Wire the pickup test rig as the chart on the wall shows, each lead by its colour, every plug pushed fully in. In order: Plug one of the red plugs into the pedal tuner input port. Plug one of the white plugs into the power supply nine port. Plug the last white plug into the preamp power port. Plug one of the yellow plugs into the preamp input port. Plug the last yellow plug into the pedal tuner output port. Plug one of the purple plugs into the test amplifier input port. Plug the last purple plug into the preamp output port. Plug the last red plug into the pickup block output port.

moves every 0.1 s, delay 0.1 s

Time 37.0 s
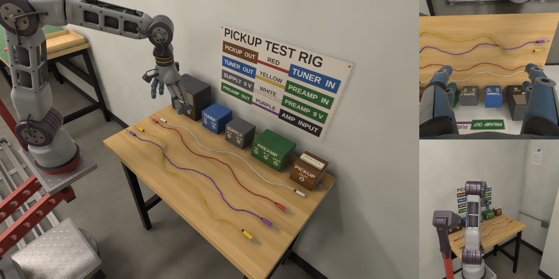C542 R465632440499600500427499568126t518426647i518574647m482574647r482426647e372554434

hold
B500497500
B500490500
B500479500
B500468500
B500458500
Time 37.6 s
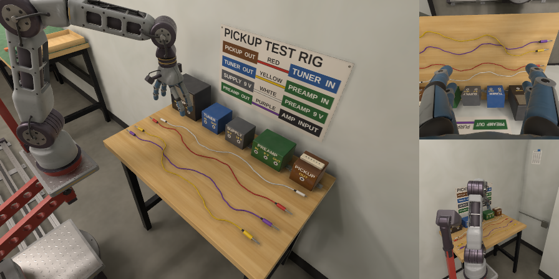C542 R470632435499600500427499568126t518426647i518574647m482574647r482426647e378554429

B500450500
B500442500
B500436500
B499431500
B499428499
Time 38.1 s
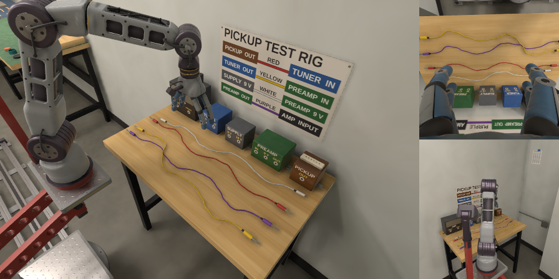C542 R492632415499600500427499568126t518426647i518574647m482574647r482426647e399554409

B500426499
B501427500
B500429500
B499432500
B500437500
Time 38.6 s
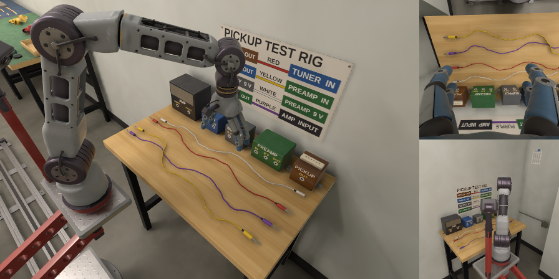C542 R519632389499600500427499568126t518426647i518574647m482574647r482426647e426554384

B501444500
B500452500
B499461500
B500471500
B500482500
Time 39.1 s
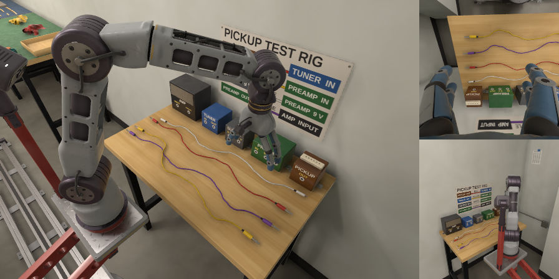C542 R536632374499600500427499568126t518426647i518574647m482574647r482426647e443554368

B500492500
hold
hold
hold
hold
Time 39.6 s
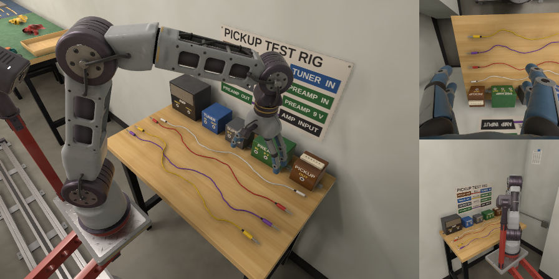C542 R537632373499600500427499568126t518426647i518574647m482574647r482426647e444554367

hold
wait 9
R496502505500499500500t500503500i500497500m500497500r500503500
R491504510500498500500t500507500i500493500m500493500r500507500
R483508520500496499500t500509500i500491500m500491500r500509500
R477512528500494499500t500510500i500490500m500490500r500510500
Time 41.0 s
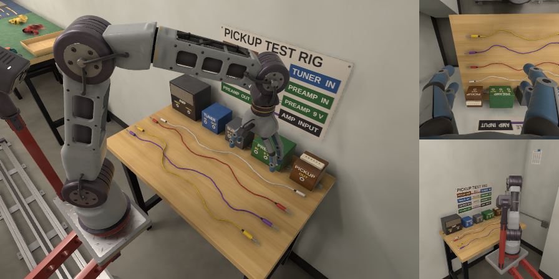C542 R534634376499600500425499566117t518433647i518566647m482566647r482434647e441553368

R471515536500491499500t500509500i500490500m500490500r500510500
R469516539500490500500t500507500i500490500m500490500r500510500
R468517540500489500500t500505500i500489500m500489500r500511500
R468517539500488500500t500505500i500489500m500489500r500511500
R468517539501487500500t500506500i500489498m500489498r500511498
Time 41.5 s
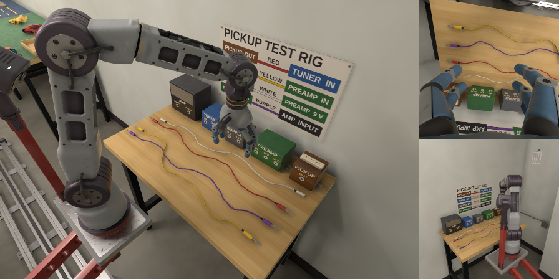C542 R518642396501600499414501552089t518445647i518550647m482550647r482450647e431551371

R468517539501486501500t500508499i500489493m500489493r500511493
R468517540500486501500t500508499i500489489m500489489r500511489
R467516540500485500500t500509497i500490487m500490487r500510487
R467517539501484500500t500509493i500491490m500491490r500509490
R468517539501484500500t500509490i500491495m500491495r500509495
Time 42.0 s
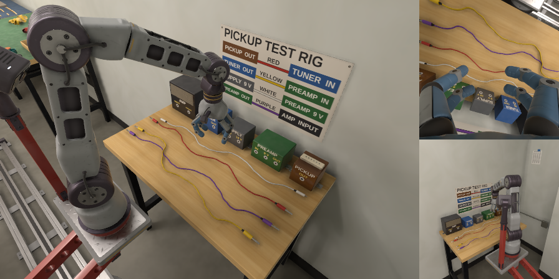C542 R502651415501600499404501528056t518459643i518531632m482531632r482468632e426550373

R468517539501484501500t500509487i500492498m500492498r500509498
R468516540500483501500t500509491i500497499m500497499r500503499
R468517539500483501500t500508496i500496500m500496500r500503500
R468517540501483500500t500507499i500498500m500498500r500502500
R468517539501483500500t500506500
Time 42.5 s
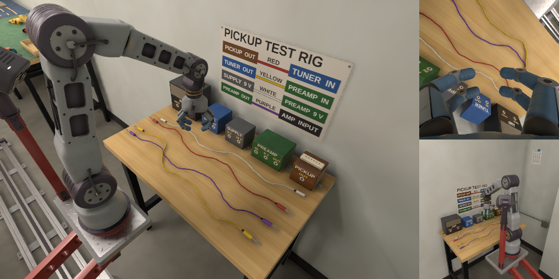C542 R487659433500600499400500502036t518472631i518524631m482524631r482476631e425551377

R468516539501483500500t500501500i500493498m500493498r500507498
R468517540501484501500t500502500i500499500m500499500r500501500
R468517540501484501500
R468517540500484500500i500503501m500503501r500497501
R468516539500484500500
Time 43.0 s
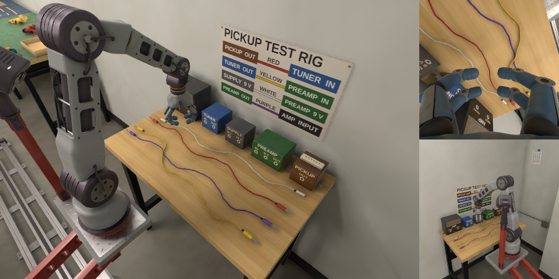C542 R471667453500600500404500473029t518477631i518522630m482522630r482478630e426552386

R467517539501484501500
R468517539501485501500
R468517540501485500500
R468517539500486500500
R468517539501487500500
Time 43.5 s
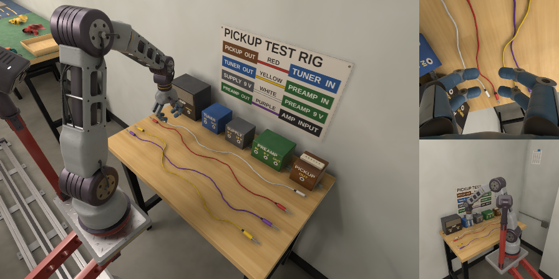C542 R453676475501600499416500446029t518477631i518523631m482523631r482477631e425558404

R468519539501488501500
R469523537501489500500
R471526535501490499500
R473528531504491497500
R477528527506492495500
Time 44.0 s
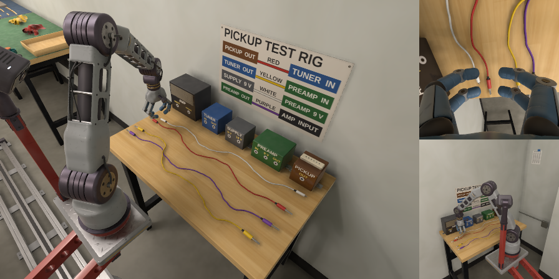C542 R439687492502600500426502433029t518477631i518523631m482523631r482477631e423564418

R483523519506495495500
R490516512
R496507505
R499503501501500500500
hold
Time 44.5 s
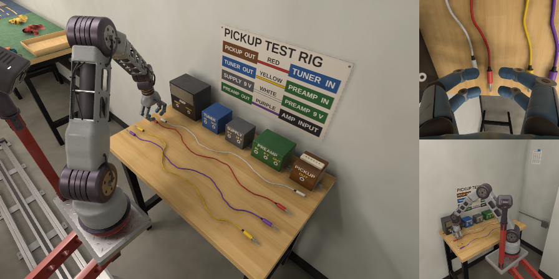C542 R433696499507600507431510428029t518477631i518523631m482523631r482477631e419569426

R500500500
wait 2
R500503500498500502500t500504500i500497500m500497500r500503500
R501507501497500503500t500503499i500497499m500497499r500503499
R501514502495499505500t500505498i500493497m500493497r500507497
R500518502495498505500t500501500i500498500m500498500r500502500
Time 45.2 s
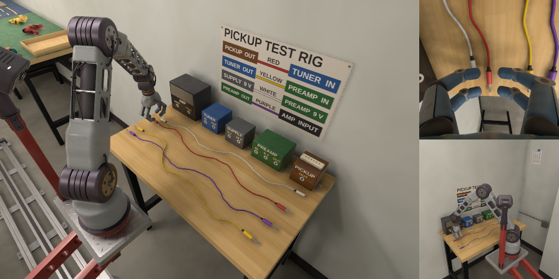C542 R433697499504600505431506428024t518480630i518520630m482520630r482480630e421571429

R500522503499498501500t500501499i500497499m500497499r500503499
R499521501503499497500t500498501i500501502m500501502r500499502
R499516500505500495500t500499501i500501501m500501501
R499511499504500496500
R498505498
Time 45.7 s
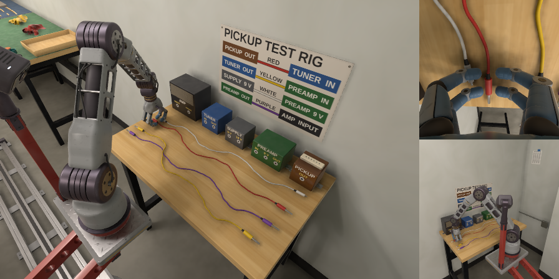C542 R433707500505600505432508427022t518481630i518519630m482519630r482481631e420574433

R496502496500500501500
R496500496498500502500
R496501495496500503500t500502500i500499500m500499500r500502500
R496503496496500504500t500506500i500495500m500495500r500505500
R497503496496500504500r500505500
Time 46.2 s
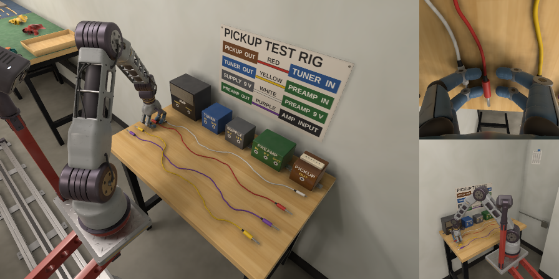C542 R431708498504600504432506427021t518481631i518519630m482519630r482482631e420574433

R498503498t500504500i500495500m500495500r500505500
Rt500498500i500499500m500499500r500501499
Rt500502498i500495498m500494498r500507497
Rt500506496i500490494m500489494r500512493
Rt500509495i500487493m500486492r500515492
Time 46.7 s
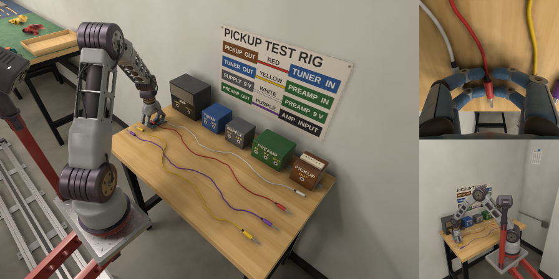C542 R430708497500600500432501427008t518487629i518511629m482513630r482487630e421575434

Rt500507497m500486493r500514493
Rr500514493
Ri500492496
Rt500506498i500491496m500485494r500515493
Rt500506497m500485493
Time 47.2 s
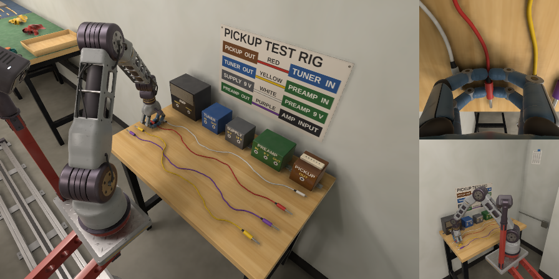C542 R430709497500600500432501427000t518491628i518507627m482512629r482488629e421575434

hold
R500500500t500507497i500490495m500484493r500516492
R500495499
R500488499499501500500t500507496i500490494m500484492
R500475498500507500500i500489494m500483491r500517491
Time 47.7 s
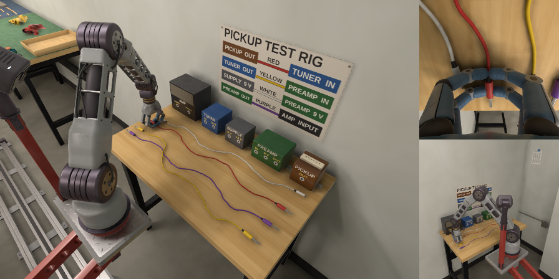C542 R430706497500600500432500427000t518491629i518507629m482512631r482488631e421574433

R501465496500515500500
R504458490500523500500
R509461486500530501500t500508495
R514468481500533501500
R518477478500534500500
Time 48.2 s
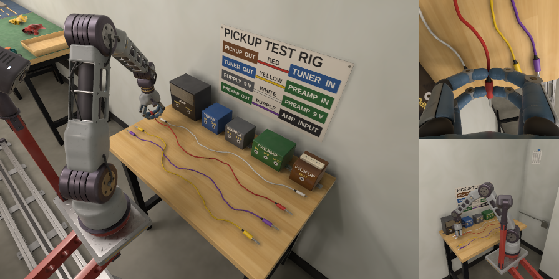C542 R433688492500600501408500460000t519491629i518507629m482512631r482488631e421565420

R521486476499533500500
R523492476500533500500
R525497477500534501500
R527499478500534500500
R530502480499533500500
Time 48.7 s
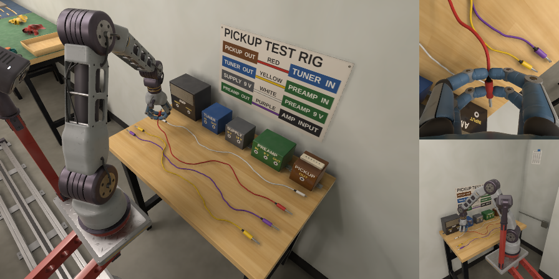C542 R445684480500600500402500519000t519491629i518507629m482512631r482488631e424560410

R533504481499533500500
R538508483500533500500
R542512486500532500500
R548519491500525500500
R552525497500516500500
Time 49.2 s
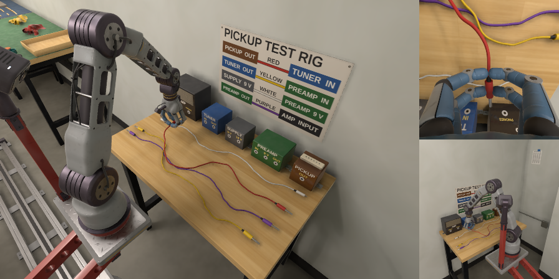C542 R465689472499600500426500567000t519492629i518507629m482512631r482488631e434562410

R547527503500507499500
R538525508500502499500
R524518509
R515512507
R506505503
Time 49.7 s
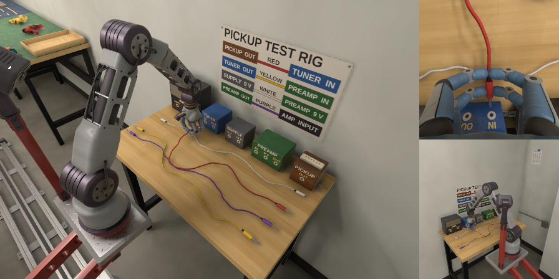C542 R482700475500600500430500572000t519492629i518507629m482512631r482488631e445570419

hold
R500500500
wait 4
R499499501
hold
hold
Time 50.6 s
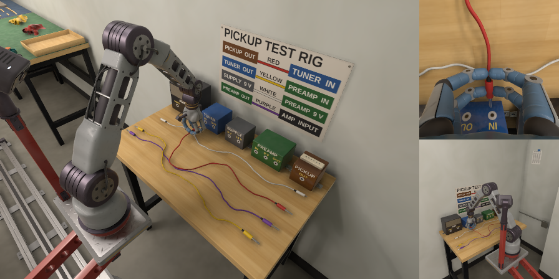C542 R482700475500600500430500571000t519492629i518507629m482512631r482488631e446571419

hold
R503500503501500499500
R505500506
R507500508502499499500
R507500508501499499500
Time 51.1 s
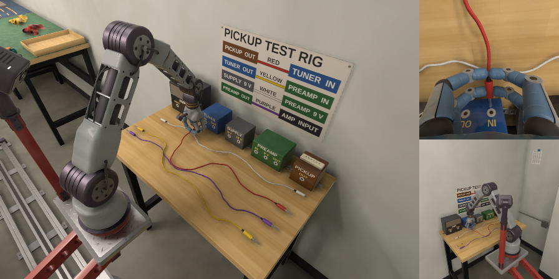C542 R484700477501600501430500571000t519492630i518507629m482512631r482488631e446571420

R506499507
R505500506
R505500505
R505501505
R505500506
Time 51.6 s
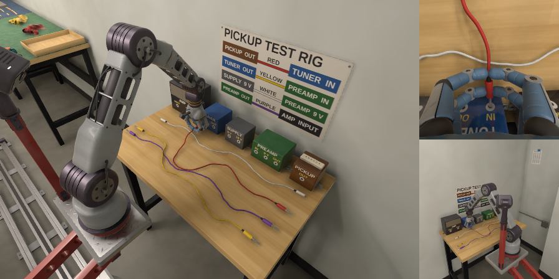C542 R487700481502600502429500571000t519492630i518507629m482512631r482488631e448573421

R506500507r500518490
R507500508
R509500509
R510500511
R510500511
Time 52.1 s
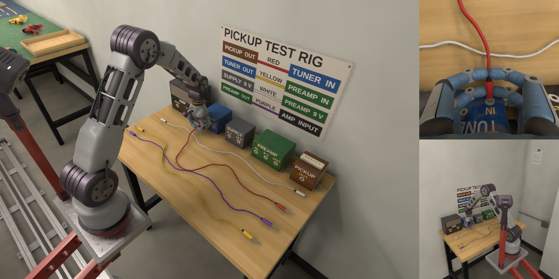C542 R490700484501600501429500571000t519491630i518507629m482512630r482488631e449575423

R510500512501500499500
R509500510
R506500507
R505500506
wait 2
R502500503t500506496i500490494m500485492r500516491
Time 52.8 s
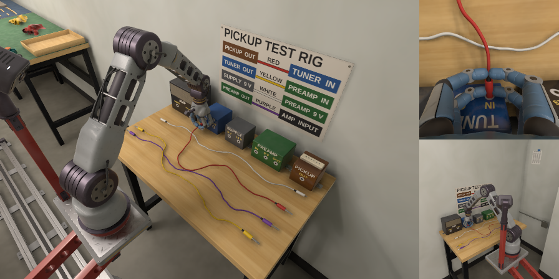C542 R492700486502600502430500571000t519491630i518507629m482512631r482488631e450576424

R500500501t500500498i500498498m500493496r500508495
R500500500t500493501i500507501m500502499r500498499
Rt500492502i500510502m500505500r500495499
Rt500492501i500511502m500506500r500495499
R500499500t500497500i500506501r500496500
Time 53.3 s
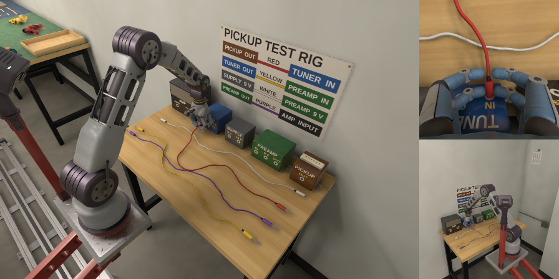C542 R492700486502600502430500571016t519483631i518516630m482516630r482484630e450576424

R499494499i500502500m500502500r500498500
R497487497
R491478491500499500500t500496500i500504500m500503500r500496500
R485473486500497500500t500495500i500505500m500505500r500495500
R476478485499489501500
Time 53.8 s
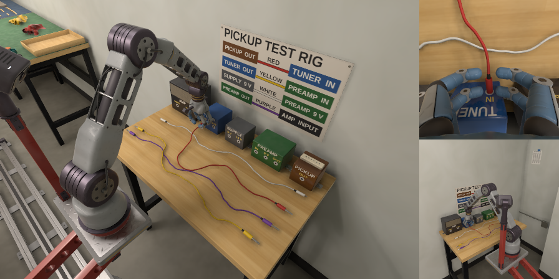C542 R488692482502600502428500570025t519479630i518521630m482521631r482479630e446571419

R471489490498480501500
R468497500498472501500
R467499509498468501500
R469501515498466501500
R471502517499465500500
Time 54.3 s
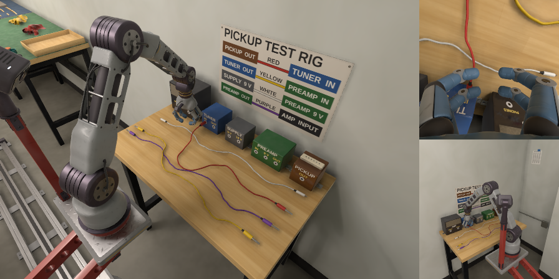C542 R473689483500600500404500530029t519477630i518523630m482523631r482477630e438567418

R473503517500464500500
R474502517500464500500
R475503518500465500500
R474504518500465500500
R473507519500465500500
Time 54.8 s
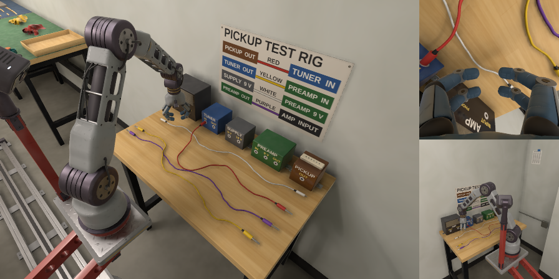C542 R460691492500600500405500468029t519477630i518523630m482523631r482477630e433569423

R472509519500465500500
R470512521500466500500
R470515520500470500500
R476515516500480500500
R485511510500491500500
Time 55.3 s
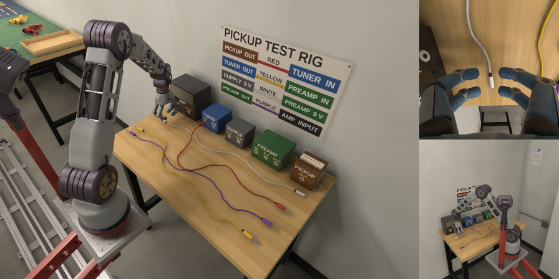C542 R445697501500600500434500424029t519477630i518523630m482523631r482477630e427574431

R493505505500497500500
hold
R500500500
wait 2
R501505500t500505500i500497500m500496500r500503500
R501510500500499500500i500495500m500495500r500505500
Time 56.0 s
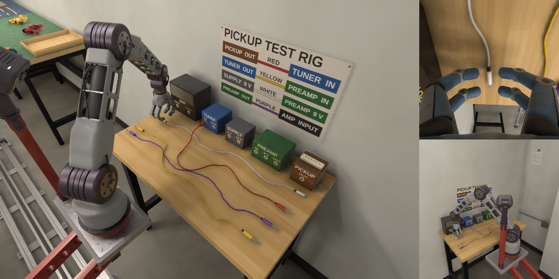C542 R444699503500600500437500423029t519478630i518523630m482523631r482477630e427575433

R501518500500498500500m500495500
R500522499500497500500t500501499i500498499m500498499r500502499
R500521500t500498500i500499500m500499500r500501500
R500515500t500502500i500496500m500496500r500504500
R500507500t500503501
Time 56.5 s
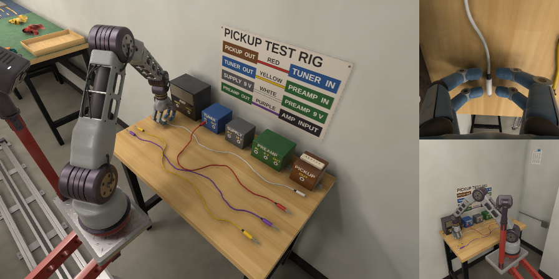C542 R444708502500600500439500421021t519481630i518518630m482518630r482482630e428579437

Rt500504500i500495500m500495500r500505500
Rt500504501
Ri500496501m500496501r500504501
Rt500503501i500496501m500496501r500504501
R500502500t500503500i500495500m500498500r500502500
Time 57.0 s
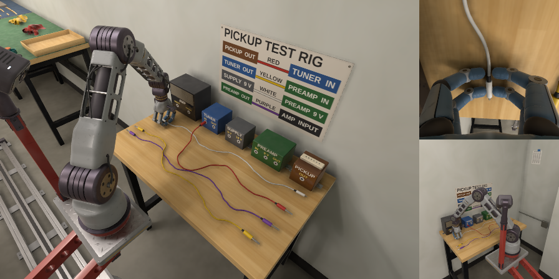C542 R444708502500600500439500421009t519487631i518512630m482512630r482488631e428579437

Rt500504500i500495500m500501500r500499500
Rt500504500i500495500
Rt500504500i500495500
Rt500504500i500495500
Rt500500499i500499500r500501500
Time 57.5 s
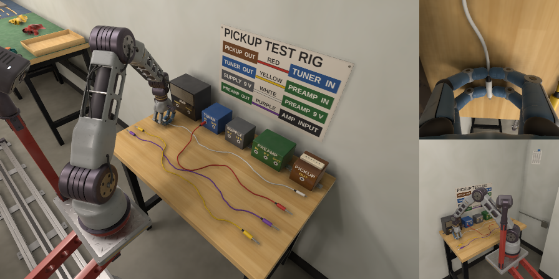C542 R444708503500600500439500421001t519491631i518508631m482513631r482487631e428579437

Rt500503498i500494497m500495498r500506498
Rt500506496i500490494m500491495r500510495
Rt500508495i500488493m500488494r500512494
Ri500488493
Rr500510494
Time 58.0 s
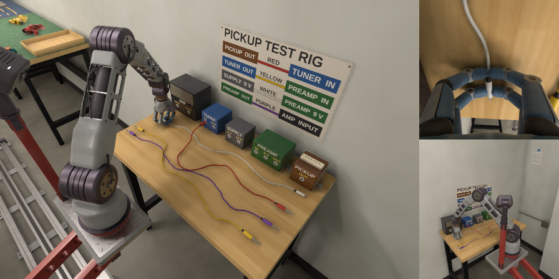C542 R444708503501600500439500421000t519491630i518507630m482510630r482489630e428579437

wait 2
R499496499
R499489498
R497475496501504500500
R496463494501509500500
R496450488500517501500
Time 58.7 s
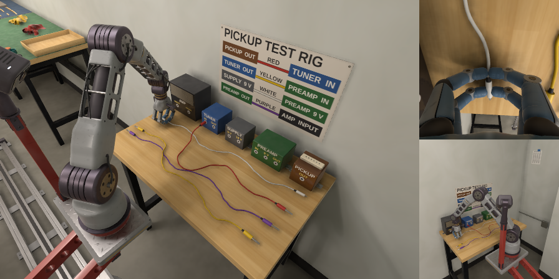C542 R443702501500600500436501423000t519491631i518507630m482510630r482489630e426574432

R498446480499524501500
R504451467500530500500
R509463457500533500500
R514476450500534501500
R515485450499534501500
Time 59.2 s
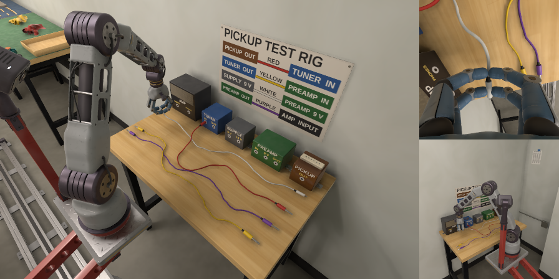C542 R445679487500600501408501460000t519491631i518507630m482510630r482489630e424560410

R517491450499534500500
R519493451499533500500
R525496453500533500500
R532500457500534500500
R541505462499534500500
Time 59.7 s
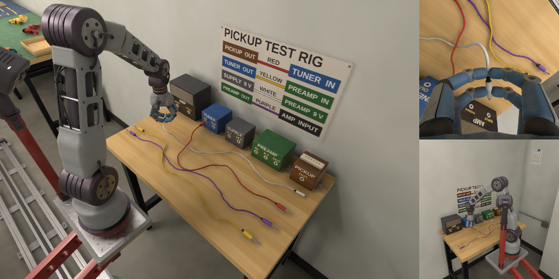C542 R455675462500600501402500518000t519491630i518507630m482510630r482489630e424554393

R548510469499533500500
R556515477499531500500
R559518482500528500500r500511494
R561521486500520500500
R560522490500512499500
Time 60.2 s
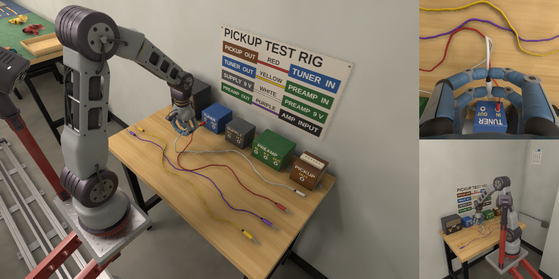C542 R481682449499600500425499567000t519491630i518507630m482510630r482489630e438557395

R559526499499505499500
R555529506
R547530512
R536525513
R524518512
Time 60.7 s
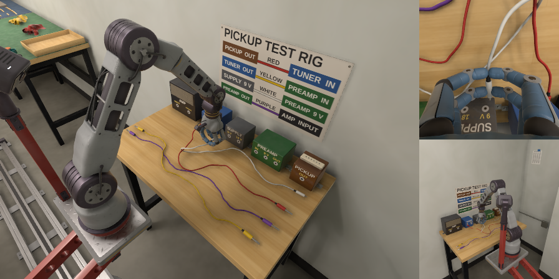C542 R508695450499600500430500572000t519491630i518507630m482510630r482489630e458569406

R515512509
hold
hold
R500500500
hold
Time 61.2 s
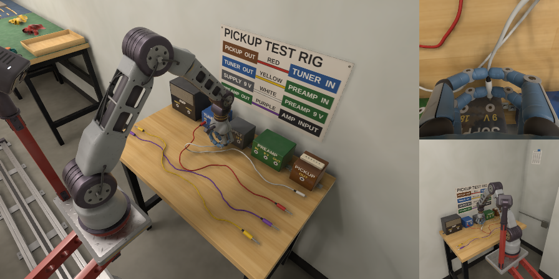C542 R513699453500600500430500571000t519491630i518506630m482510630r482489630e461572408

R500500500
hold
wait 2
R503500503
R506500505
R507501507
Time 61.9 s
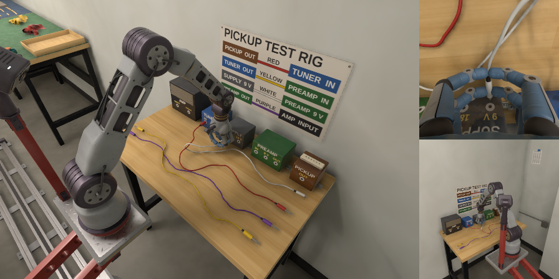C542 R515700454500600500430500571000t519491630i518506630m482510630r482489630e462573409

R507500506
R506500506
R505499505t500508495
R504500505
R505500505i500488493
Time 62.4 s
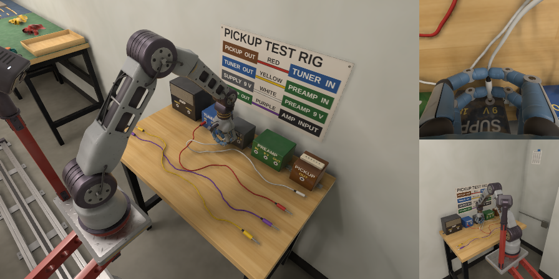C542 R517699457500600500430500571000t519492630i518506630m482510630r482489630e463574410

R505501505
R505500506
R506500507500500500500
R507499508
R507499507
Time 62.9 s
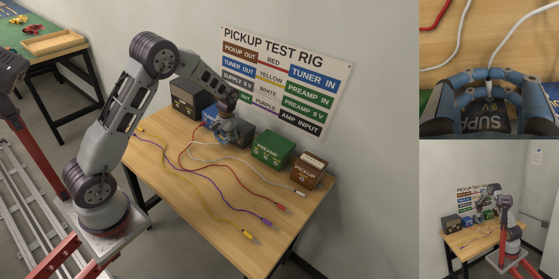C542 R519700458499600499430500572000t519491631i518506630m482510629r482489630e464576411

hold
hold
R502500502t500507496i500490494m500491496r500509495
R500500500500500500500t500501498i500498497m500497498r500504498
R500500500t500495500i500506499m500504500r500497500
Rt500492501i500509500m500506501r500495501
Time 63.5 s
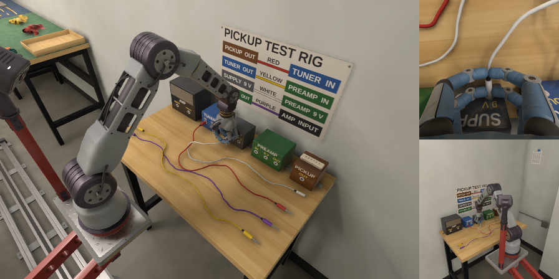C542 R519699459500600500430500572000t519491631i518507630m482510630r482489630e465576412

Rt500493500i500510501m500506501r500494500
R499499499i500505501
R499494498t500499499m500501500r500499500
R497487497t500503500i500498500m500498500r500502500
R491478491i500498499m500498499r500502499
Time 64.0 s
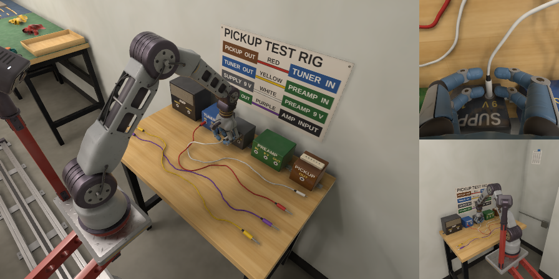C542 R519698459499600499430500572017t519483630i518516631m482517630r482483630e463575411

R486472483t500505498i500495497m500495497r500505497
R488478474t499500500i500499500m500499500r500501500
R497488468500500500500t500501499i500497499m500497499r500503499
R515496461t500499501i500501502m500501502r500499502
R533499456500499499500t500499501
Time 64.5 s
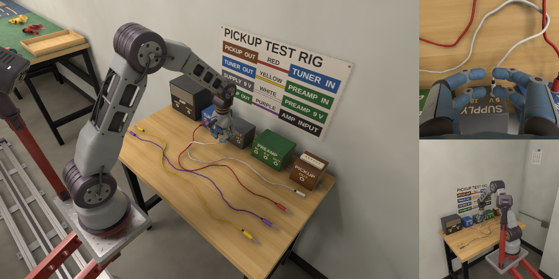C542 R516689447500600500430500571009t518487630i518512629m482513629r482487629e458567401

R546502453
R550502452500499500500
R552502452
R553502453499499500500
R553502453499499499500
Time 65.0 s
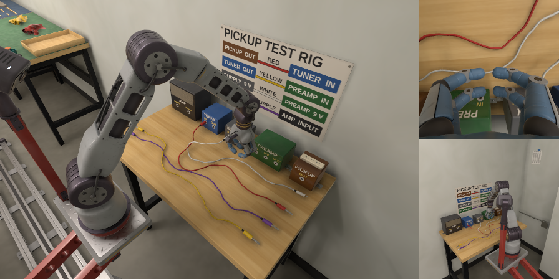C542 R539689424499600501429499570011t518486631i518513631m482514631r482486631e471572391

R552502453499498499500
R552502453
R553503454
R554506455500499500500
R555510460500499499500
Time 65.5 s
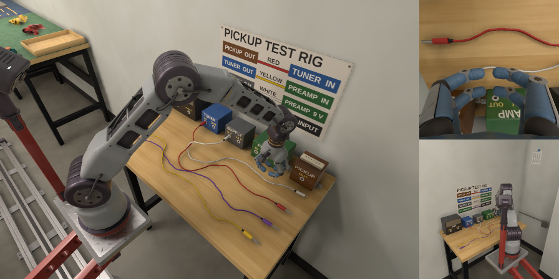C542 R566690400500600500427500569011t518486631i518514631m482514631r482486631e487583381

R551515469502499497500
R544517478504500495500
R531514487504500496500
R520510494502500497500
R509505499
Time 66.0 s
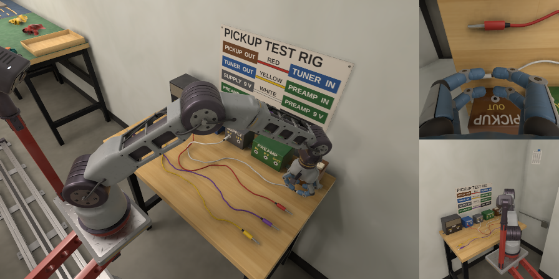C542 R587697388503600505427499568011t518486631i518514631m482514631r482486631e499597375

hold
hold
hold
hold
R502503502
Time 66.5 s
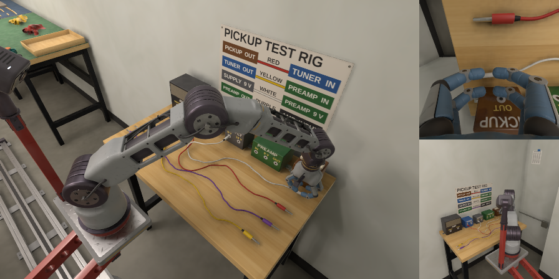C542 R589698388505600505427500568011t518486631i518514631m482514631r482486631e500598375

R504508504
R505517506498500502500
R504522505496500504500
R503521504499500501500
R500514500503500497500
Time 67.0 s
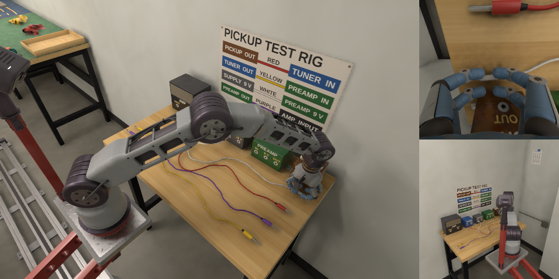C542 R591706390502600502427500568011t518486631i518514631m482514631r482486631e504605377

R496506495
R492503492
R487500486497500502500
R484500482496500504500
R485500484499500501500
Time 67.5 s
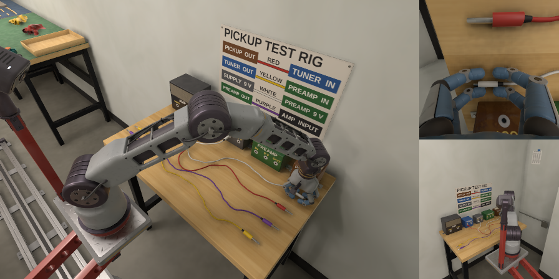C542 R586708385502600502427500568011t518486631i518514631m482514631r482486631e501600375

R488499487503500497500
R492495492503501497500
R497490497501504499500t500499500i500502500m500502500r500498500
R500489500499514501500t500495500i500505500m500505500r500495500
R500491500499524503500t500492500i500509500m500508500r500492500
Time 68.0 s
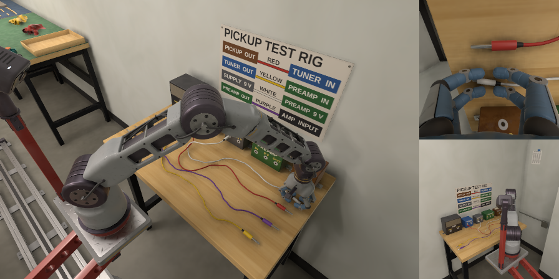C542 R583705381505600504432500574015t518484631i518515631m482516631r482484631e498595372

R500494500498530504500t500493500m500507500r500493500
R500495500498532504500
R500495501499533503500
R499495500500534502500
R499494501500535501500
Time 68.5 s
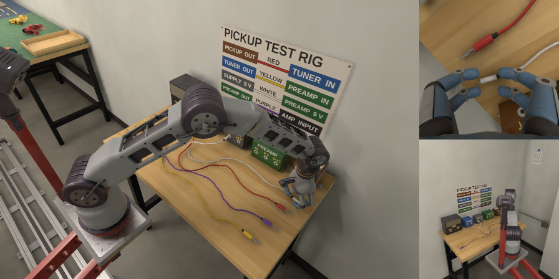C542 R582702381500600500482500598029t518477631i518523631m482523631r482477631e498596373

R500494501500536500500
R500494501500536500500
R499495501501536500500
R498495502501536500500
R497495504500535500500
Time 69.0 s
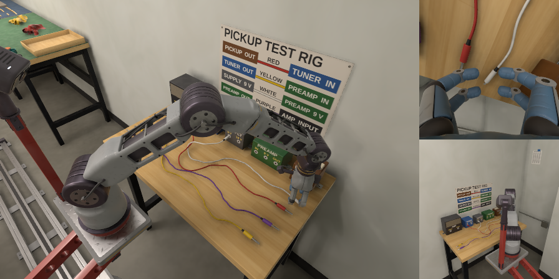C542 R582699382500600500543500590030t518477631i518523631m482523631r482477631e497594373

R497497507500525500500
R497500508500513500500
R498501505500505500500
hold
hold
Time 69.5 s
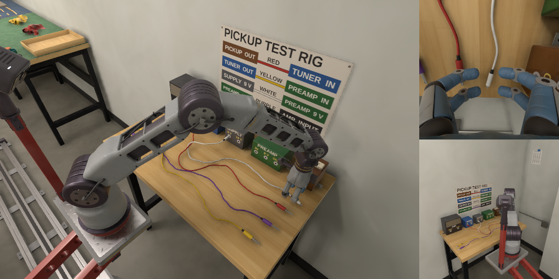C542 R581698384500600500564500577030t518477631i518523631m482523631r482477631e497593375

R500500500
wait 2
R501503500500502500500t500505500i500496500m500496500r500504500
R502506500500505500500t500502499i500498499m500498499r500502499
R504512500500512500500t500504499i500494498m500494498r500505498
R504516500500517500500t500502500i500498500m500498500r500502500
R504520500501517500500t500500499i500498500m500498500r500502500
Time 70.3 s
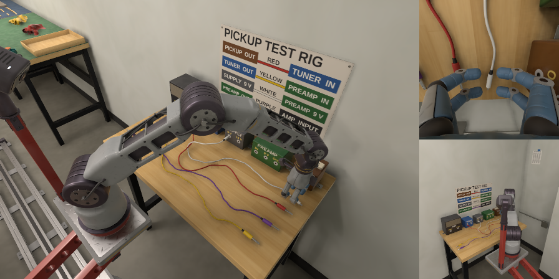C542 R582703384500600500574500567020t518482630i518518630m482518630r482481629e499596375

R502519500501512500500t500502499i500494498m500495498r500506498
R501515500500507500500t500501501i500498501m500498501r500502501
R500510500t500504501i500496501m500496501r500503501
Rt500504501i500497501m500497501r500503501
Ri500495500m500495500r500504500
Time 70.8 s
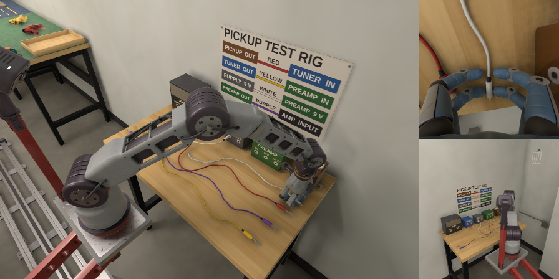C542 R583708384500600500582500557012t518485630i518514630m482514630r482486630e501599375

Rt500503500i500496500m500495500r500504500
Rt500503501i500496501r500504501
Rt500503500i500496500m500501500r500499500
Rt500504500i500495500r500499500
Rt500504500i500495500
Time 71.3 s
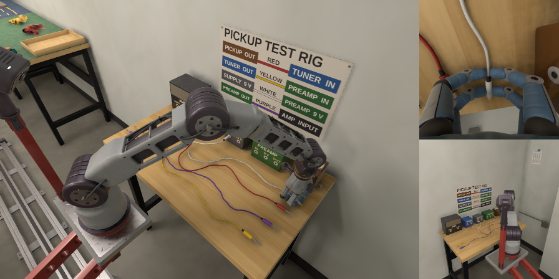C542 R583708384500600500582500557003t518489630i518508630m482512630r482488630e501599375

hold
Rt500504500i500495500
Rt500502500i500499500
Rt500502498i500495497m500496498r500504498
Rt500505496i500491494m500491496r500509496
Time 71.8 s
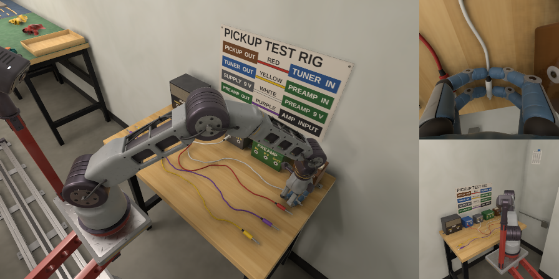C542 R583708384500600500582500557001t518491631i518508631m482512630r482487630e501599375

Rt500507495i500487492m500488494r500511494
Ri500488493
hold
Rm500491495
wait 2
R498497499
R496490497500498500500
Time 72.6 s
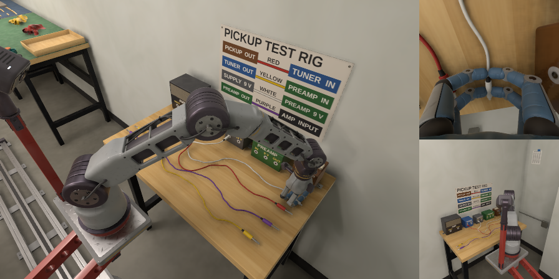C542 R583708384500600500582500557000t518491630i518507630m482510629r482489629e500599375

R493476494500492500500t500507496r500510495
R490465492500484500500
R484461492500475500500
R479464493499469500500
R474471496499466500500
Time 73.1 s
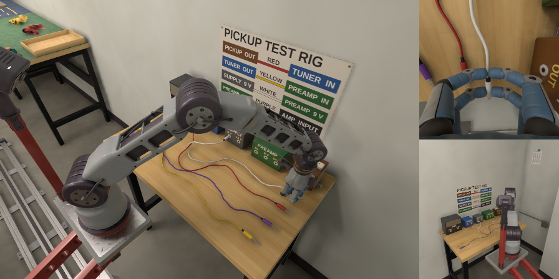C542 R577695381500600500564500577000t518491630i518507630m482510629r482489629e492587373

R471478499499466501500
R469486502500466501500
R468491504500466501500
R468496508500466500500
R470498513499466500500
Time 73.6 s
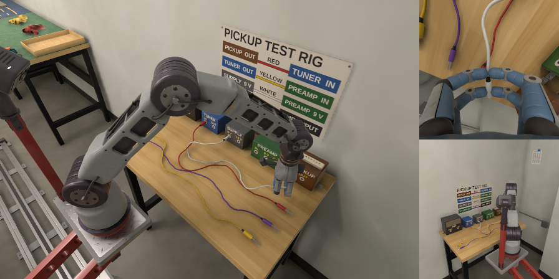C542 R562686381500600500510500600000t518491630i518507630m482510629r482489629e479574373

R473500519499466500500
R477501525500466501500
R482504532500466501500
R488507538500466501500
R492514546500470500500
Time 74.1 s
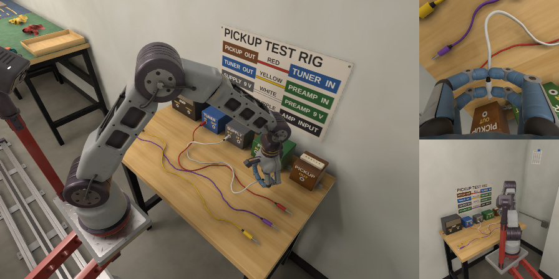C542 R550687394500600500452500588000t518491630i518507630m482510629r482489629e474571379

R496520550500476500500
R500524547500486500500
R504524539
R505519526
R504513516
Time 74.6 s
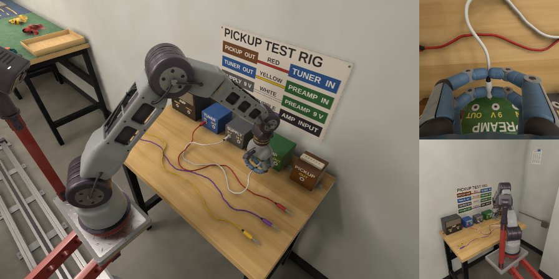C542 R549696414500600500429500570000t518491630i518507630m482510629r482489629e478576389

R502506507
hold
hold
hold
hold
R502500502
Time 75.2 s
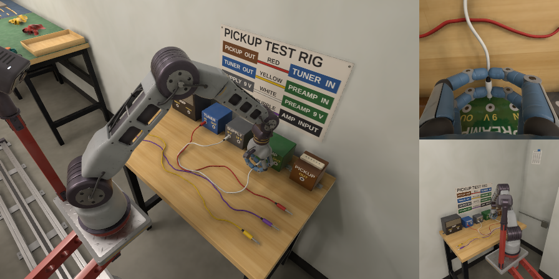C542 R551699418500600500429500571000t518491630i518507630m482510629r482489629e480579391

R505501505
R507501507
R507500507
R506499506
R505500506
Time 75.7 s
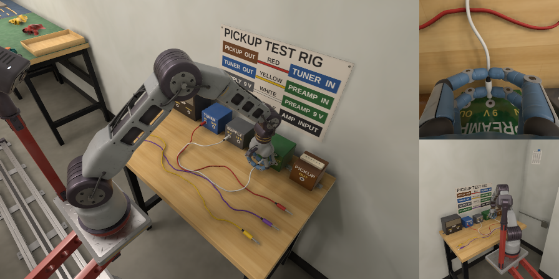C542 R553699421500600500429500571000t518491630i518507630m482510629r482489630e482581393

R505500505
R504500505
R504500505
R505500506
R507500506i500488493
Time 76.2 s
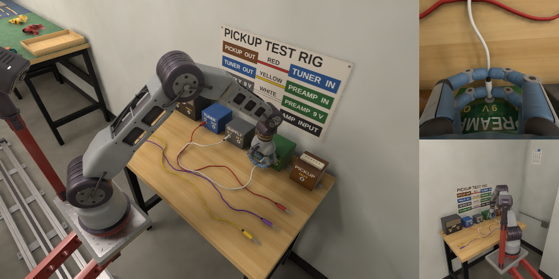C542 R555700423500600500429500571000t518491630i518507630m482510629r482489629e483583394

R507500507
R506500506
Rm500490495
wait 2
R501499501t500506496i500490494m500492496r500509496
R500499500t500501498i500498497m500497498r500503498
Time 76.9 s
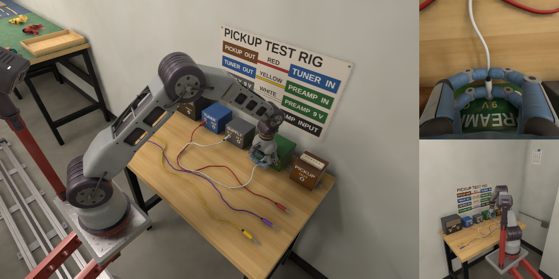C542 R557700425500600500429500571000t518491630i518507630m482510629r482489629e484584395

R500500499t500495500i500506499m500504500r500497500
Rt500493501i500509500m500506501r500495501
Rt500493501i500509501m500506501r500495501
R500499500t500497500i500505501
R499494499m500501501
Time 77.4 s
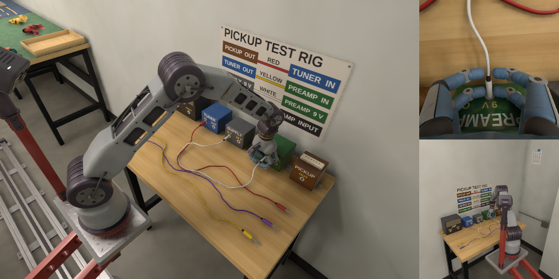C542 R556700424500600500429500571016t518484631i518515630m482516630r482484630e484584395

R497487497i500501500m500501500
R492478491t500496500i500504500m500504500r500496500
R486473484500502500500t500493500i500507500m500507500r500494500
R479478470500510500500
R476488458500520500500t500497500m500503500
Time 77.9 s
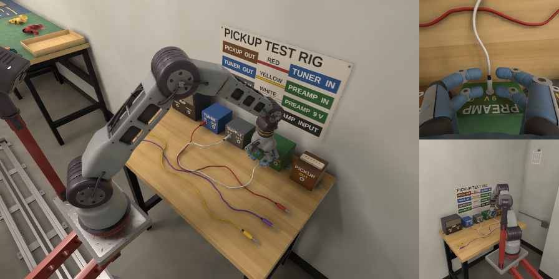C542 R552690420500600500431500572026t518478630i518521631m482521631r482479631e476575390

R478496449500528500500
R483500447500532501500r500499500
R487502448500535501500
R488503451500535501500
R489503453500535500500
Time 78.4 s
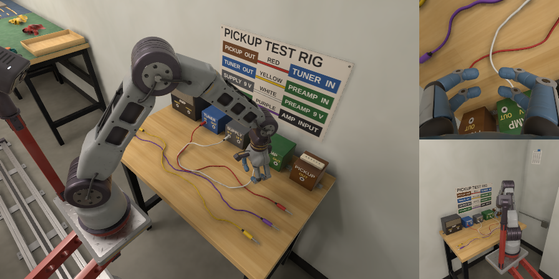C542 R543689395500600500476500597030t518477630i518523631m482523631r482477631e470568377

R490503454500535500500
R490503454500535500500
R489504453500535500500
R489507449500535500500
R488510447500534500500
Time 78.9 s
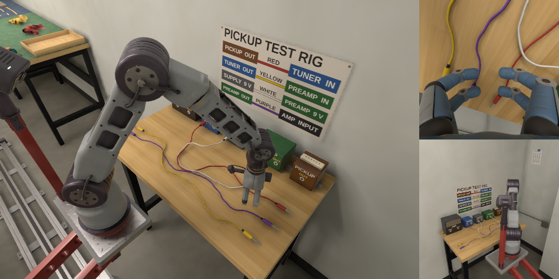C542 R538691371500600501537499593030t518477630i518523631m482523631r482477631e467565366

R489515450499528501500
R490516457499522501500
R493515470499513500500
R496510481500506500500
R499506492
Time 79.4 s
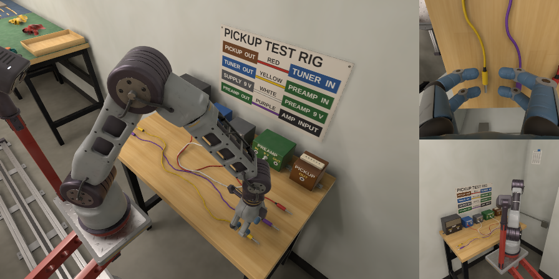C542 R533698350500600500570500572030t518477630i518523631m482523631r482477631e469566358

R500502497
hold
hold
hold
R499504501t500504500i500497500m500496500r500504500
R498509503t500502499i500498499m500498499r500503499
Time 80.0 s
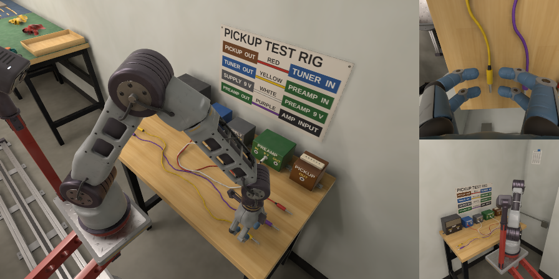C542 R533699349500600500570500571029t518478630i518523631m482522631r482478631e469567357

R498517503500499500500t500505498i500493497m500493497r500507497
R498522503t500501500i500498500m500498500r500502500
R499521502500499500500t500504501i500496501m500496501r500504501
R499515501i500497502m500497502r500503502
R500507500t500503501i500496501m500496501r500504501
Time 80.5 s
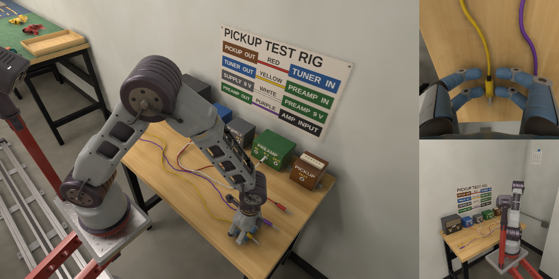C542 R532708350500600500569500572018t518483630i518517630m482516631r482484631e474570357

Rt500503500i500495500m500496500r500504500
Rt500504500i500495500m500495500r500505500
Ri500495500m500499500r500501500
Rt500503500i500495500
Rt500503500i500495500r500499500
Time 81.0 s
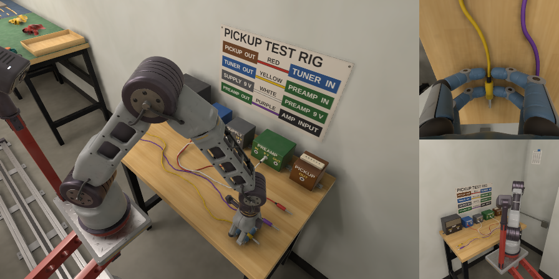C542 R532708350500600500569500572007t518488630i518511630m482514631r482486631e475571357

Rt500504500i500495500
Rt500504500i500495500
Rt500504500i500495500
Rt500502500i500499500
Rt500503497i500494496m500494497r500506497
Rt500506495i500488493m500488494r500512494
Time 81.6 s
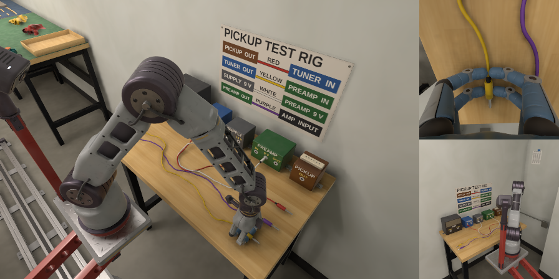C542 R532708350500600500569500572001t518491631i518508631m482513630r482486630e475571357

Rt500509494i500485490m500485491r500515491
Rm500486492r500514492
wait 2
R500495500
R500486500500499499500
R500471503500493499500
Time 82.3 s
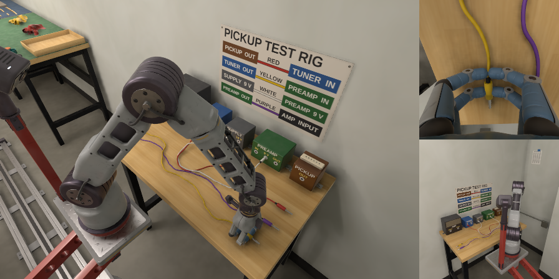C542 R532707350500600500569500572000t518491630i518507630m482511629r482487630e473569357

R500460508499485500500
R500457521499476500500
R499462534500470500500
R499475544500466501500
R499486547500464501500
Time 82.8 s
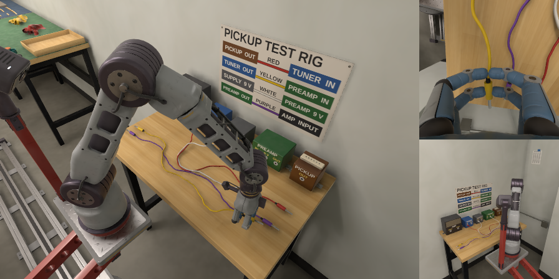C542 R532689360501600500539500592000t518491630i518507630m482511629r482487630e461562364

R499495548500464501500
R499497546500464500500
R500501547500464500500
R500503547500465500500
R500506550500465500500
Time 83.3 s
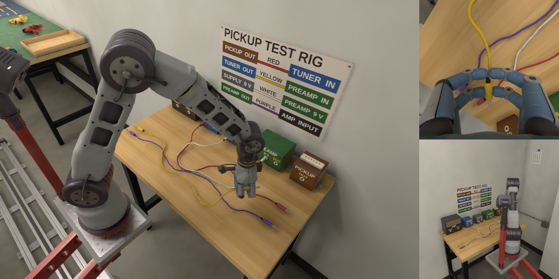C542 R532687384500600500477500597000t518491630i518507630m482511629r482487630e461562374

R500509553500465500500
R504514558501468500500
R509520560501474500500
R513523554501484500500
R514522544
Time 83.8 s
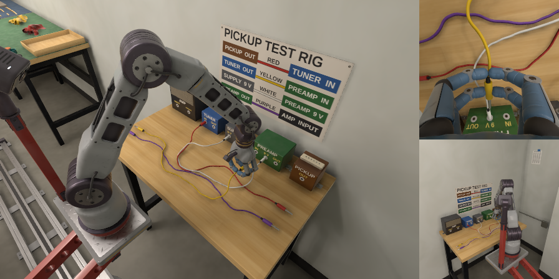C542 R534694412500600500430500572000t518491630i518507630m482511629r482487630e469569388

R512517529
R508511518
R504505508
R501502503
hold
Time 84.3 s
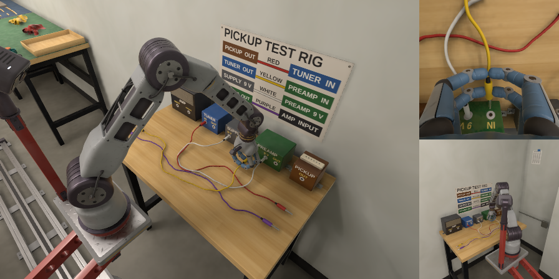C542 R538700423500600500428500570000t518491630i518507630m482511629r482487630e473574394

hold
hold
R503500503
R505500506
R507501507499500501500
R506500507
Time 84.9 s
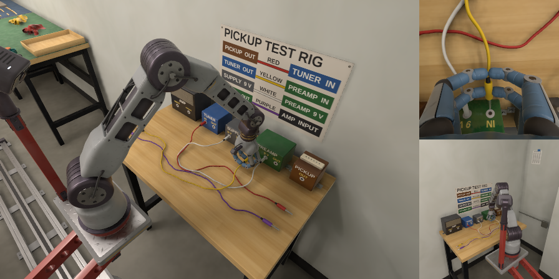C542 R540700425500600500429500570000t518491630i518507630m482511629r482487630e475576395

R506501507
R505500506
R505501505
R504499505
R505500506
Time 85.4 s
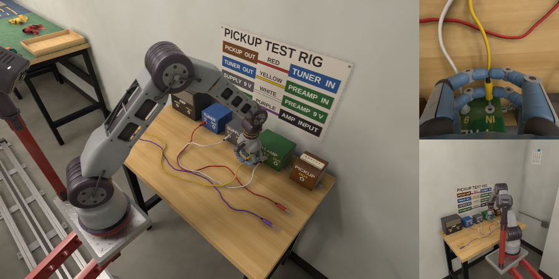C542 R542700428499600499429500570000t518491630i518507630m482511629r482487630e476578396

R506500507
R508500508
R508500508
R509500510
R509500510
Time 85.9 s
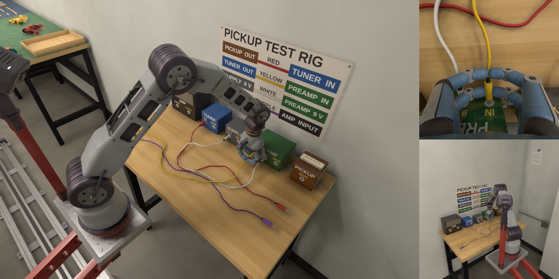C542 R545700431499600499429500570000t518491630i518507630m482511629r482487630e478580398

R510499510
R509499509
R506500506
hold
hold
R502500502i500486492m500487493r500514493
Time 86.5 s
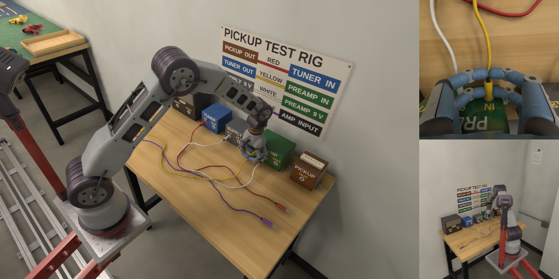C542 R547700433499600499429500570000t518491630i518507630m482511629r482487629e479582399

R500500500t500504496i500491494m500492495r500510495
R500500500t500497499i500502499m500500499r500502499
Rt500492501i500510501m500506501r500496501
Rt500492501i500512501m500506501r500496501
R500499500t500494501m500506501r500496501
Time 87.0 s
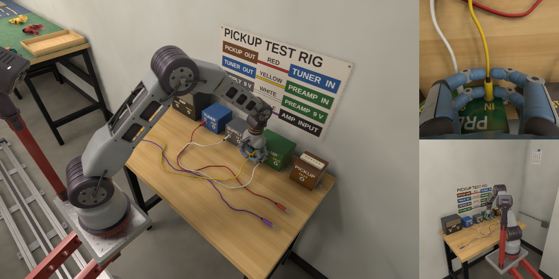C542 R547700433499600500429500570014t518484630i518514630m482515630r482484630e479581399

R499494499t500498500i500504500m500503501r500498500
R497488497i500501500m500500501
R492479492t500497500i500503500m500503500r500497500
R486473486t500495500i500505500m500505500r500495500
R477477484500497500500
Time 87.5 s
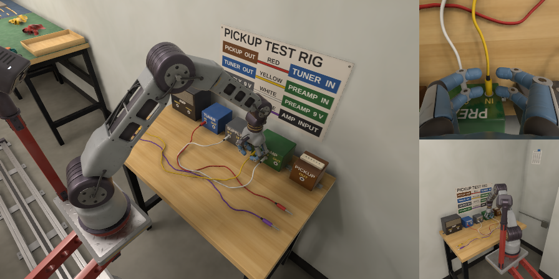C542 R544693430500600500429500570025t518479630i518520631m482520631r482480631e474576396

R468487487500493500500
R456495500500488500500
R446498513500484500500
R441500524500480500500
R440501528500478500500
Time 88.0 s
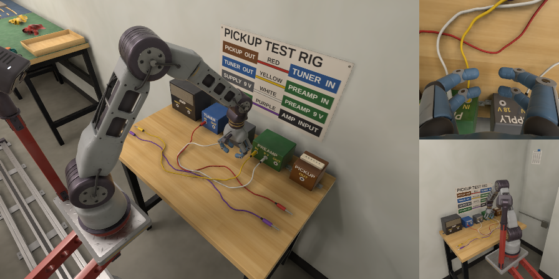C542 R522689432500600500415500552030t518477630i518523631m482523631r482477631e459565394

R440501530500476500500
R440501530500474501500
R441501530500472501500
R441502531500471501500
R440502530500471500500
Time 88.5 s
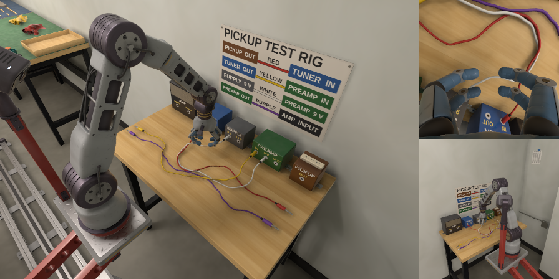C542 R491690447500600500400500509030t518477630i518523631m482523631r482477631e444560399

R440501530500471500500
R440501530500471501500
R441501531500471501500
R441501530500472501500
R441501530500473501500
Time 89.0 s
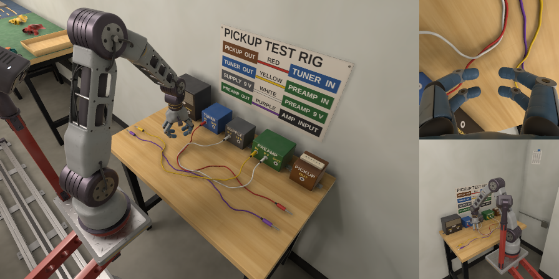C542 R461690462501600499409501459030t518477630i518523631m482523631r482477631e431559404

R440502530501474501500
R440503531501476501500
R441505530500478501500
R444509529499480502500
R451514526496485504500
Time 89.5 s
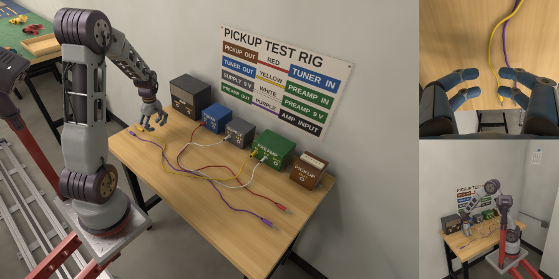C542 R432693477500600499433500426030t518477630i518523631m482523631r482477631e420561413

R461517521494489506500
R474515515495494506500
R484510509497497504500
R493505504
hold
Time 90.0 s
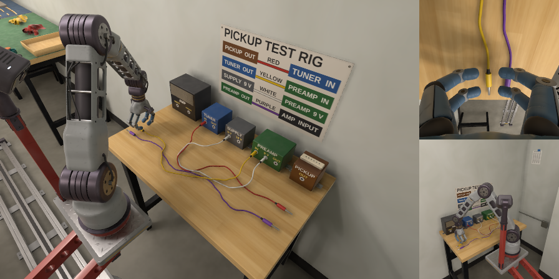C542 R419698483494599491442490419030t518477630i518523631m482523631r482477631e416567423

hold
hold
hold
R500503500504500497500t500504500i500496500m500496500r500504500
R499508500507500495500t500503500i500497499m500497499r500503499
R498515499506500496500t500506498i500493497m500492497r500507497
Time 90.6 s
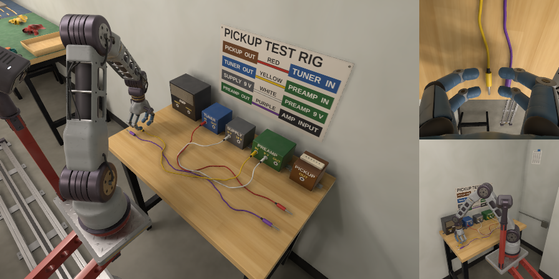C542 R419699483496600495442494419026t518479630i518521631m482521631r482479631e415566423

R500520500t500501500i500498500m500498500r500501500
R500518500497500502500t500501499i500496499m500496499r500504499
R501512501494500504500t500498501i500501501m500502501r500499501
R502507503497500502500t500499501r500499501
R503503504503500498500t500501501i500500501m500499501r500500501
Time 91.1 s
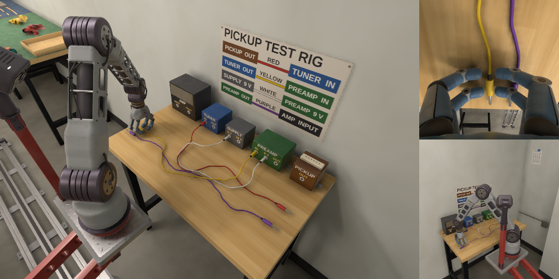C542 R419707484496600494442492419020t518481630i518517629m482517630r482483630e416571429

R502502503505500496500t500505501i500496501m500496501r500504501
R502503503505500497500t500506500
Rt500505500i500495500m500495500r500505500
R500501500t500500499i500498499m500497499r500502499
Rt500503497i500493496m500492496r500507496
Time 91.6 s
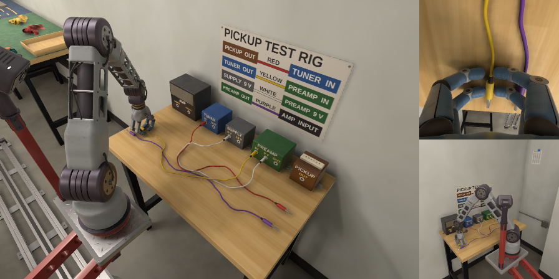C542 R420708485500600500441500419010t518487631i518513630m482514631r482486631e416570428

Rt500507496i500488494m500487493r500513493
Rt500508496i500488493m500486492r500514492
Rt500506497i500490495m500486492r500515492
Rm500486493
Rt500506498
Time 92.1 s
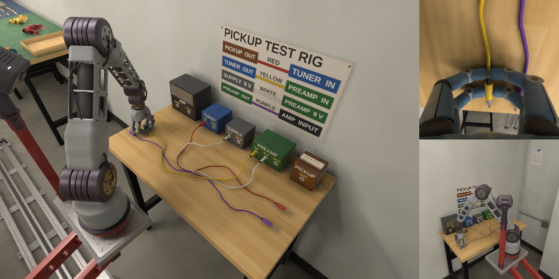C542 R420708485500600500441500419000t518491628i518507628m482511629r482487630e415570428

Rt500506497i500490495m500486493r500516492
R500496500m500485492
R500490500
R500478500500504500500t500507497i500489494
R501466499500510500500
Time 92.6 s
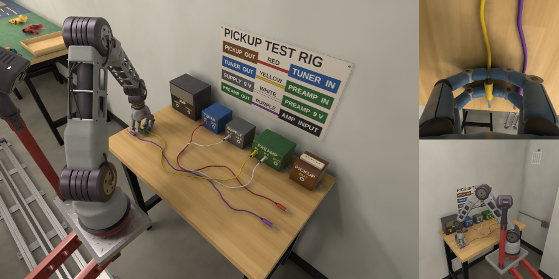C542 R420706485500600500441500419000t518491629i518508628m482511630r482487630e415568425

R506456496500519500500
R513453492500527500500t500507496r500517492
R521458487500532500500m500484492
R527467483500534500500r500517491
R532478481499534500500i500488493
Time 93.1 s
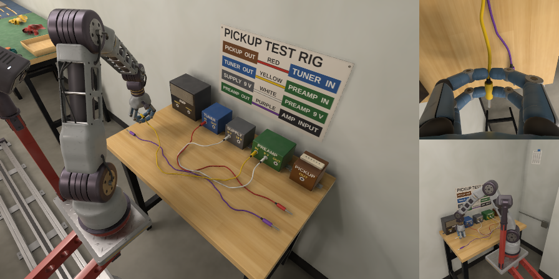C542 R426685481500600501414500450000t518492629i518508629m482511630r482487631e417559409

R533487479499534500500
R534493479499534500500
R535496479500533500500
R537500479500533500500
R538503479500534500500
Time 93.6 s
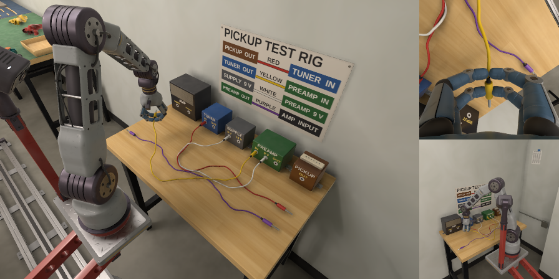C542 R443680471499600500400499507000t518492629i518508629m482511631r482487631e422556401

R539507478500534500500
R541511477500533499500
R547516479499530499500
R553522482499527500500
R556526491500518500500
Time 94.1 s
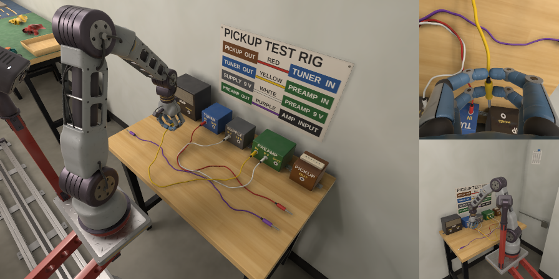C542 R464685460500600500419500559000t518492629i518508629m482511631r482487631e432558401

R556528502500508499500
R549528512
R540525517
R528518516
R518511512
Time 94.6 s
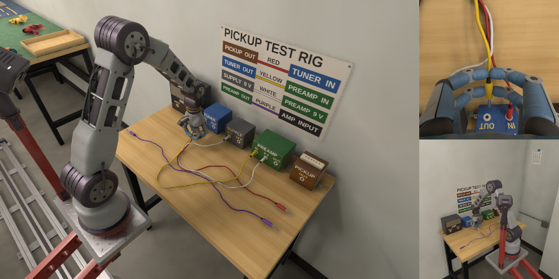C542 R489698463499600500427500568000t518492629i518508629m482511631r482487631e449568413

R509505506
hold
hold
hold
hold
R502500504502500499500
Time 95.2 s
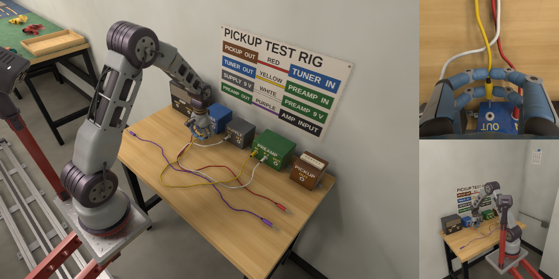C542 R492700465500600500427500568000t518492629i518508629m482511631r482487631e450570414

R505500507503500497500
R507500508503500497500
R507500508503501498500
R507500507502501499500
R505500505
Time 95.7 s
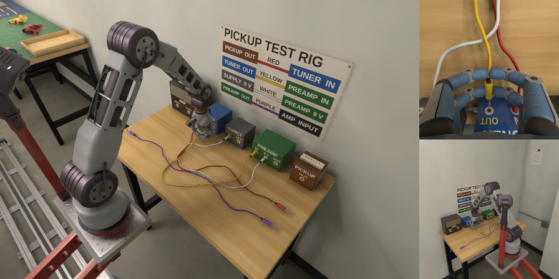C542 R495700469503600504427500569000t518492629i518508629m482511631r482487631e451570415

R505500505
R505500505
R506500506
R506499506
R507500508
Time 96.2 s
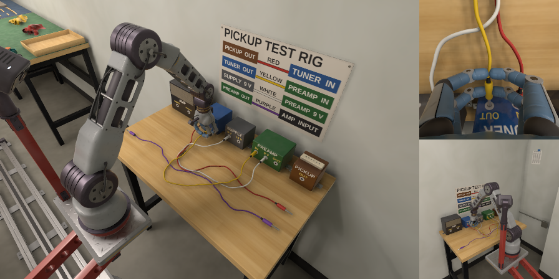C542 R497700472504600504427500569000t518492629i518508629m482511631r482487631e452572416

R508500509
R509500511
R509499510
R510500511
R509500510
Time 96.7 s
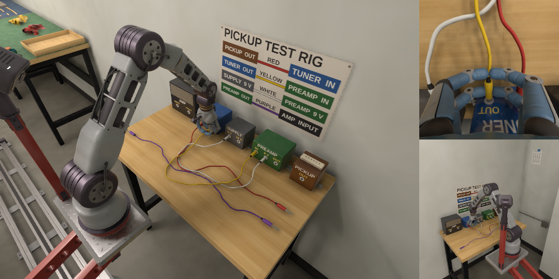C542 R501700475504600504427500569000t518492629i518508629m482511631r482487631e454574418

R506500507
hold
hold
R502500503t500506496i500490494m500486492r500516491
R500500500t500500499i500498498m500494496r500508496
R499500500t500493501i500506501m500503499r500499499
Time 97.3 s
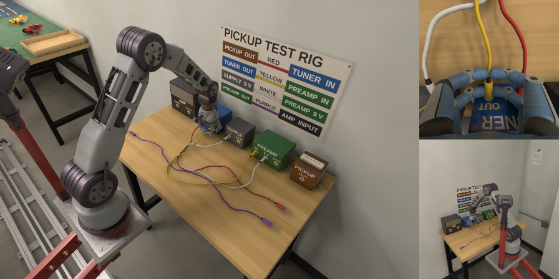C542 R501700476504600504427500569000t518492629i518508629m482511631r482487631e454574418

Rt500491502i500510502m500506500r500495500
Rt500491501i500510502m500506500r500495499
R500499500t500496500i500506501
R499494499i500502500m500502500r500499500
R498488497
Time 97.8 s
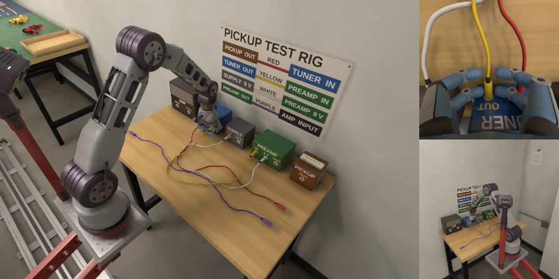C542 R501700476504600505427500569020t518482630i518518631m482518630r482482630e454574418

R492479492t500497500i500503500m500504500r500496500
R486473486499499500500t500495500i500505500m500505500r500495500
R475477482498493501500
R465487482496487503500
R452495489496478503500
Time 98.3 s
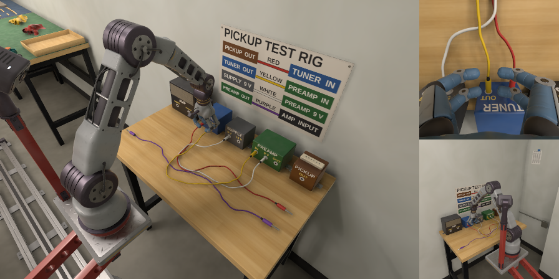C542 R494690470503600503423500564029t518477630i518522631m482522631r482477631e446566410

R443499497497472502500
R439501502498468501500
R442501505499467500500
R445501506500466500500
R447502506500466501500
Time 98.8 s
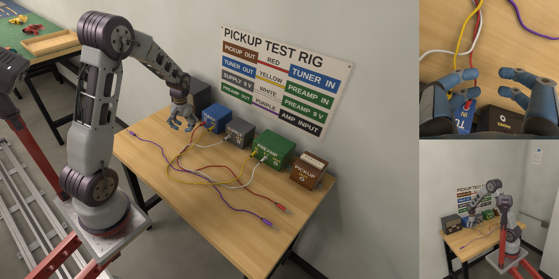C542 R466689469501600500402501519030t518477630i518523631m482523631r482477631e432561408

R448502506499466501500
R448502506500466500500
R446502506500466500500
R444503506500466501500
R442506507500467501500
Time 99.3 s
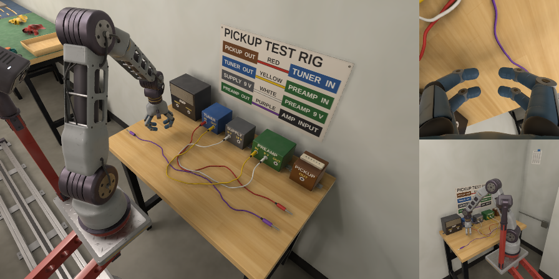C542 R439691472501600500408501460030t518477630i518523631m482523631r482477631e421559409

R441509506500469501500
R446514506500474500500
R456516505500481500500
R470514503500490501500
R482510502500496501500
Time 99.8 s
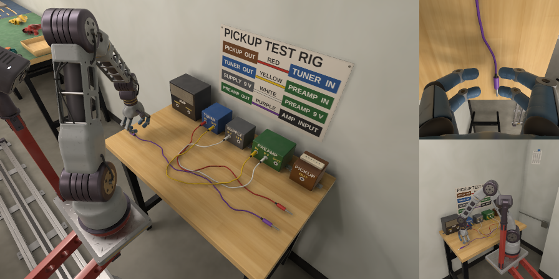C542 R413697475501600500435501424030t518477630i518523631m482523631r482477631e411561414

R492505501
hold
hold
hold
hold
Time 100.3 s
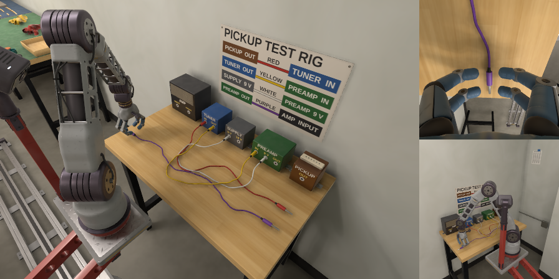C542 R410698475500600500437500423030t518477630i518523631m482523631r482477631e410562416

hold
hold
R501501500
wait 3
R500504500t500503500i500498500m500498500r500502500
R499510500t500502500i500499500m500499500r500501500
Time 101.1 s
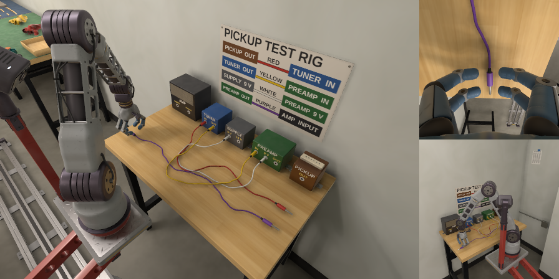C542 R410699475500600500436500423030t518477630i518523631m482523631r482477631e410562416

R499519500t500504499i500495498m500495498r500505498
R499523500t500501500i500499500m500499500r500501500
R500521499t500503501i500496501m500496501r500504501
R500515499t500503501i500496501m500496501r500504501
R500508500t500503500i500495500m500495500r500505500
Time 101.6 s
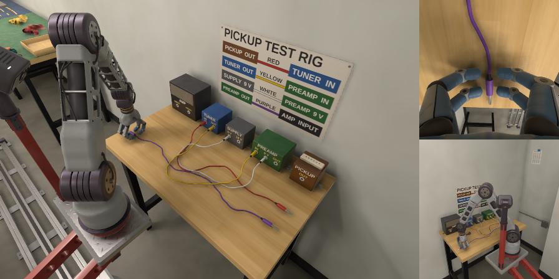C542 R410708475500600500437500423021t518481631i518519631m482519631r482481631e410566423

Rt500503500i500495500m500495500r500505500
Rt500503500i500496500m500496500r500505500
Ri500496501m500496501r500505501
Rt500503501i500496501m500501501r500500501
Rt500503500i500496500r500499500
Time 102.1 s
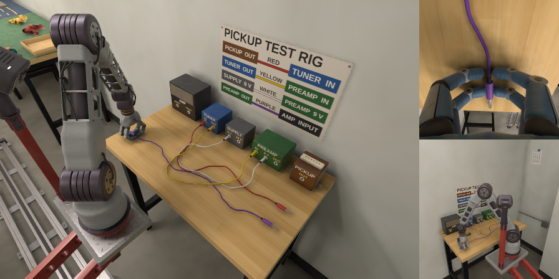C542 R410708475500600500436500423010t518486630i518512630m482514630r482487631e410566423

Rt500504500i500495500m500501500
Rt500504500
Ri500496501
Rt500503501i500496501
Rt500504501
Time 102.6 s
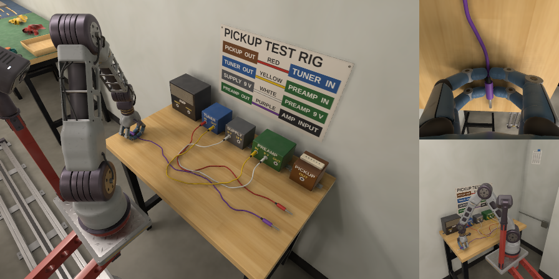C542 R410708475500600500436500423002t518490631i518508630m482514630r482486630e410566423

Rt500504500i500495500
Rt500501499i500496498m500497499r500503499
Rt500505496i500490495m500491496r500509496
Rt500508494i500486491m500486493r500514493
Rt500509494i500485491m500487492r500514492
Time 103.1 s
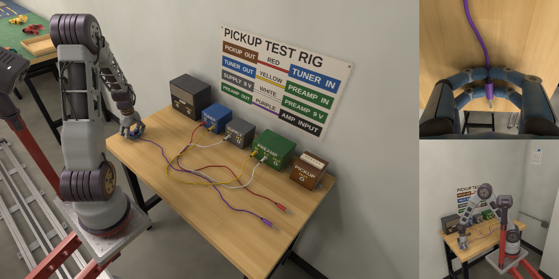C542 R410708475501600500436500423000t518491630i518507630m482512629r482488630e410566423

Rm500487493
Ri500486492
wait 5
R500497500
R501490500500501501500
R503477503500508501500
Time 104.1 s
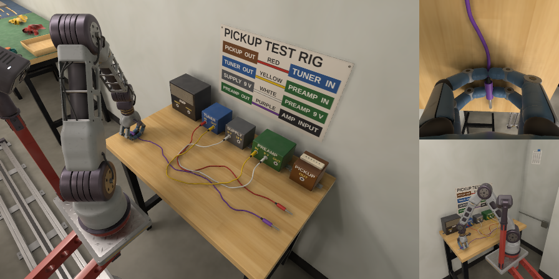C542 R410708475500600500436500423000t518491630i518507630m482512629r482488630e410566422

R507468507500516500500
R513469514500524500500
R518477519500530500500
R521485522500533500500
R520490522500533500500
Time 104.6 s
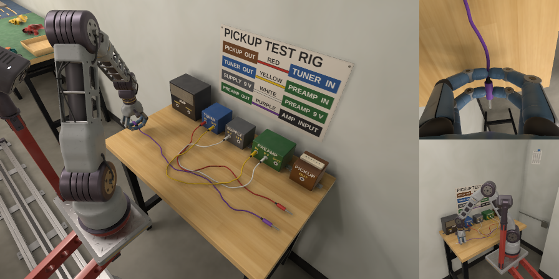C542 R415695481500600500413500451000t518491630i518507630m482512629r482488630e413563417

R520495522500533500500
R520498521500533500500
R520499520500533500500
R520499521500533500500
R520500521501534500500
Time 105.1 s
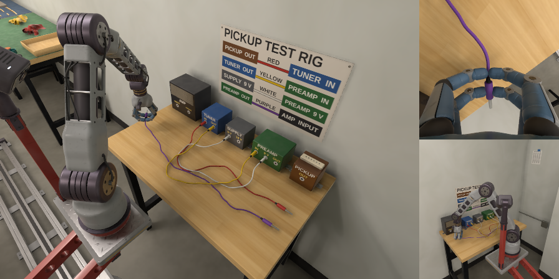C542 R425693492500600500400500507000t518491630i518507630m482512629r482488630e418567423

R521502522501534500500
R522505523500533500500
R524508526500532500500
R524512527501527500500
R524515525501521500500
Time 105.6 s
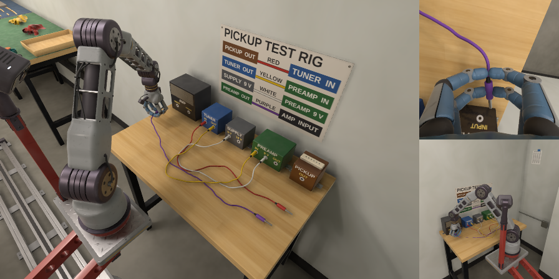C542 R437695504500600500420500560000t518491630i518507630m482512629r482488630e424574432

R518515519500512500500
R511511512
R505505505
hold
hold
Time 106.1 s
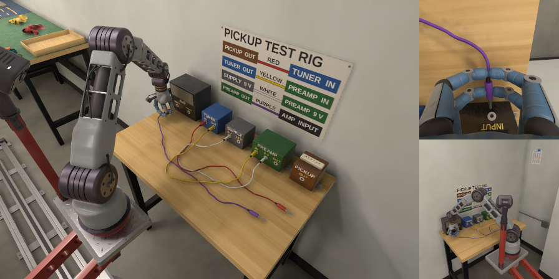C542 R443700511500600500430500571000t518491630i518507630m482512629r482488630e427580438

hold
hold
R502499504
R505499507
R507500509
R507500508500501501500
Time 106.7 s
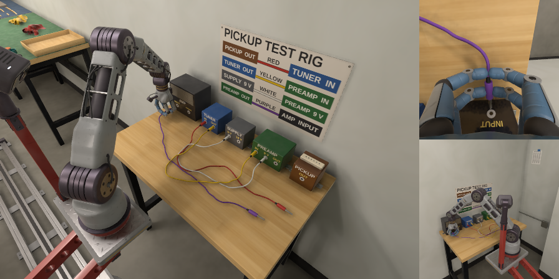C542 R445700512500600500430500571000t518491630i518507630m482512629r482488630e427580438

R506500507
R505500506
R504500505
R505500505
R506499506500500499500
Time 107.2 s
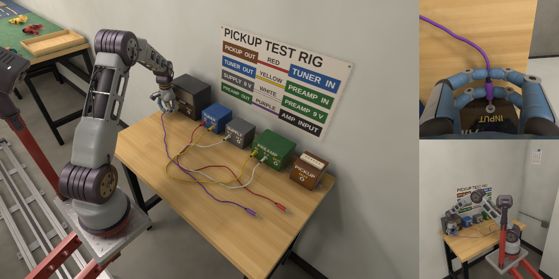C542 R447700516499600500430500572000t518491630i518507630m482512629r482488630e429583441

R507500507
R507500508502500497500
R508501509504500496500
R508499510505500496500
R509500510504500497500
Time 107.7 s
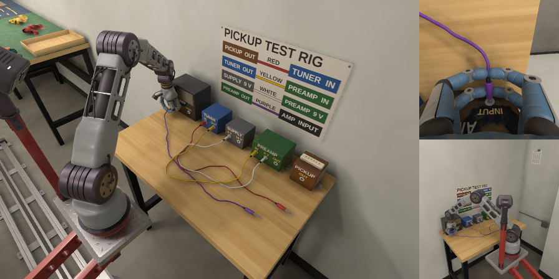C542 R451701519503600503430500571000t518491630i518507630m482512629r482488630e430584442

R510499511
R510499511502500499500i500485491
R506499508
hold
R504499505
Rt500509495
hold
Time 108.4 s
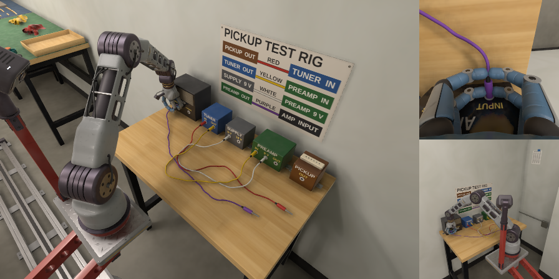C542 R453701522505600505430500571000t519491630i518507630m482512629r482488630e430585442

R503499504t500508496i500488493m500489494r500512494
R501499501t500501498i500497497m500496497r500506497
R500499500t500494500i500507500m500503500r500498500
R500500500t500492501i500511501m500505501r500495500
Rt500492501i500511501m500505501r500495500
Rt500496501i500506501
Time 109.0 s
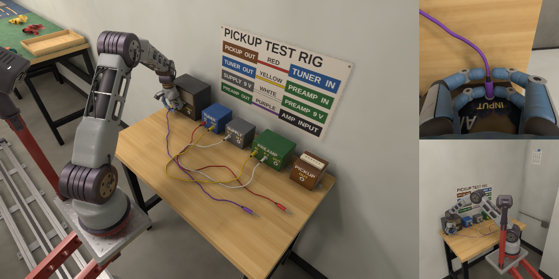C542 R453701521505600506430499572017t519483630i518516630m482516630r482484630e430584442

R499496500t500499500
R498491499
R494482494t500498500i500502500m500502500r500498500
R489475488t500495500i500505500m500505500r500495500
R487474479499501501500
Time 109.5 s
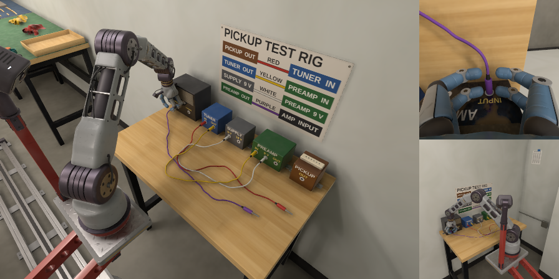C542 R451696520505600506430499571022t519481630i518519631m482519631r482481630e429582440

R489483470496503503500
R499492459495506504500
R514497450496509504500
R527499444497511503500
R535501443498513502500
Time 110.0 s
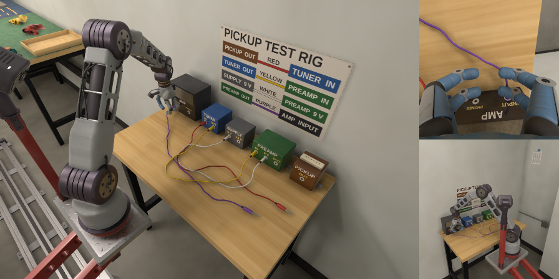C542 R453689498500600501439500579029t519477630i518523631m482523631r482477630e430570425

R537501442499514501500
R537501442500515500500
R537501442500516499500
R537501443499517499500
R537501443499517500500
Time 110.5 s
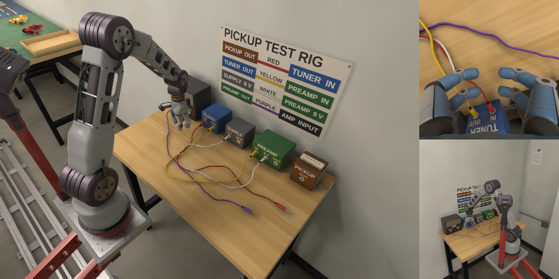C542 R472690469500600501462499593029t519477630i518523631m482523631r482477630e437562409

R537501443499518500500
R537501442499518500500
R537501442499519500500
R537501442499519500500
R538501443500519499500
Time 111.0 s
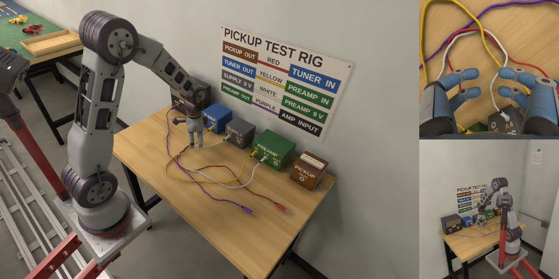C542 R490690440499600500494500600030t519477630i518523631m482523631r482477630e443559395

R538501443499518499500
R538501442499518499500
R537501442499517500500
R537501442499517500500
R537501443499516500500
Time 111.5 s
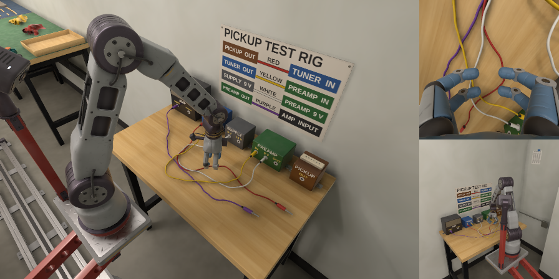C542 R509691411499600501525500597030t519477630i518523631m482523631r482477630e451559383

R537501443499515499500
R538503443499513499500
R537507443499512499500
R534511447499511500500
R529515455499509500500
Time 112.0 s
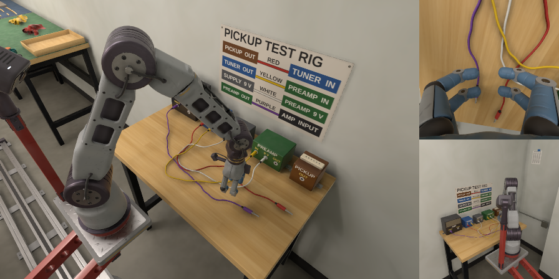C542 R527693382500600501546500589030t519477630i518523631m482523631r482477630e462562372

R522516468499505500500
R515513479499502499500
R508508489
R503503496500501499500
R501501500
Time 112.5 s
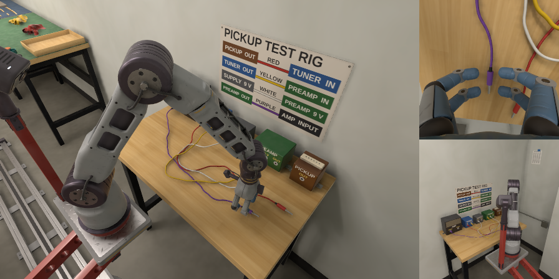C542 R534699372500600500551500586029t519477630i518523631m482523631r482477630e469567368

hold
hold
hold
R500504501500501500500t500504500i500498500m500498500r500501500
R500510501500502500500t500502500i500499500m500499500
R500518502500505500500t500504499i500495498m500496498r500504498
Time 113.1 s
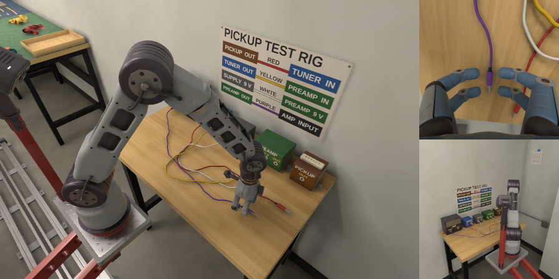C542 R534700373500600500552500585026t519480630i518522631m482522631r482478630e471567369

R500523502500507500500t500501500i500499500m500499500r500501500
R500521501t500503500i500496500m500496500r500504500
R499515500t500503501i500496501m500496501r500504501
R499507500i500495500m500496500
Rt500503500i500495500m500495500r500504500
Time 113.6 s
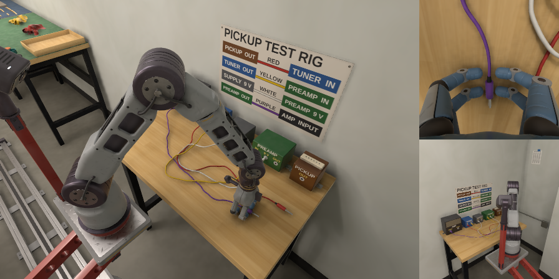C542 R534708373500600500557500582016t519484630i518516630m482517630r482483630e476571369

Ri500496500m500495500r500504500
Rt500502501i500496501r500504501
Rt500503501i500496501m500495501r500504501
Ri500496500m500501500r500499500
R500503500t500504500i500495500
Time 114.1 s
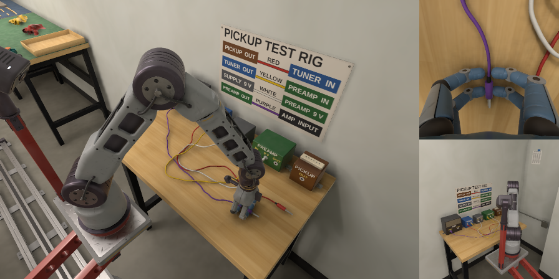C542 R534708373500600500557500582007t519488630i518510630m482513631r482486631e475571369

Rt500504500i500495500
hold
Rt500503501i500495501
Rt500504500i500495500
Rt500501500i500499500
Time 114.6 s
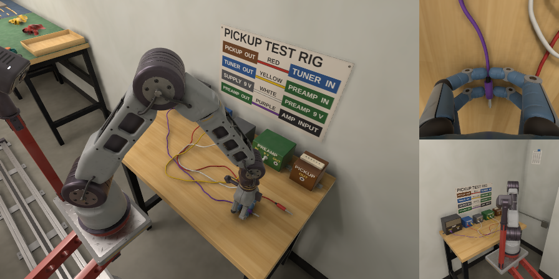C542 R534708373500600500557500582001t519490631i518507631m482514630r482485630e475571369

Rt500503498i500494497m500495498r500505498
Rt500506496i500489493m500489495r500511495
Rt500509494i500485490m500486492r500514492
Ri500486491r500513493
Rm500488493
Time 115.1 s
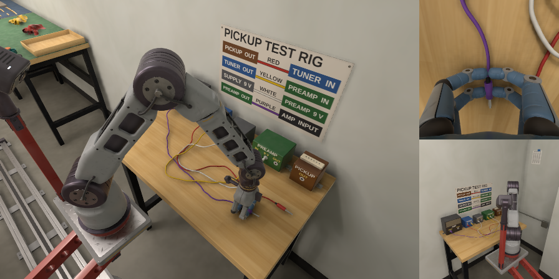C542 R534708373500600500557500582000t519491629i518507629m482511629r482487629e476571369

Ri500486492
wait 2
R500495500
R500487501500499500500
R503474505500490500500
R507466511499479500500
R512468518499470500500
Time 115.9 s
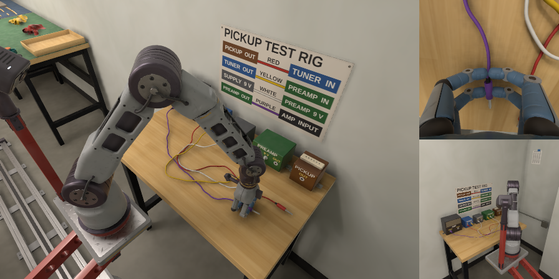C542 R535702374500600500550500587000t519491630i518507630m482511629r482487629e471568370

R515478523500465500500
R517487526500463500500
R517493526500463500500
R517497526500463500500
R518500526500464500500
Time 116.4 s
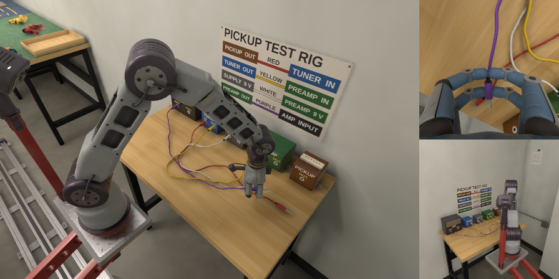C542 R542693386500600500491500600000t519491630i518507630m482511629r482487629e472569375

R518503528499464500500
R520507529500464500500
R521512530500467500500
R522516530500473500500
R518516524500484500500
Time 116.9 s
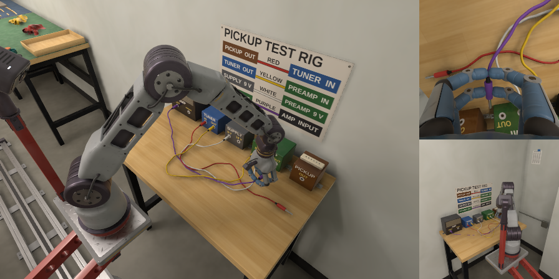C542 R552696400500600500436500577000t519491630i518506630m482511629r482487629e480577383

R512512515
R506506507
hold
hold
hold
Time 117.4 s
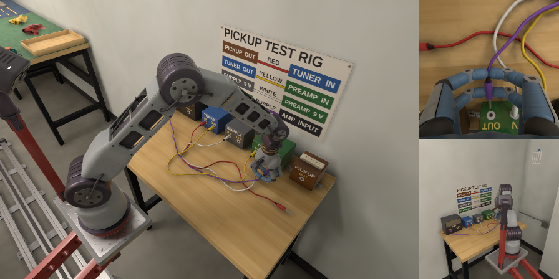C542 R557700406500600500429500570000t519491630i518506630m482511629r482487629e484581386

hold
R503500502
R505500505
R506500507
R506500507500499499500
R506500507
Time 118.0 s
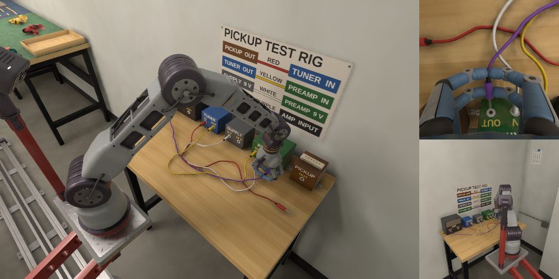C542 R559700408500600500429500570000t519491630i518506630m482511629r482487629e485582387

R505499506
R505499505
R505500505m500488494
R505501506
R506500506
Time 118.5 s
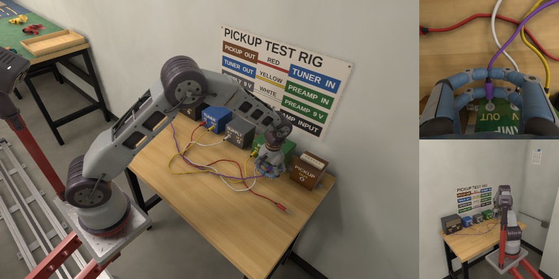C542 R561700411501600500429500570000t519491630i518506630m482511629r482487629e486584388

R508500507i500485492
R508500509
R509500511
R509499510t500509494m500487493
R510499510r500513493
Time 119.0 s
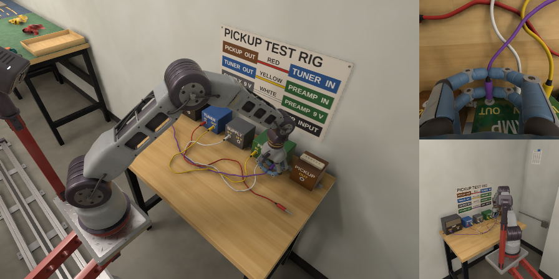C542 R564700414500600500429500570000t519491630i518506630m482511629r482487629e488587390

R510499510
R507500507i500485491
hold
hold
R502500502i500486491
R500500500t500505496i500491494m500492496r500509496
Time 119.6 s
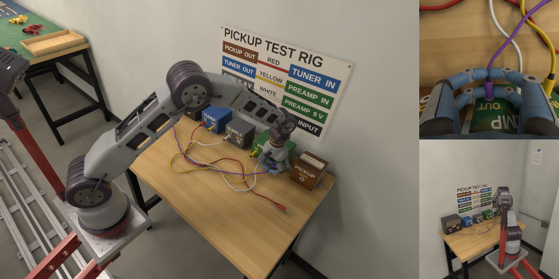C542 R566700416501600500429500570000t519491630i518506630m482511629r482487629e489588391

R500500500500500500500t500498499i500503498m500500499r500502499
Rt500492500i500510500m500506501r500496501
Rt500492501i500512501m500506501r500496501
R500499500t500494501m500506501r500496501
R499494499i500504501
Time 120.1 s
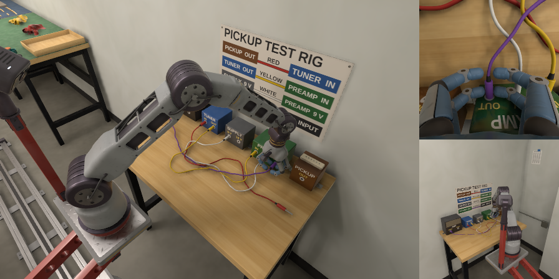C542 R566700416501600500429500570018t519483630i518517631m482516630r482483630e489588391

R497487497t499500500m500503501r500499500
R493479493t500497500i500503500m500505501r500497500
R489475488500502500500t500495500i500505500m500505500r500495500
R487480486500512500500
R488488486500524500500
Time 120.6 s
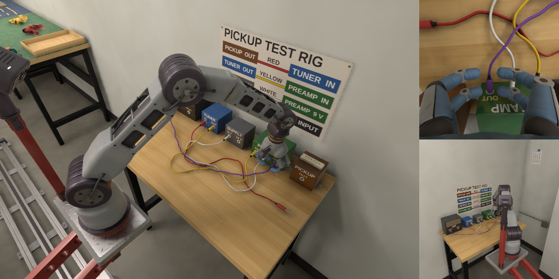C542 R563692413501600500430500572027t519479630i518521631m482522631r482479630e485582388

R491495486500532501500
R494497486501534501500
R497500487501535501500
R499499488500535500500
R501500489500535500500
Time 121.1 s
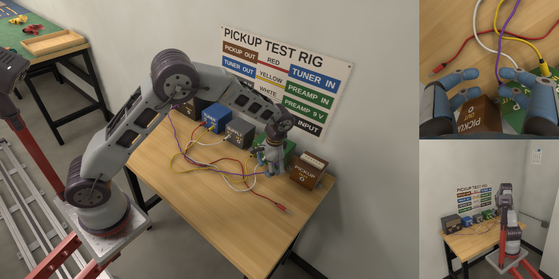C542 R559689405500600500485500599030t519477631i518523631m482523630r482477630e481577384

R501500489500535500500
R502501489500535501500
R502500490500535501500
R503501490500535500500
R503500490500535499500
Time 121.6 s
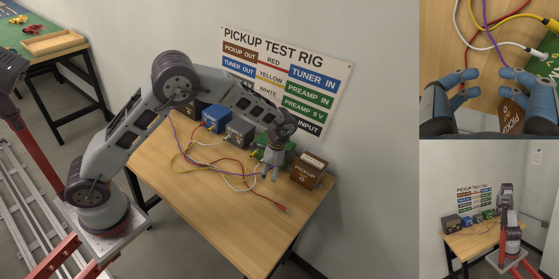C542 R560690400500600500540500592030t519477631i518523631m482523630r482477630e481577382

R503501490500535500500
R503500491501535500500
R503501492501535500500
R503500491500535500500
R504501491500535500500
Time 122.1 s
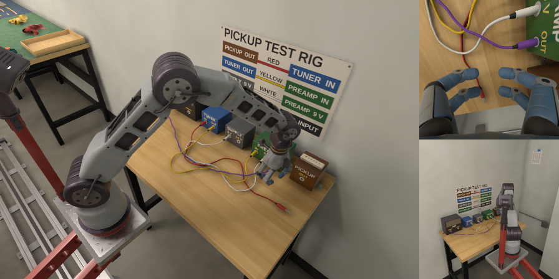C542 R561690396500600500585500552030t519477631i518523631m482523630r482477630e482578380

R504501491500535500500
R504501492500535500500
R503501492500535500500
R503501492500535499500
R503502492501535499500
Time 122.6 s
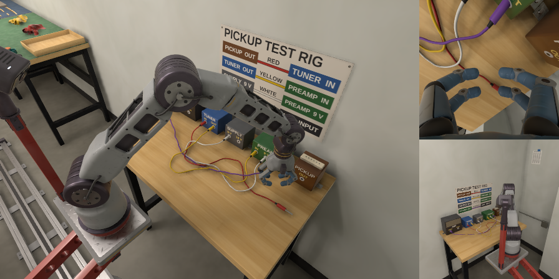C542 R563690391500600500599500487030t519477631i518523631m482523630r482477630e483579378

R504502491501535500500
R504502491500535500500
R504502492500535500500
R503502492500535500500
R503502491500536500500
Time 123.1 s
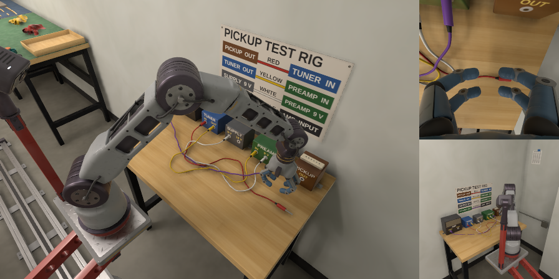C542 R565691387500600500573500432030t519477631i518523631m482523630r482477630e485580376

R504502491500535500500
R504502491501535500500
R504503491501535500500
R504503491500535500500
R504504491500535500500
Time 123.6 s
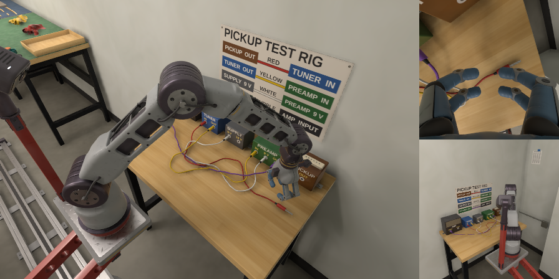C542 R567693382500600500520500402030t519477631i518523631m482523630r482477630e487581373

R504504490500535500500
R504505490500535500500
R505505490500535500500
R505506489500535499500
R505507488500536499500
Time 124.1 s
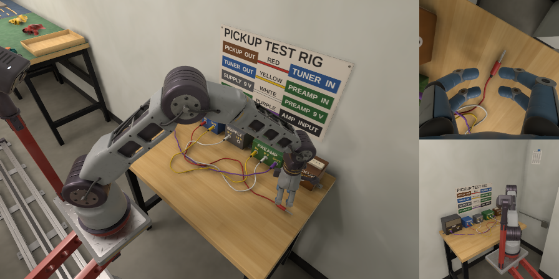C542 R569695377500600500460500408030t519477631i518523631m482523630r482477630e489583371

R505508487500534500500
R505508488500524500500
R504508489500513500500
R503505493500505500500
R502502497500502500500
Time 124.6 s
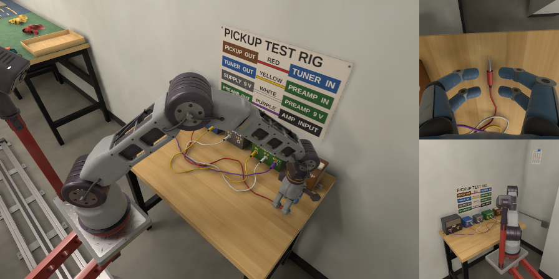C542 R572699372500600500430500429030t519477631i518523631m482523630r482477630e491586368

hold
hold
hold
R499500501500487500500
R498500502500474500500
R498500502500467500500
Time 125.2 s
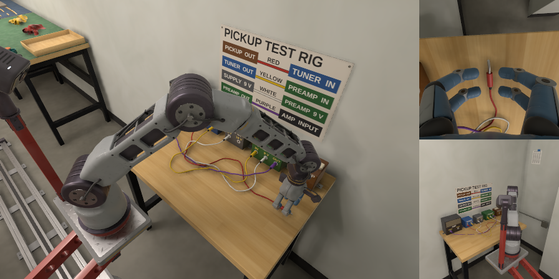C542 R571699372500600500438500422030t519477631i518523631m482523630r482477630e491586368

R498500502500466500500
R498500501499465500500
R498500501499465500500
R499500501500465500500
R499500502500466500500
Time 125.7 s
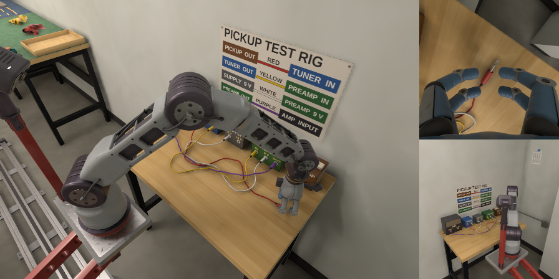C542 R570699373500600500493500400030t519477631i518523631m482523630r482477630e491585369

R499499501500466500500
R499499501500465500500
R499500501500465500500
R499501502499465500500
R499500502499465500500
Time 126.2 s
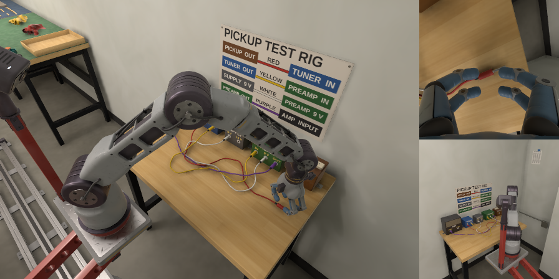C542 R570699373500600500551500414030t519477631i518523631m482523630r482477630e490585369

R499500501500465500500
R498500501500466500500
R498500501500466500500
R499499501499465500500
R499500501499465501500
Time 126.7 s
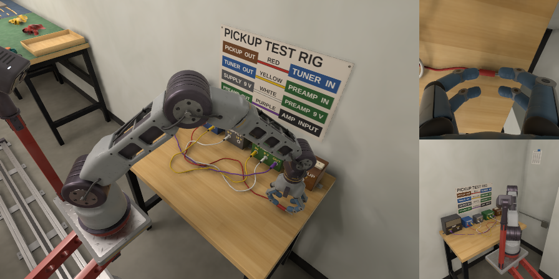C542 R569699374500600500591500459030t519477631i518523631m482523630r482477630e490584369

R499500502500465501500
R499501502500465500500
R499500501500466500500
R498500501499466500500
R498500501500465500500
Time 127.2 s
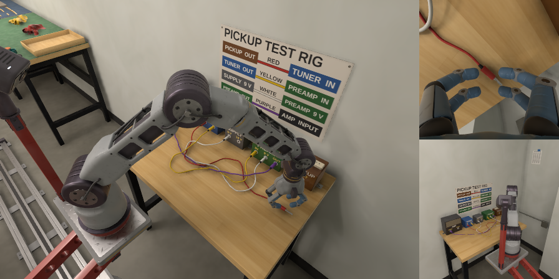C542 R569699375500600500598500518030t519477631i518523631m482523630r482477630e490584370

R498500502500465500500
R498500502500465500500
R497500503499468500500
R496500504500479500500
R495500506500491500500
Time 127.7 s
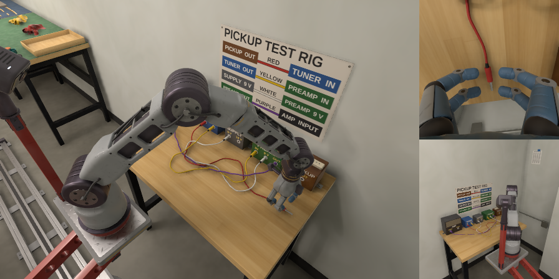C542 R567699376500600500572500570030t519477631i518523631m482523630r482477630e489583370

R496500504
hold
hold
hold
hold
R500504500t500504500i500496500m500497500r500503500
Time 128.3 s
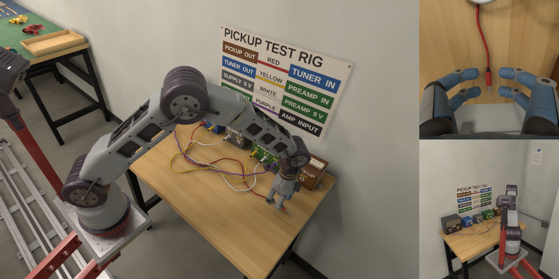C542 R566699377500600500569500572030t519477631i518523631m482523630r482477630e488582371

R499510499t500503500i500498499m500498500r500502500
R499518499500499500500t500505498i500493497m500494498r500506498
R499522499500498500500t500502500i500498500m500498500r500502500
R500521500t500503501i500496501m500496501r500504501
R499514500t500502501i500497501m500496501r500504501
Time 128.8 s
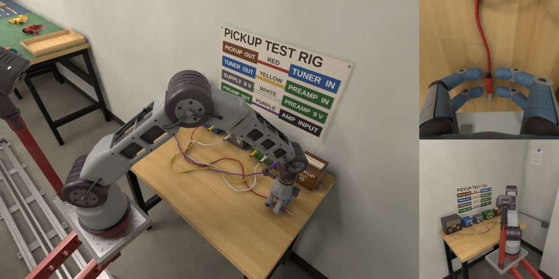C542 R566707377500600500568500573019t519482630i518518630m482519630r482482630e491586371

R500507500t500503500i500495500m500496500r500505500
R500503500t500503500i500496500m500495500r500505500
Rt500503500i500495500m500495500r500505500
Rt500503500i500496500m500498500r500502500
Rt500503500i500495500m500501500r500499500
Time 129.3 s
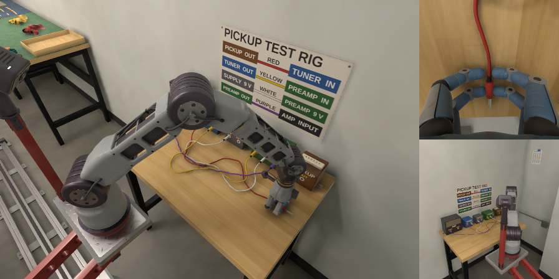C542 R566708377500600500568500573008t519487630i518511630m482514631r482487631e492587371

Rt500503501i500495501
Rt500504500
Ri500495500
Rt500504500i500495500
Rt500504500i500495500
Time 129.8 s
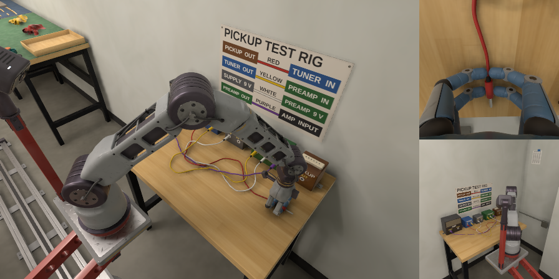C542 R566708377500600500568499573001t519490631i518507631m482515631r482486631e492587371

Rt500499500i500499500m500499500
Rt500503497i500493496m500493497r500507497
Rt500507495i500487492m500488494r500512494
Rt500510494i500485490m500486492r500515492
hold
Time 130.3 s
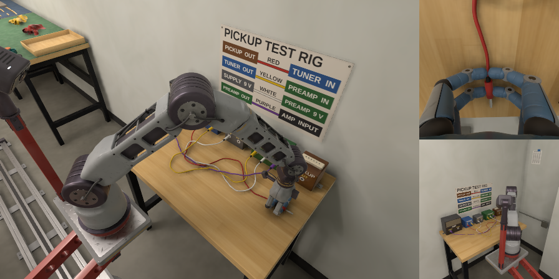C542 R566708377500600500568500573000t519490630i518506630m482513630r482488630e492587371

hold
hold
R499496500
R500490500500498500500
R502485501500490500500i500485491
R504485503499481500500m500487493
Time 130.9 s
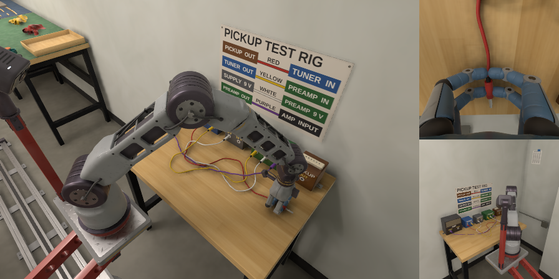C542 R566706377500600500566500575000t519491630i518506630m482512629r482488630e491586371

R505488504499473500500
R506491504500469500500
R506495504500467501500
R506496504500466500500
R506497505499466500500
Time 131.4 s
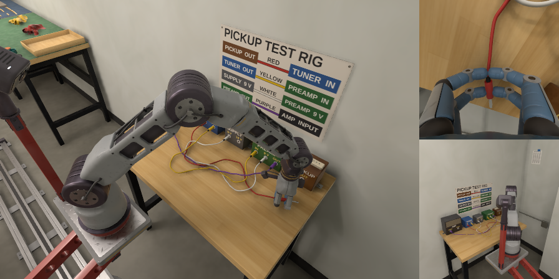C542 R569701379500600500516500599000t519491630i518506630m482512629r482488630e491585372

R505497504499466500500
R506498505500466500500
R506498504500466500500
R507499505500466500500
R508500506500467500500
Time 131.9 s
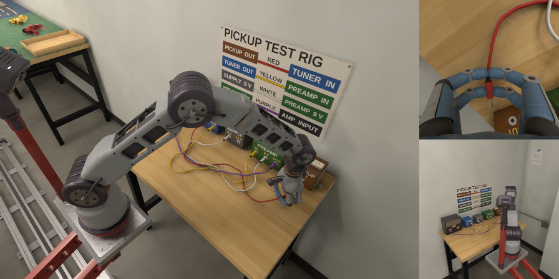C542 R572700381500600500463500593000t519491630i518506630m482512629r482488630e492587373

R511500508500471500500
R513500510499478500500
R514501510499487500500
R512501508500495500500
R507500505
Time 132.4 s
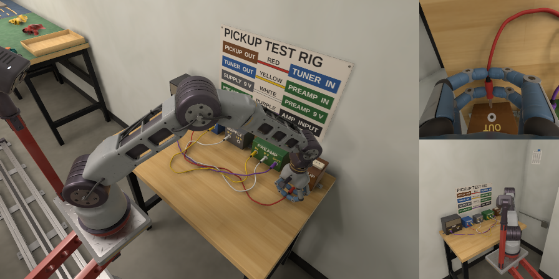C542 R578700385500600500431500572000t519491630i518506630m482512629r482488630e496592375

hold
hold
R500500500
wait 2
R503500502
R505500505
R506500507
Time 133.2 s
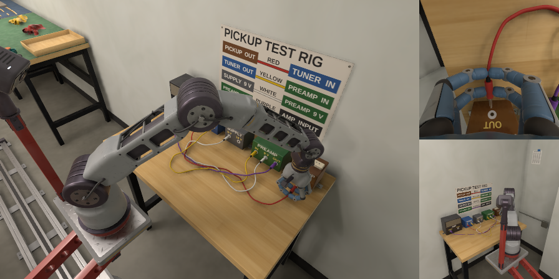C542 R579700386500600500431500572000t519491630i518506630m482512629r482488630e497593376

R506499507
R506500506
R505500505
R505500505
R505500505
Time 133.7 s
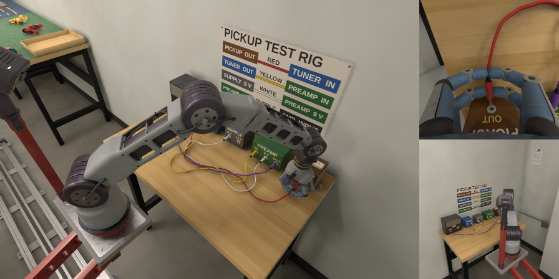C542 R582700389500600500431500572000t519491630i518506630m482512629r482488630e498596378

R506500506
R506500507
R507500508
R508500509
R509499510
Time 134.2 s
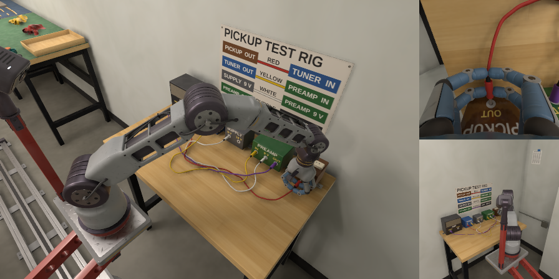C542 R585700392500600500431500572000t519491630i518506630m482512629r482488630e500598379

R509500510
R510499510
R509500510
R506499506
hold
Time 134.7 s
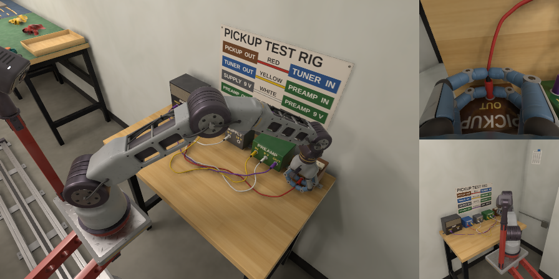C542 R588700396500600500431500572000t519491630i518506630m482512630r482488630e502602381

hold
R502500502t500508495i500487492m500488494r500512494
R500500500t500502497i500496496m500495497r500505497
Rt500494500i500507499m500502500r500497500
Rt500492501i500511500m500505501r500495501
Rt500492501i500511501m500505501r500495501
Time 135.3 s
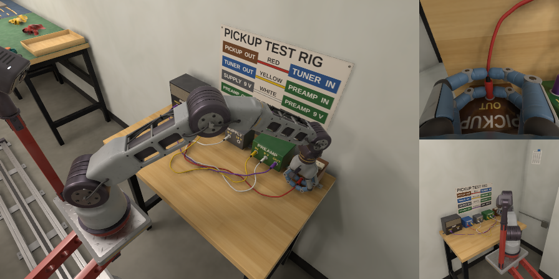C542 R588700396500600500431500572006t519487630i518510629m482514630r482486630e501601381

R500499500t500496500i500507501m500505501
R499494499t500499500i500502500
R497488497m500503501
R493478492t500497500i500503500m500505500r500496500
R487471486t500493500i500507500m500506500r500493500
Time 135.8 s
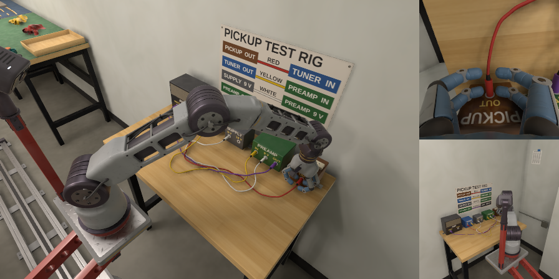C542 R587697395500600500431500572020t519482631i518518630m482520631r482482631e499598380

R478465476500498500500t500490501i500510500m500508500r500490500
R472465470500496500500t500489501i500511500m500509500r500489500
R471469469500496500500t500490504i500511504m500510504r500489504
R475476473500497501500t500490508i500511509m500511509r500489509
R482484481499498501500t500492509i500509510m500509510r500491510
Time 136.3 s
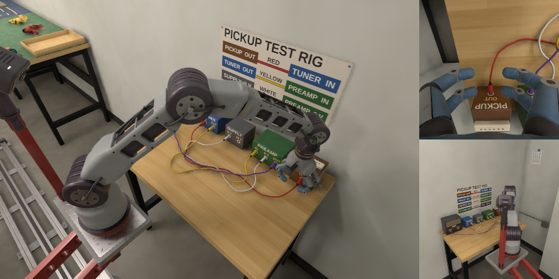C542 R575681382501600500428500569050t519466634i518533633m482533634r482467634e487581372

R489490488i500506507m500506507r500494507
R495496495t500497503
Rt500497502
Rt500500501i500500501
R500500500
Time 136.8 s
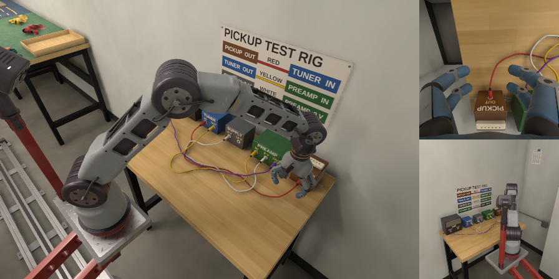C542 R571677378500600500427500568066t519458643i518541642m482541642r482459642e484578371

hold
Rt500499500
Rt500499500
hold
hold
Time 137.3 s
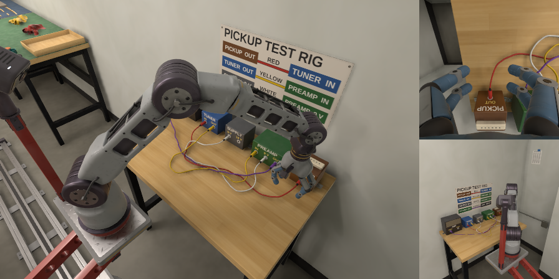C542 R571677378500600500427500568066t519459643i518541643m482541642r482459642e484578371

hold
hold
hold
hold
hold
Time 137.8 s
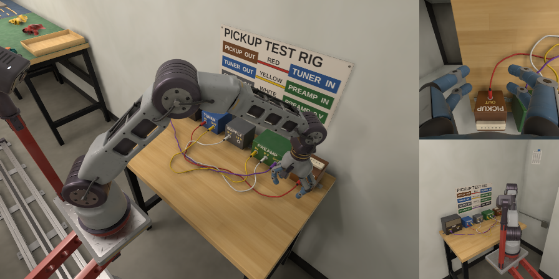C542 R571677378500600500427500568066t519459643i518541643m482541642r482459642e484578371

done
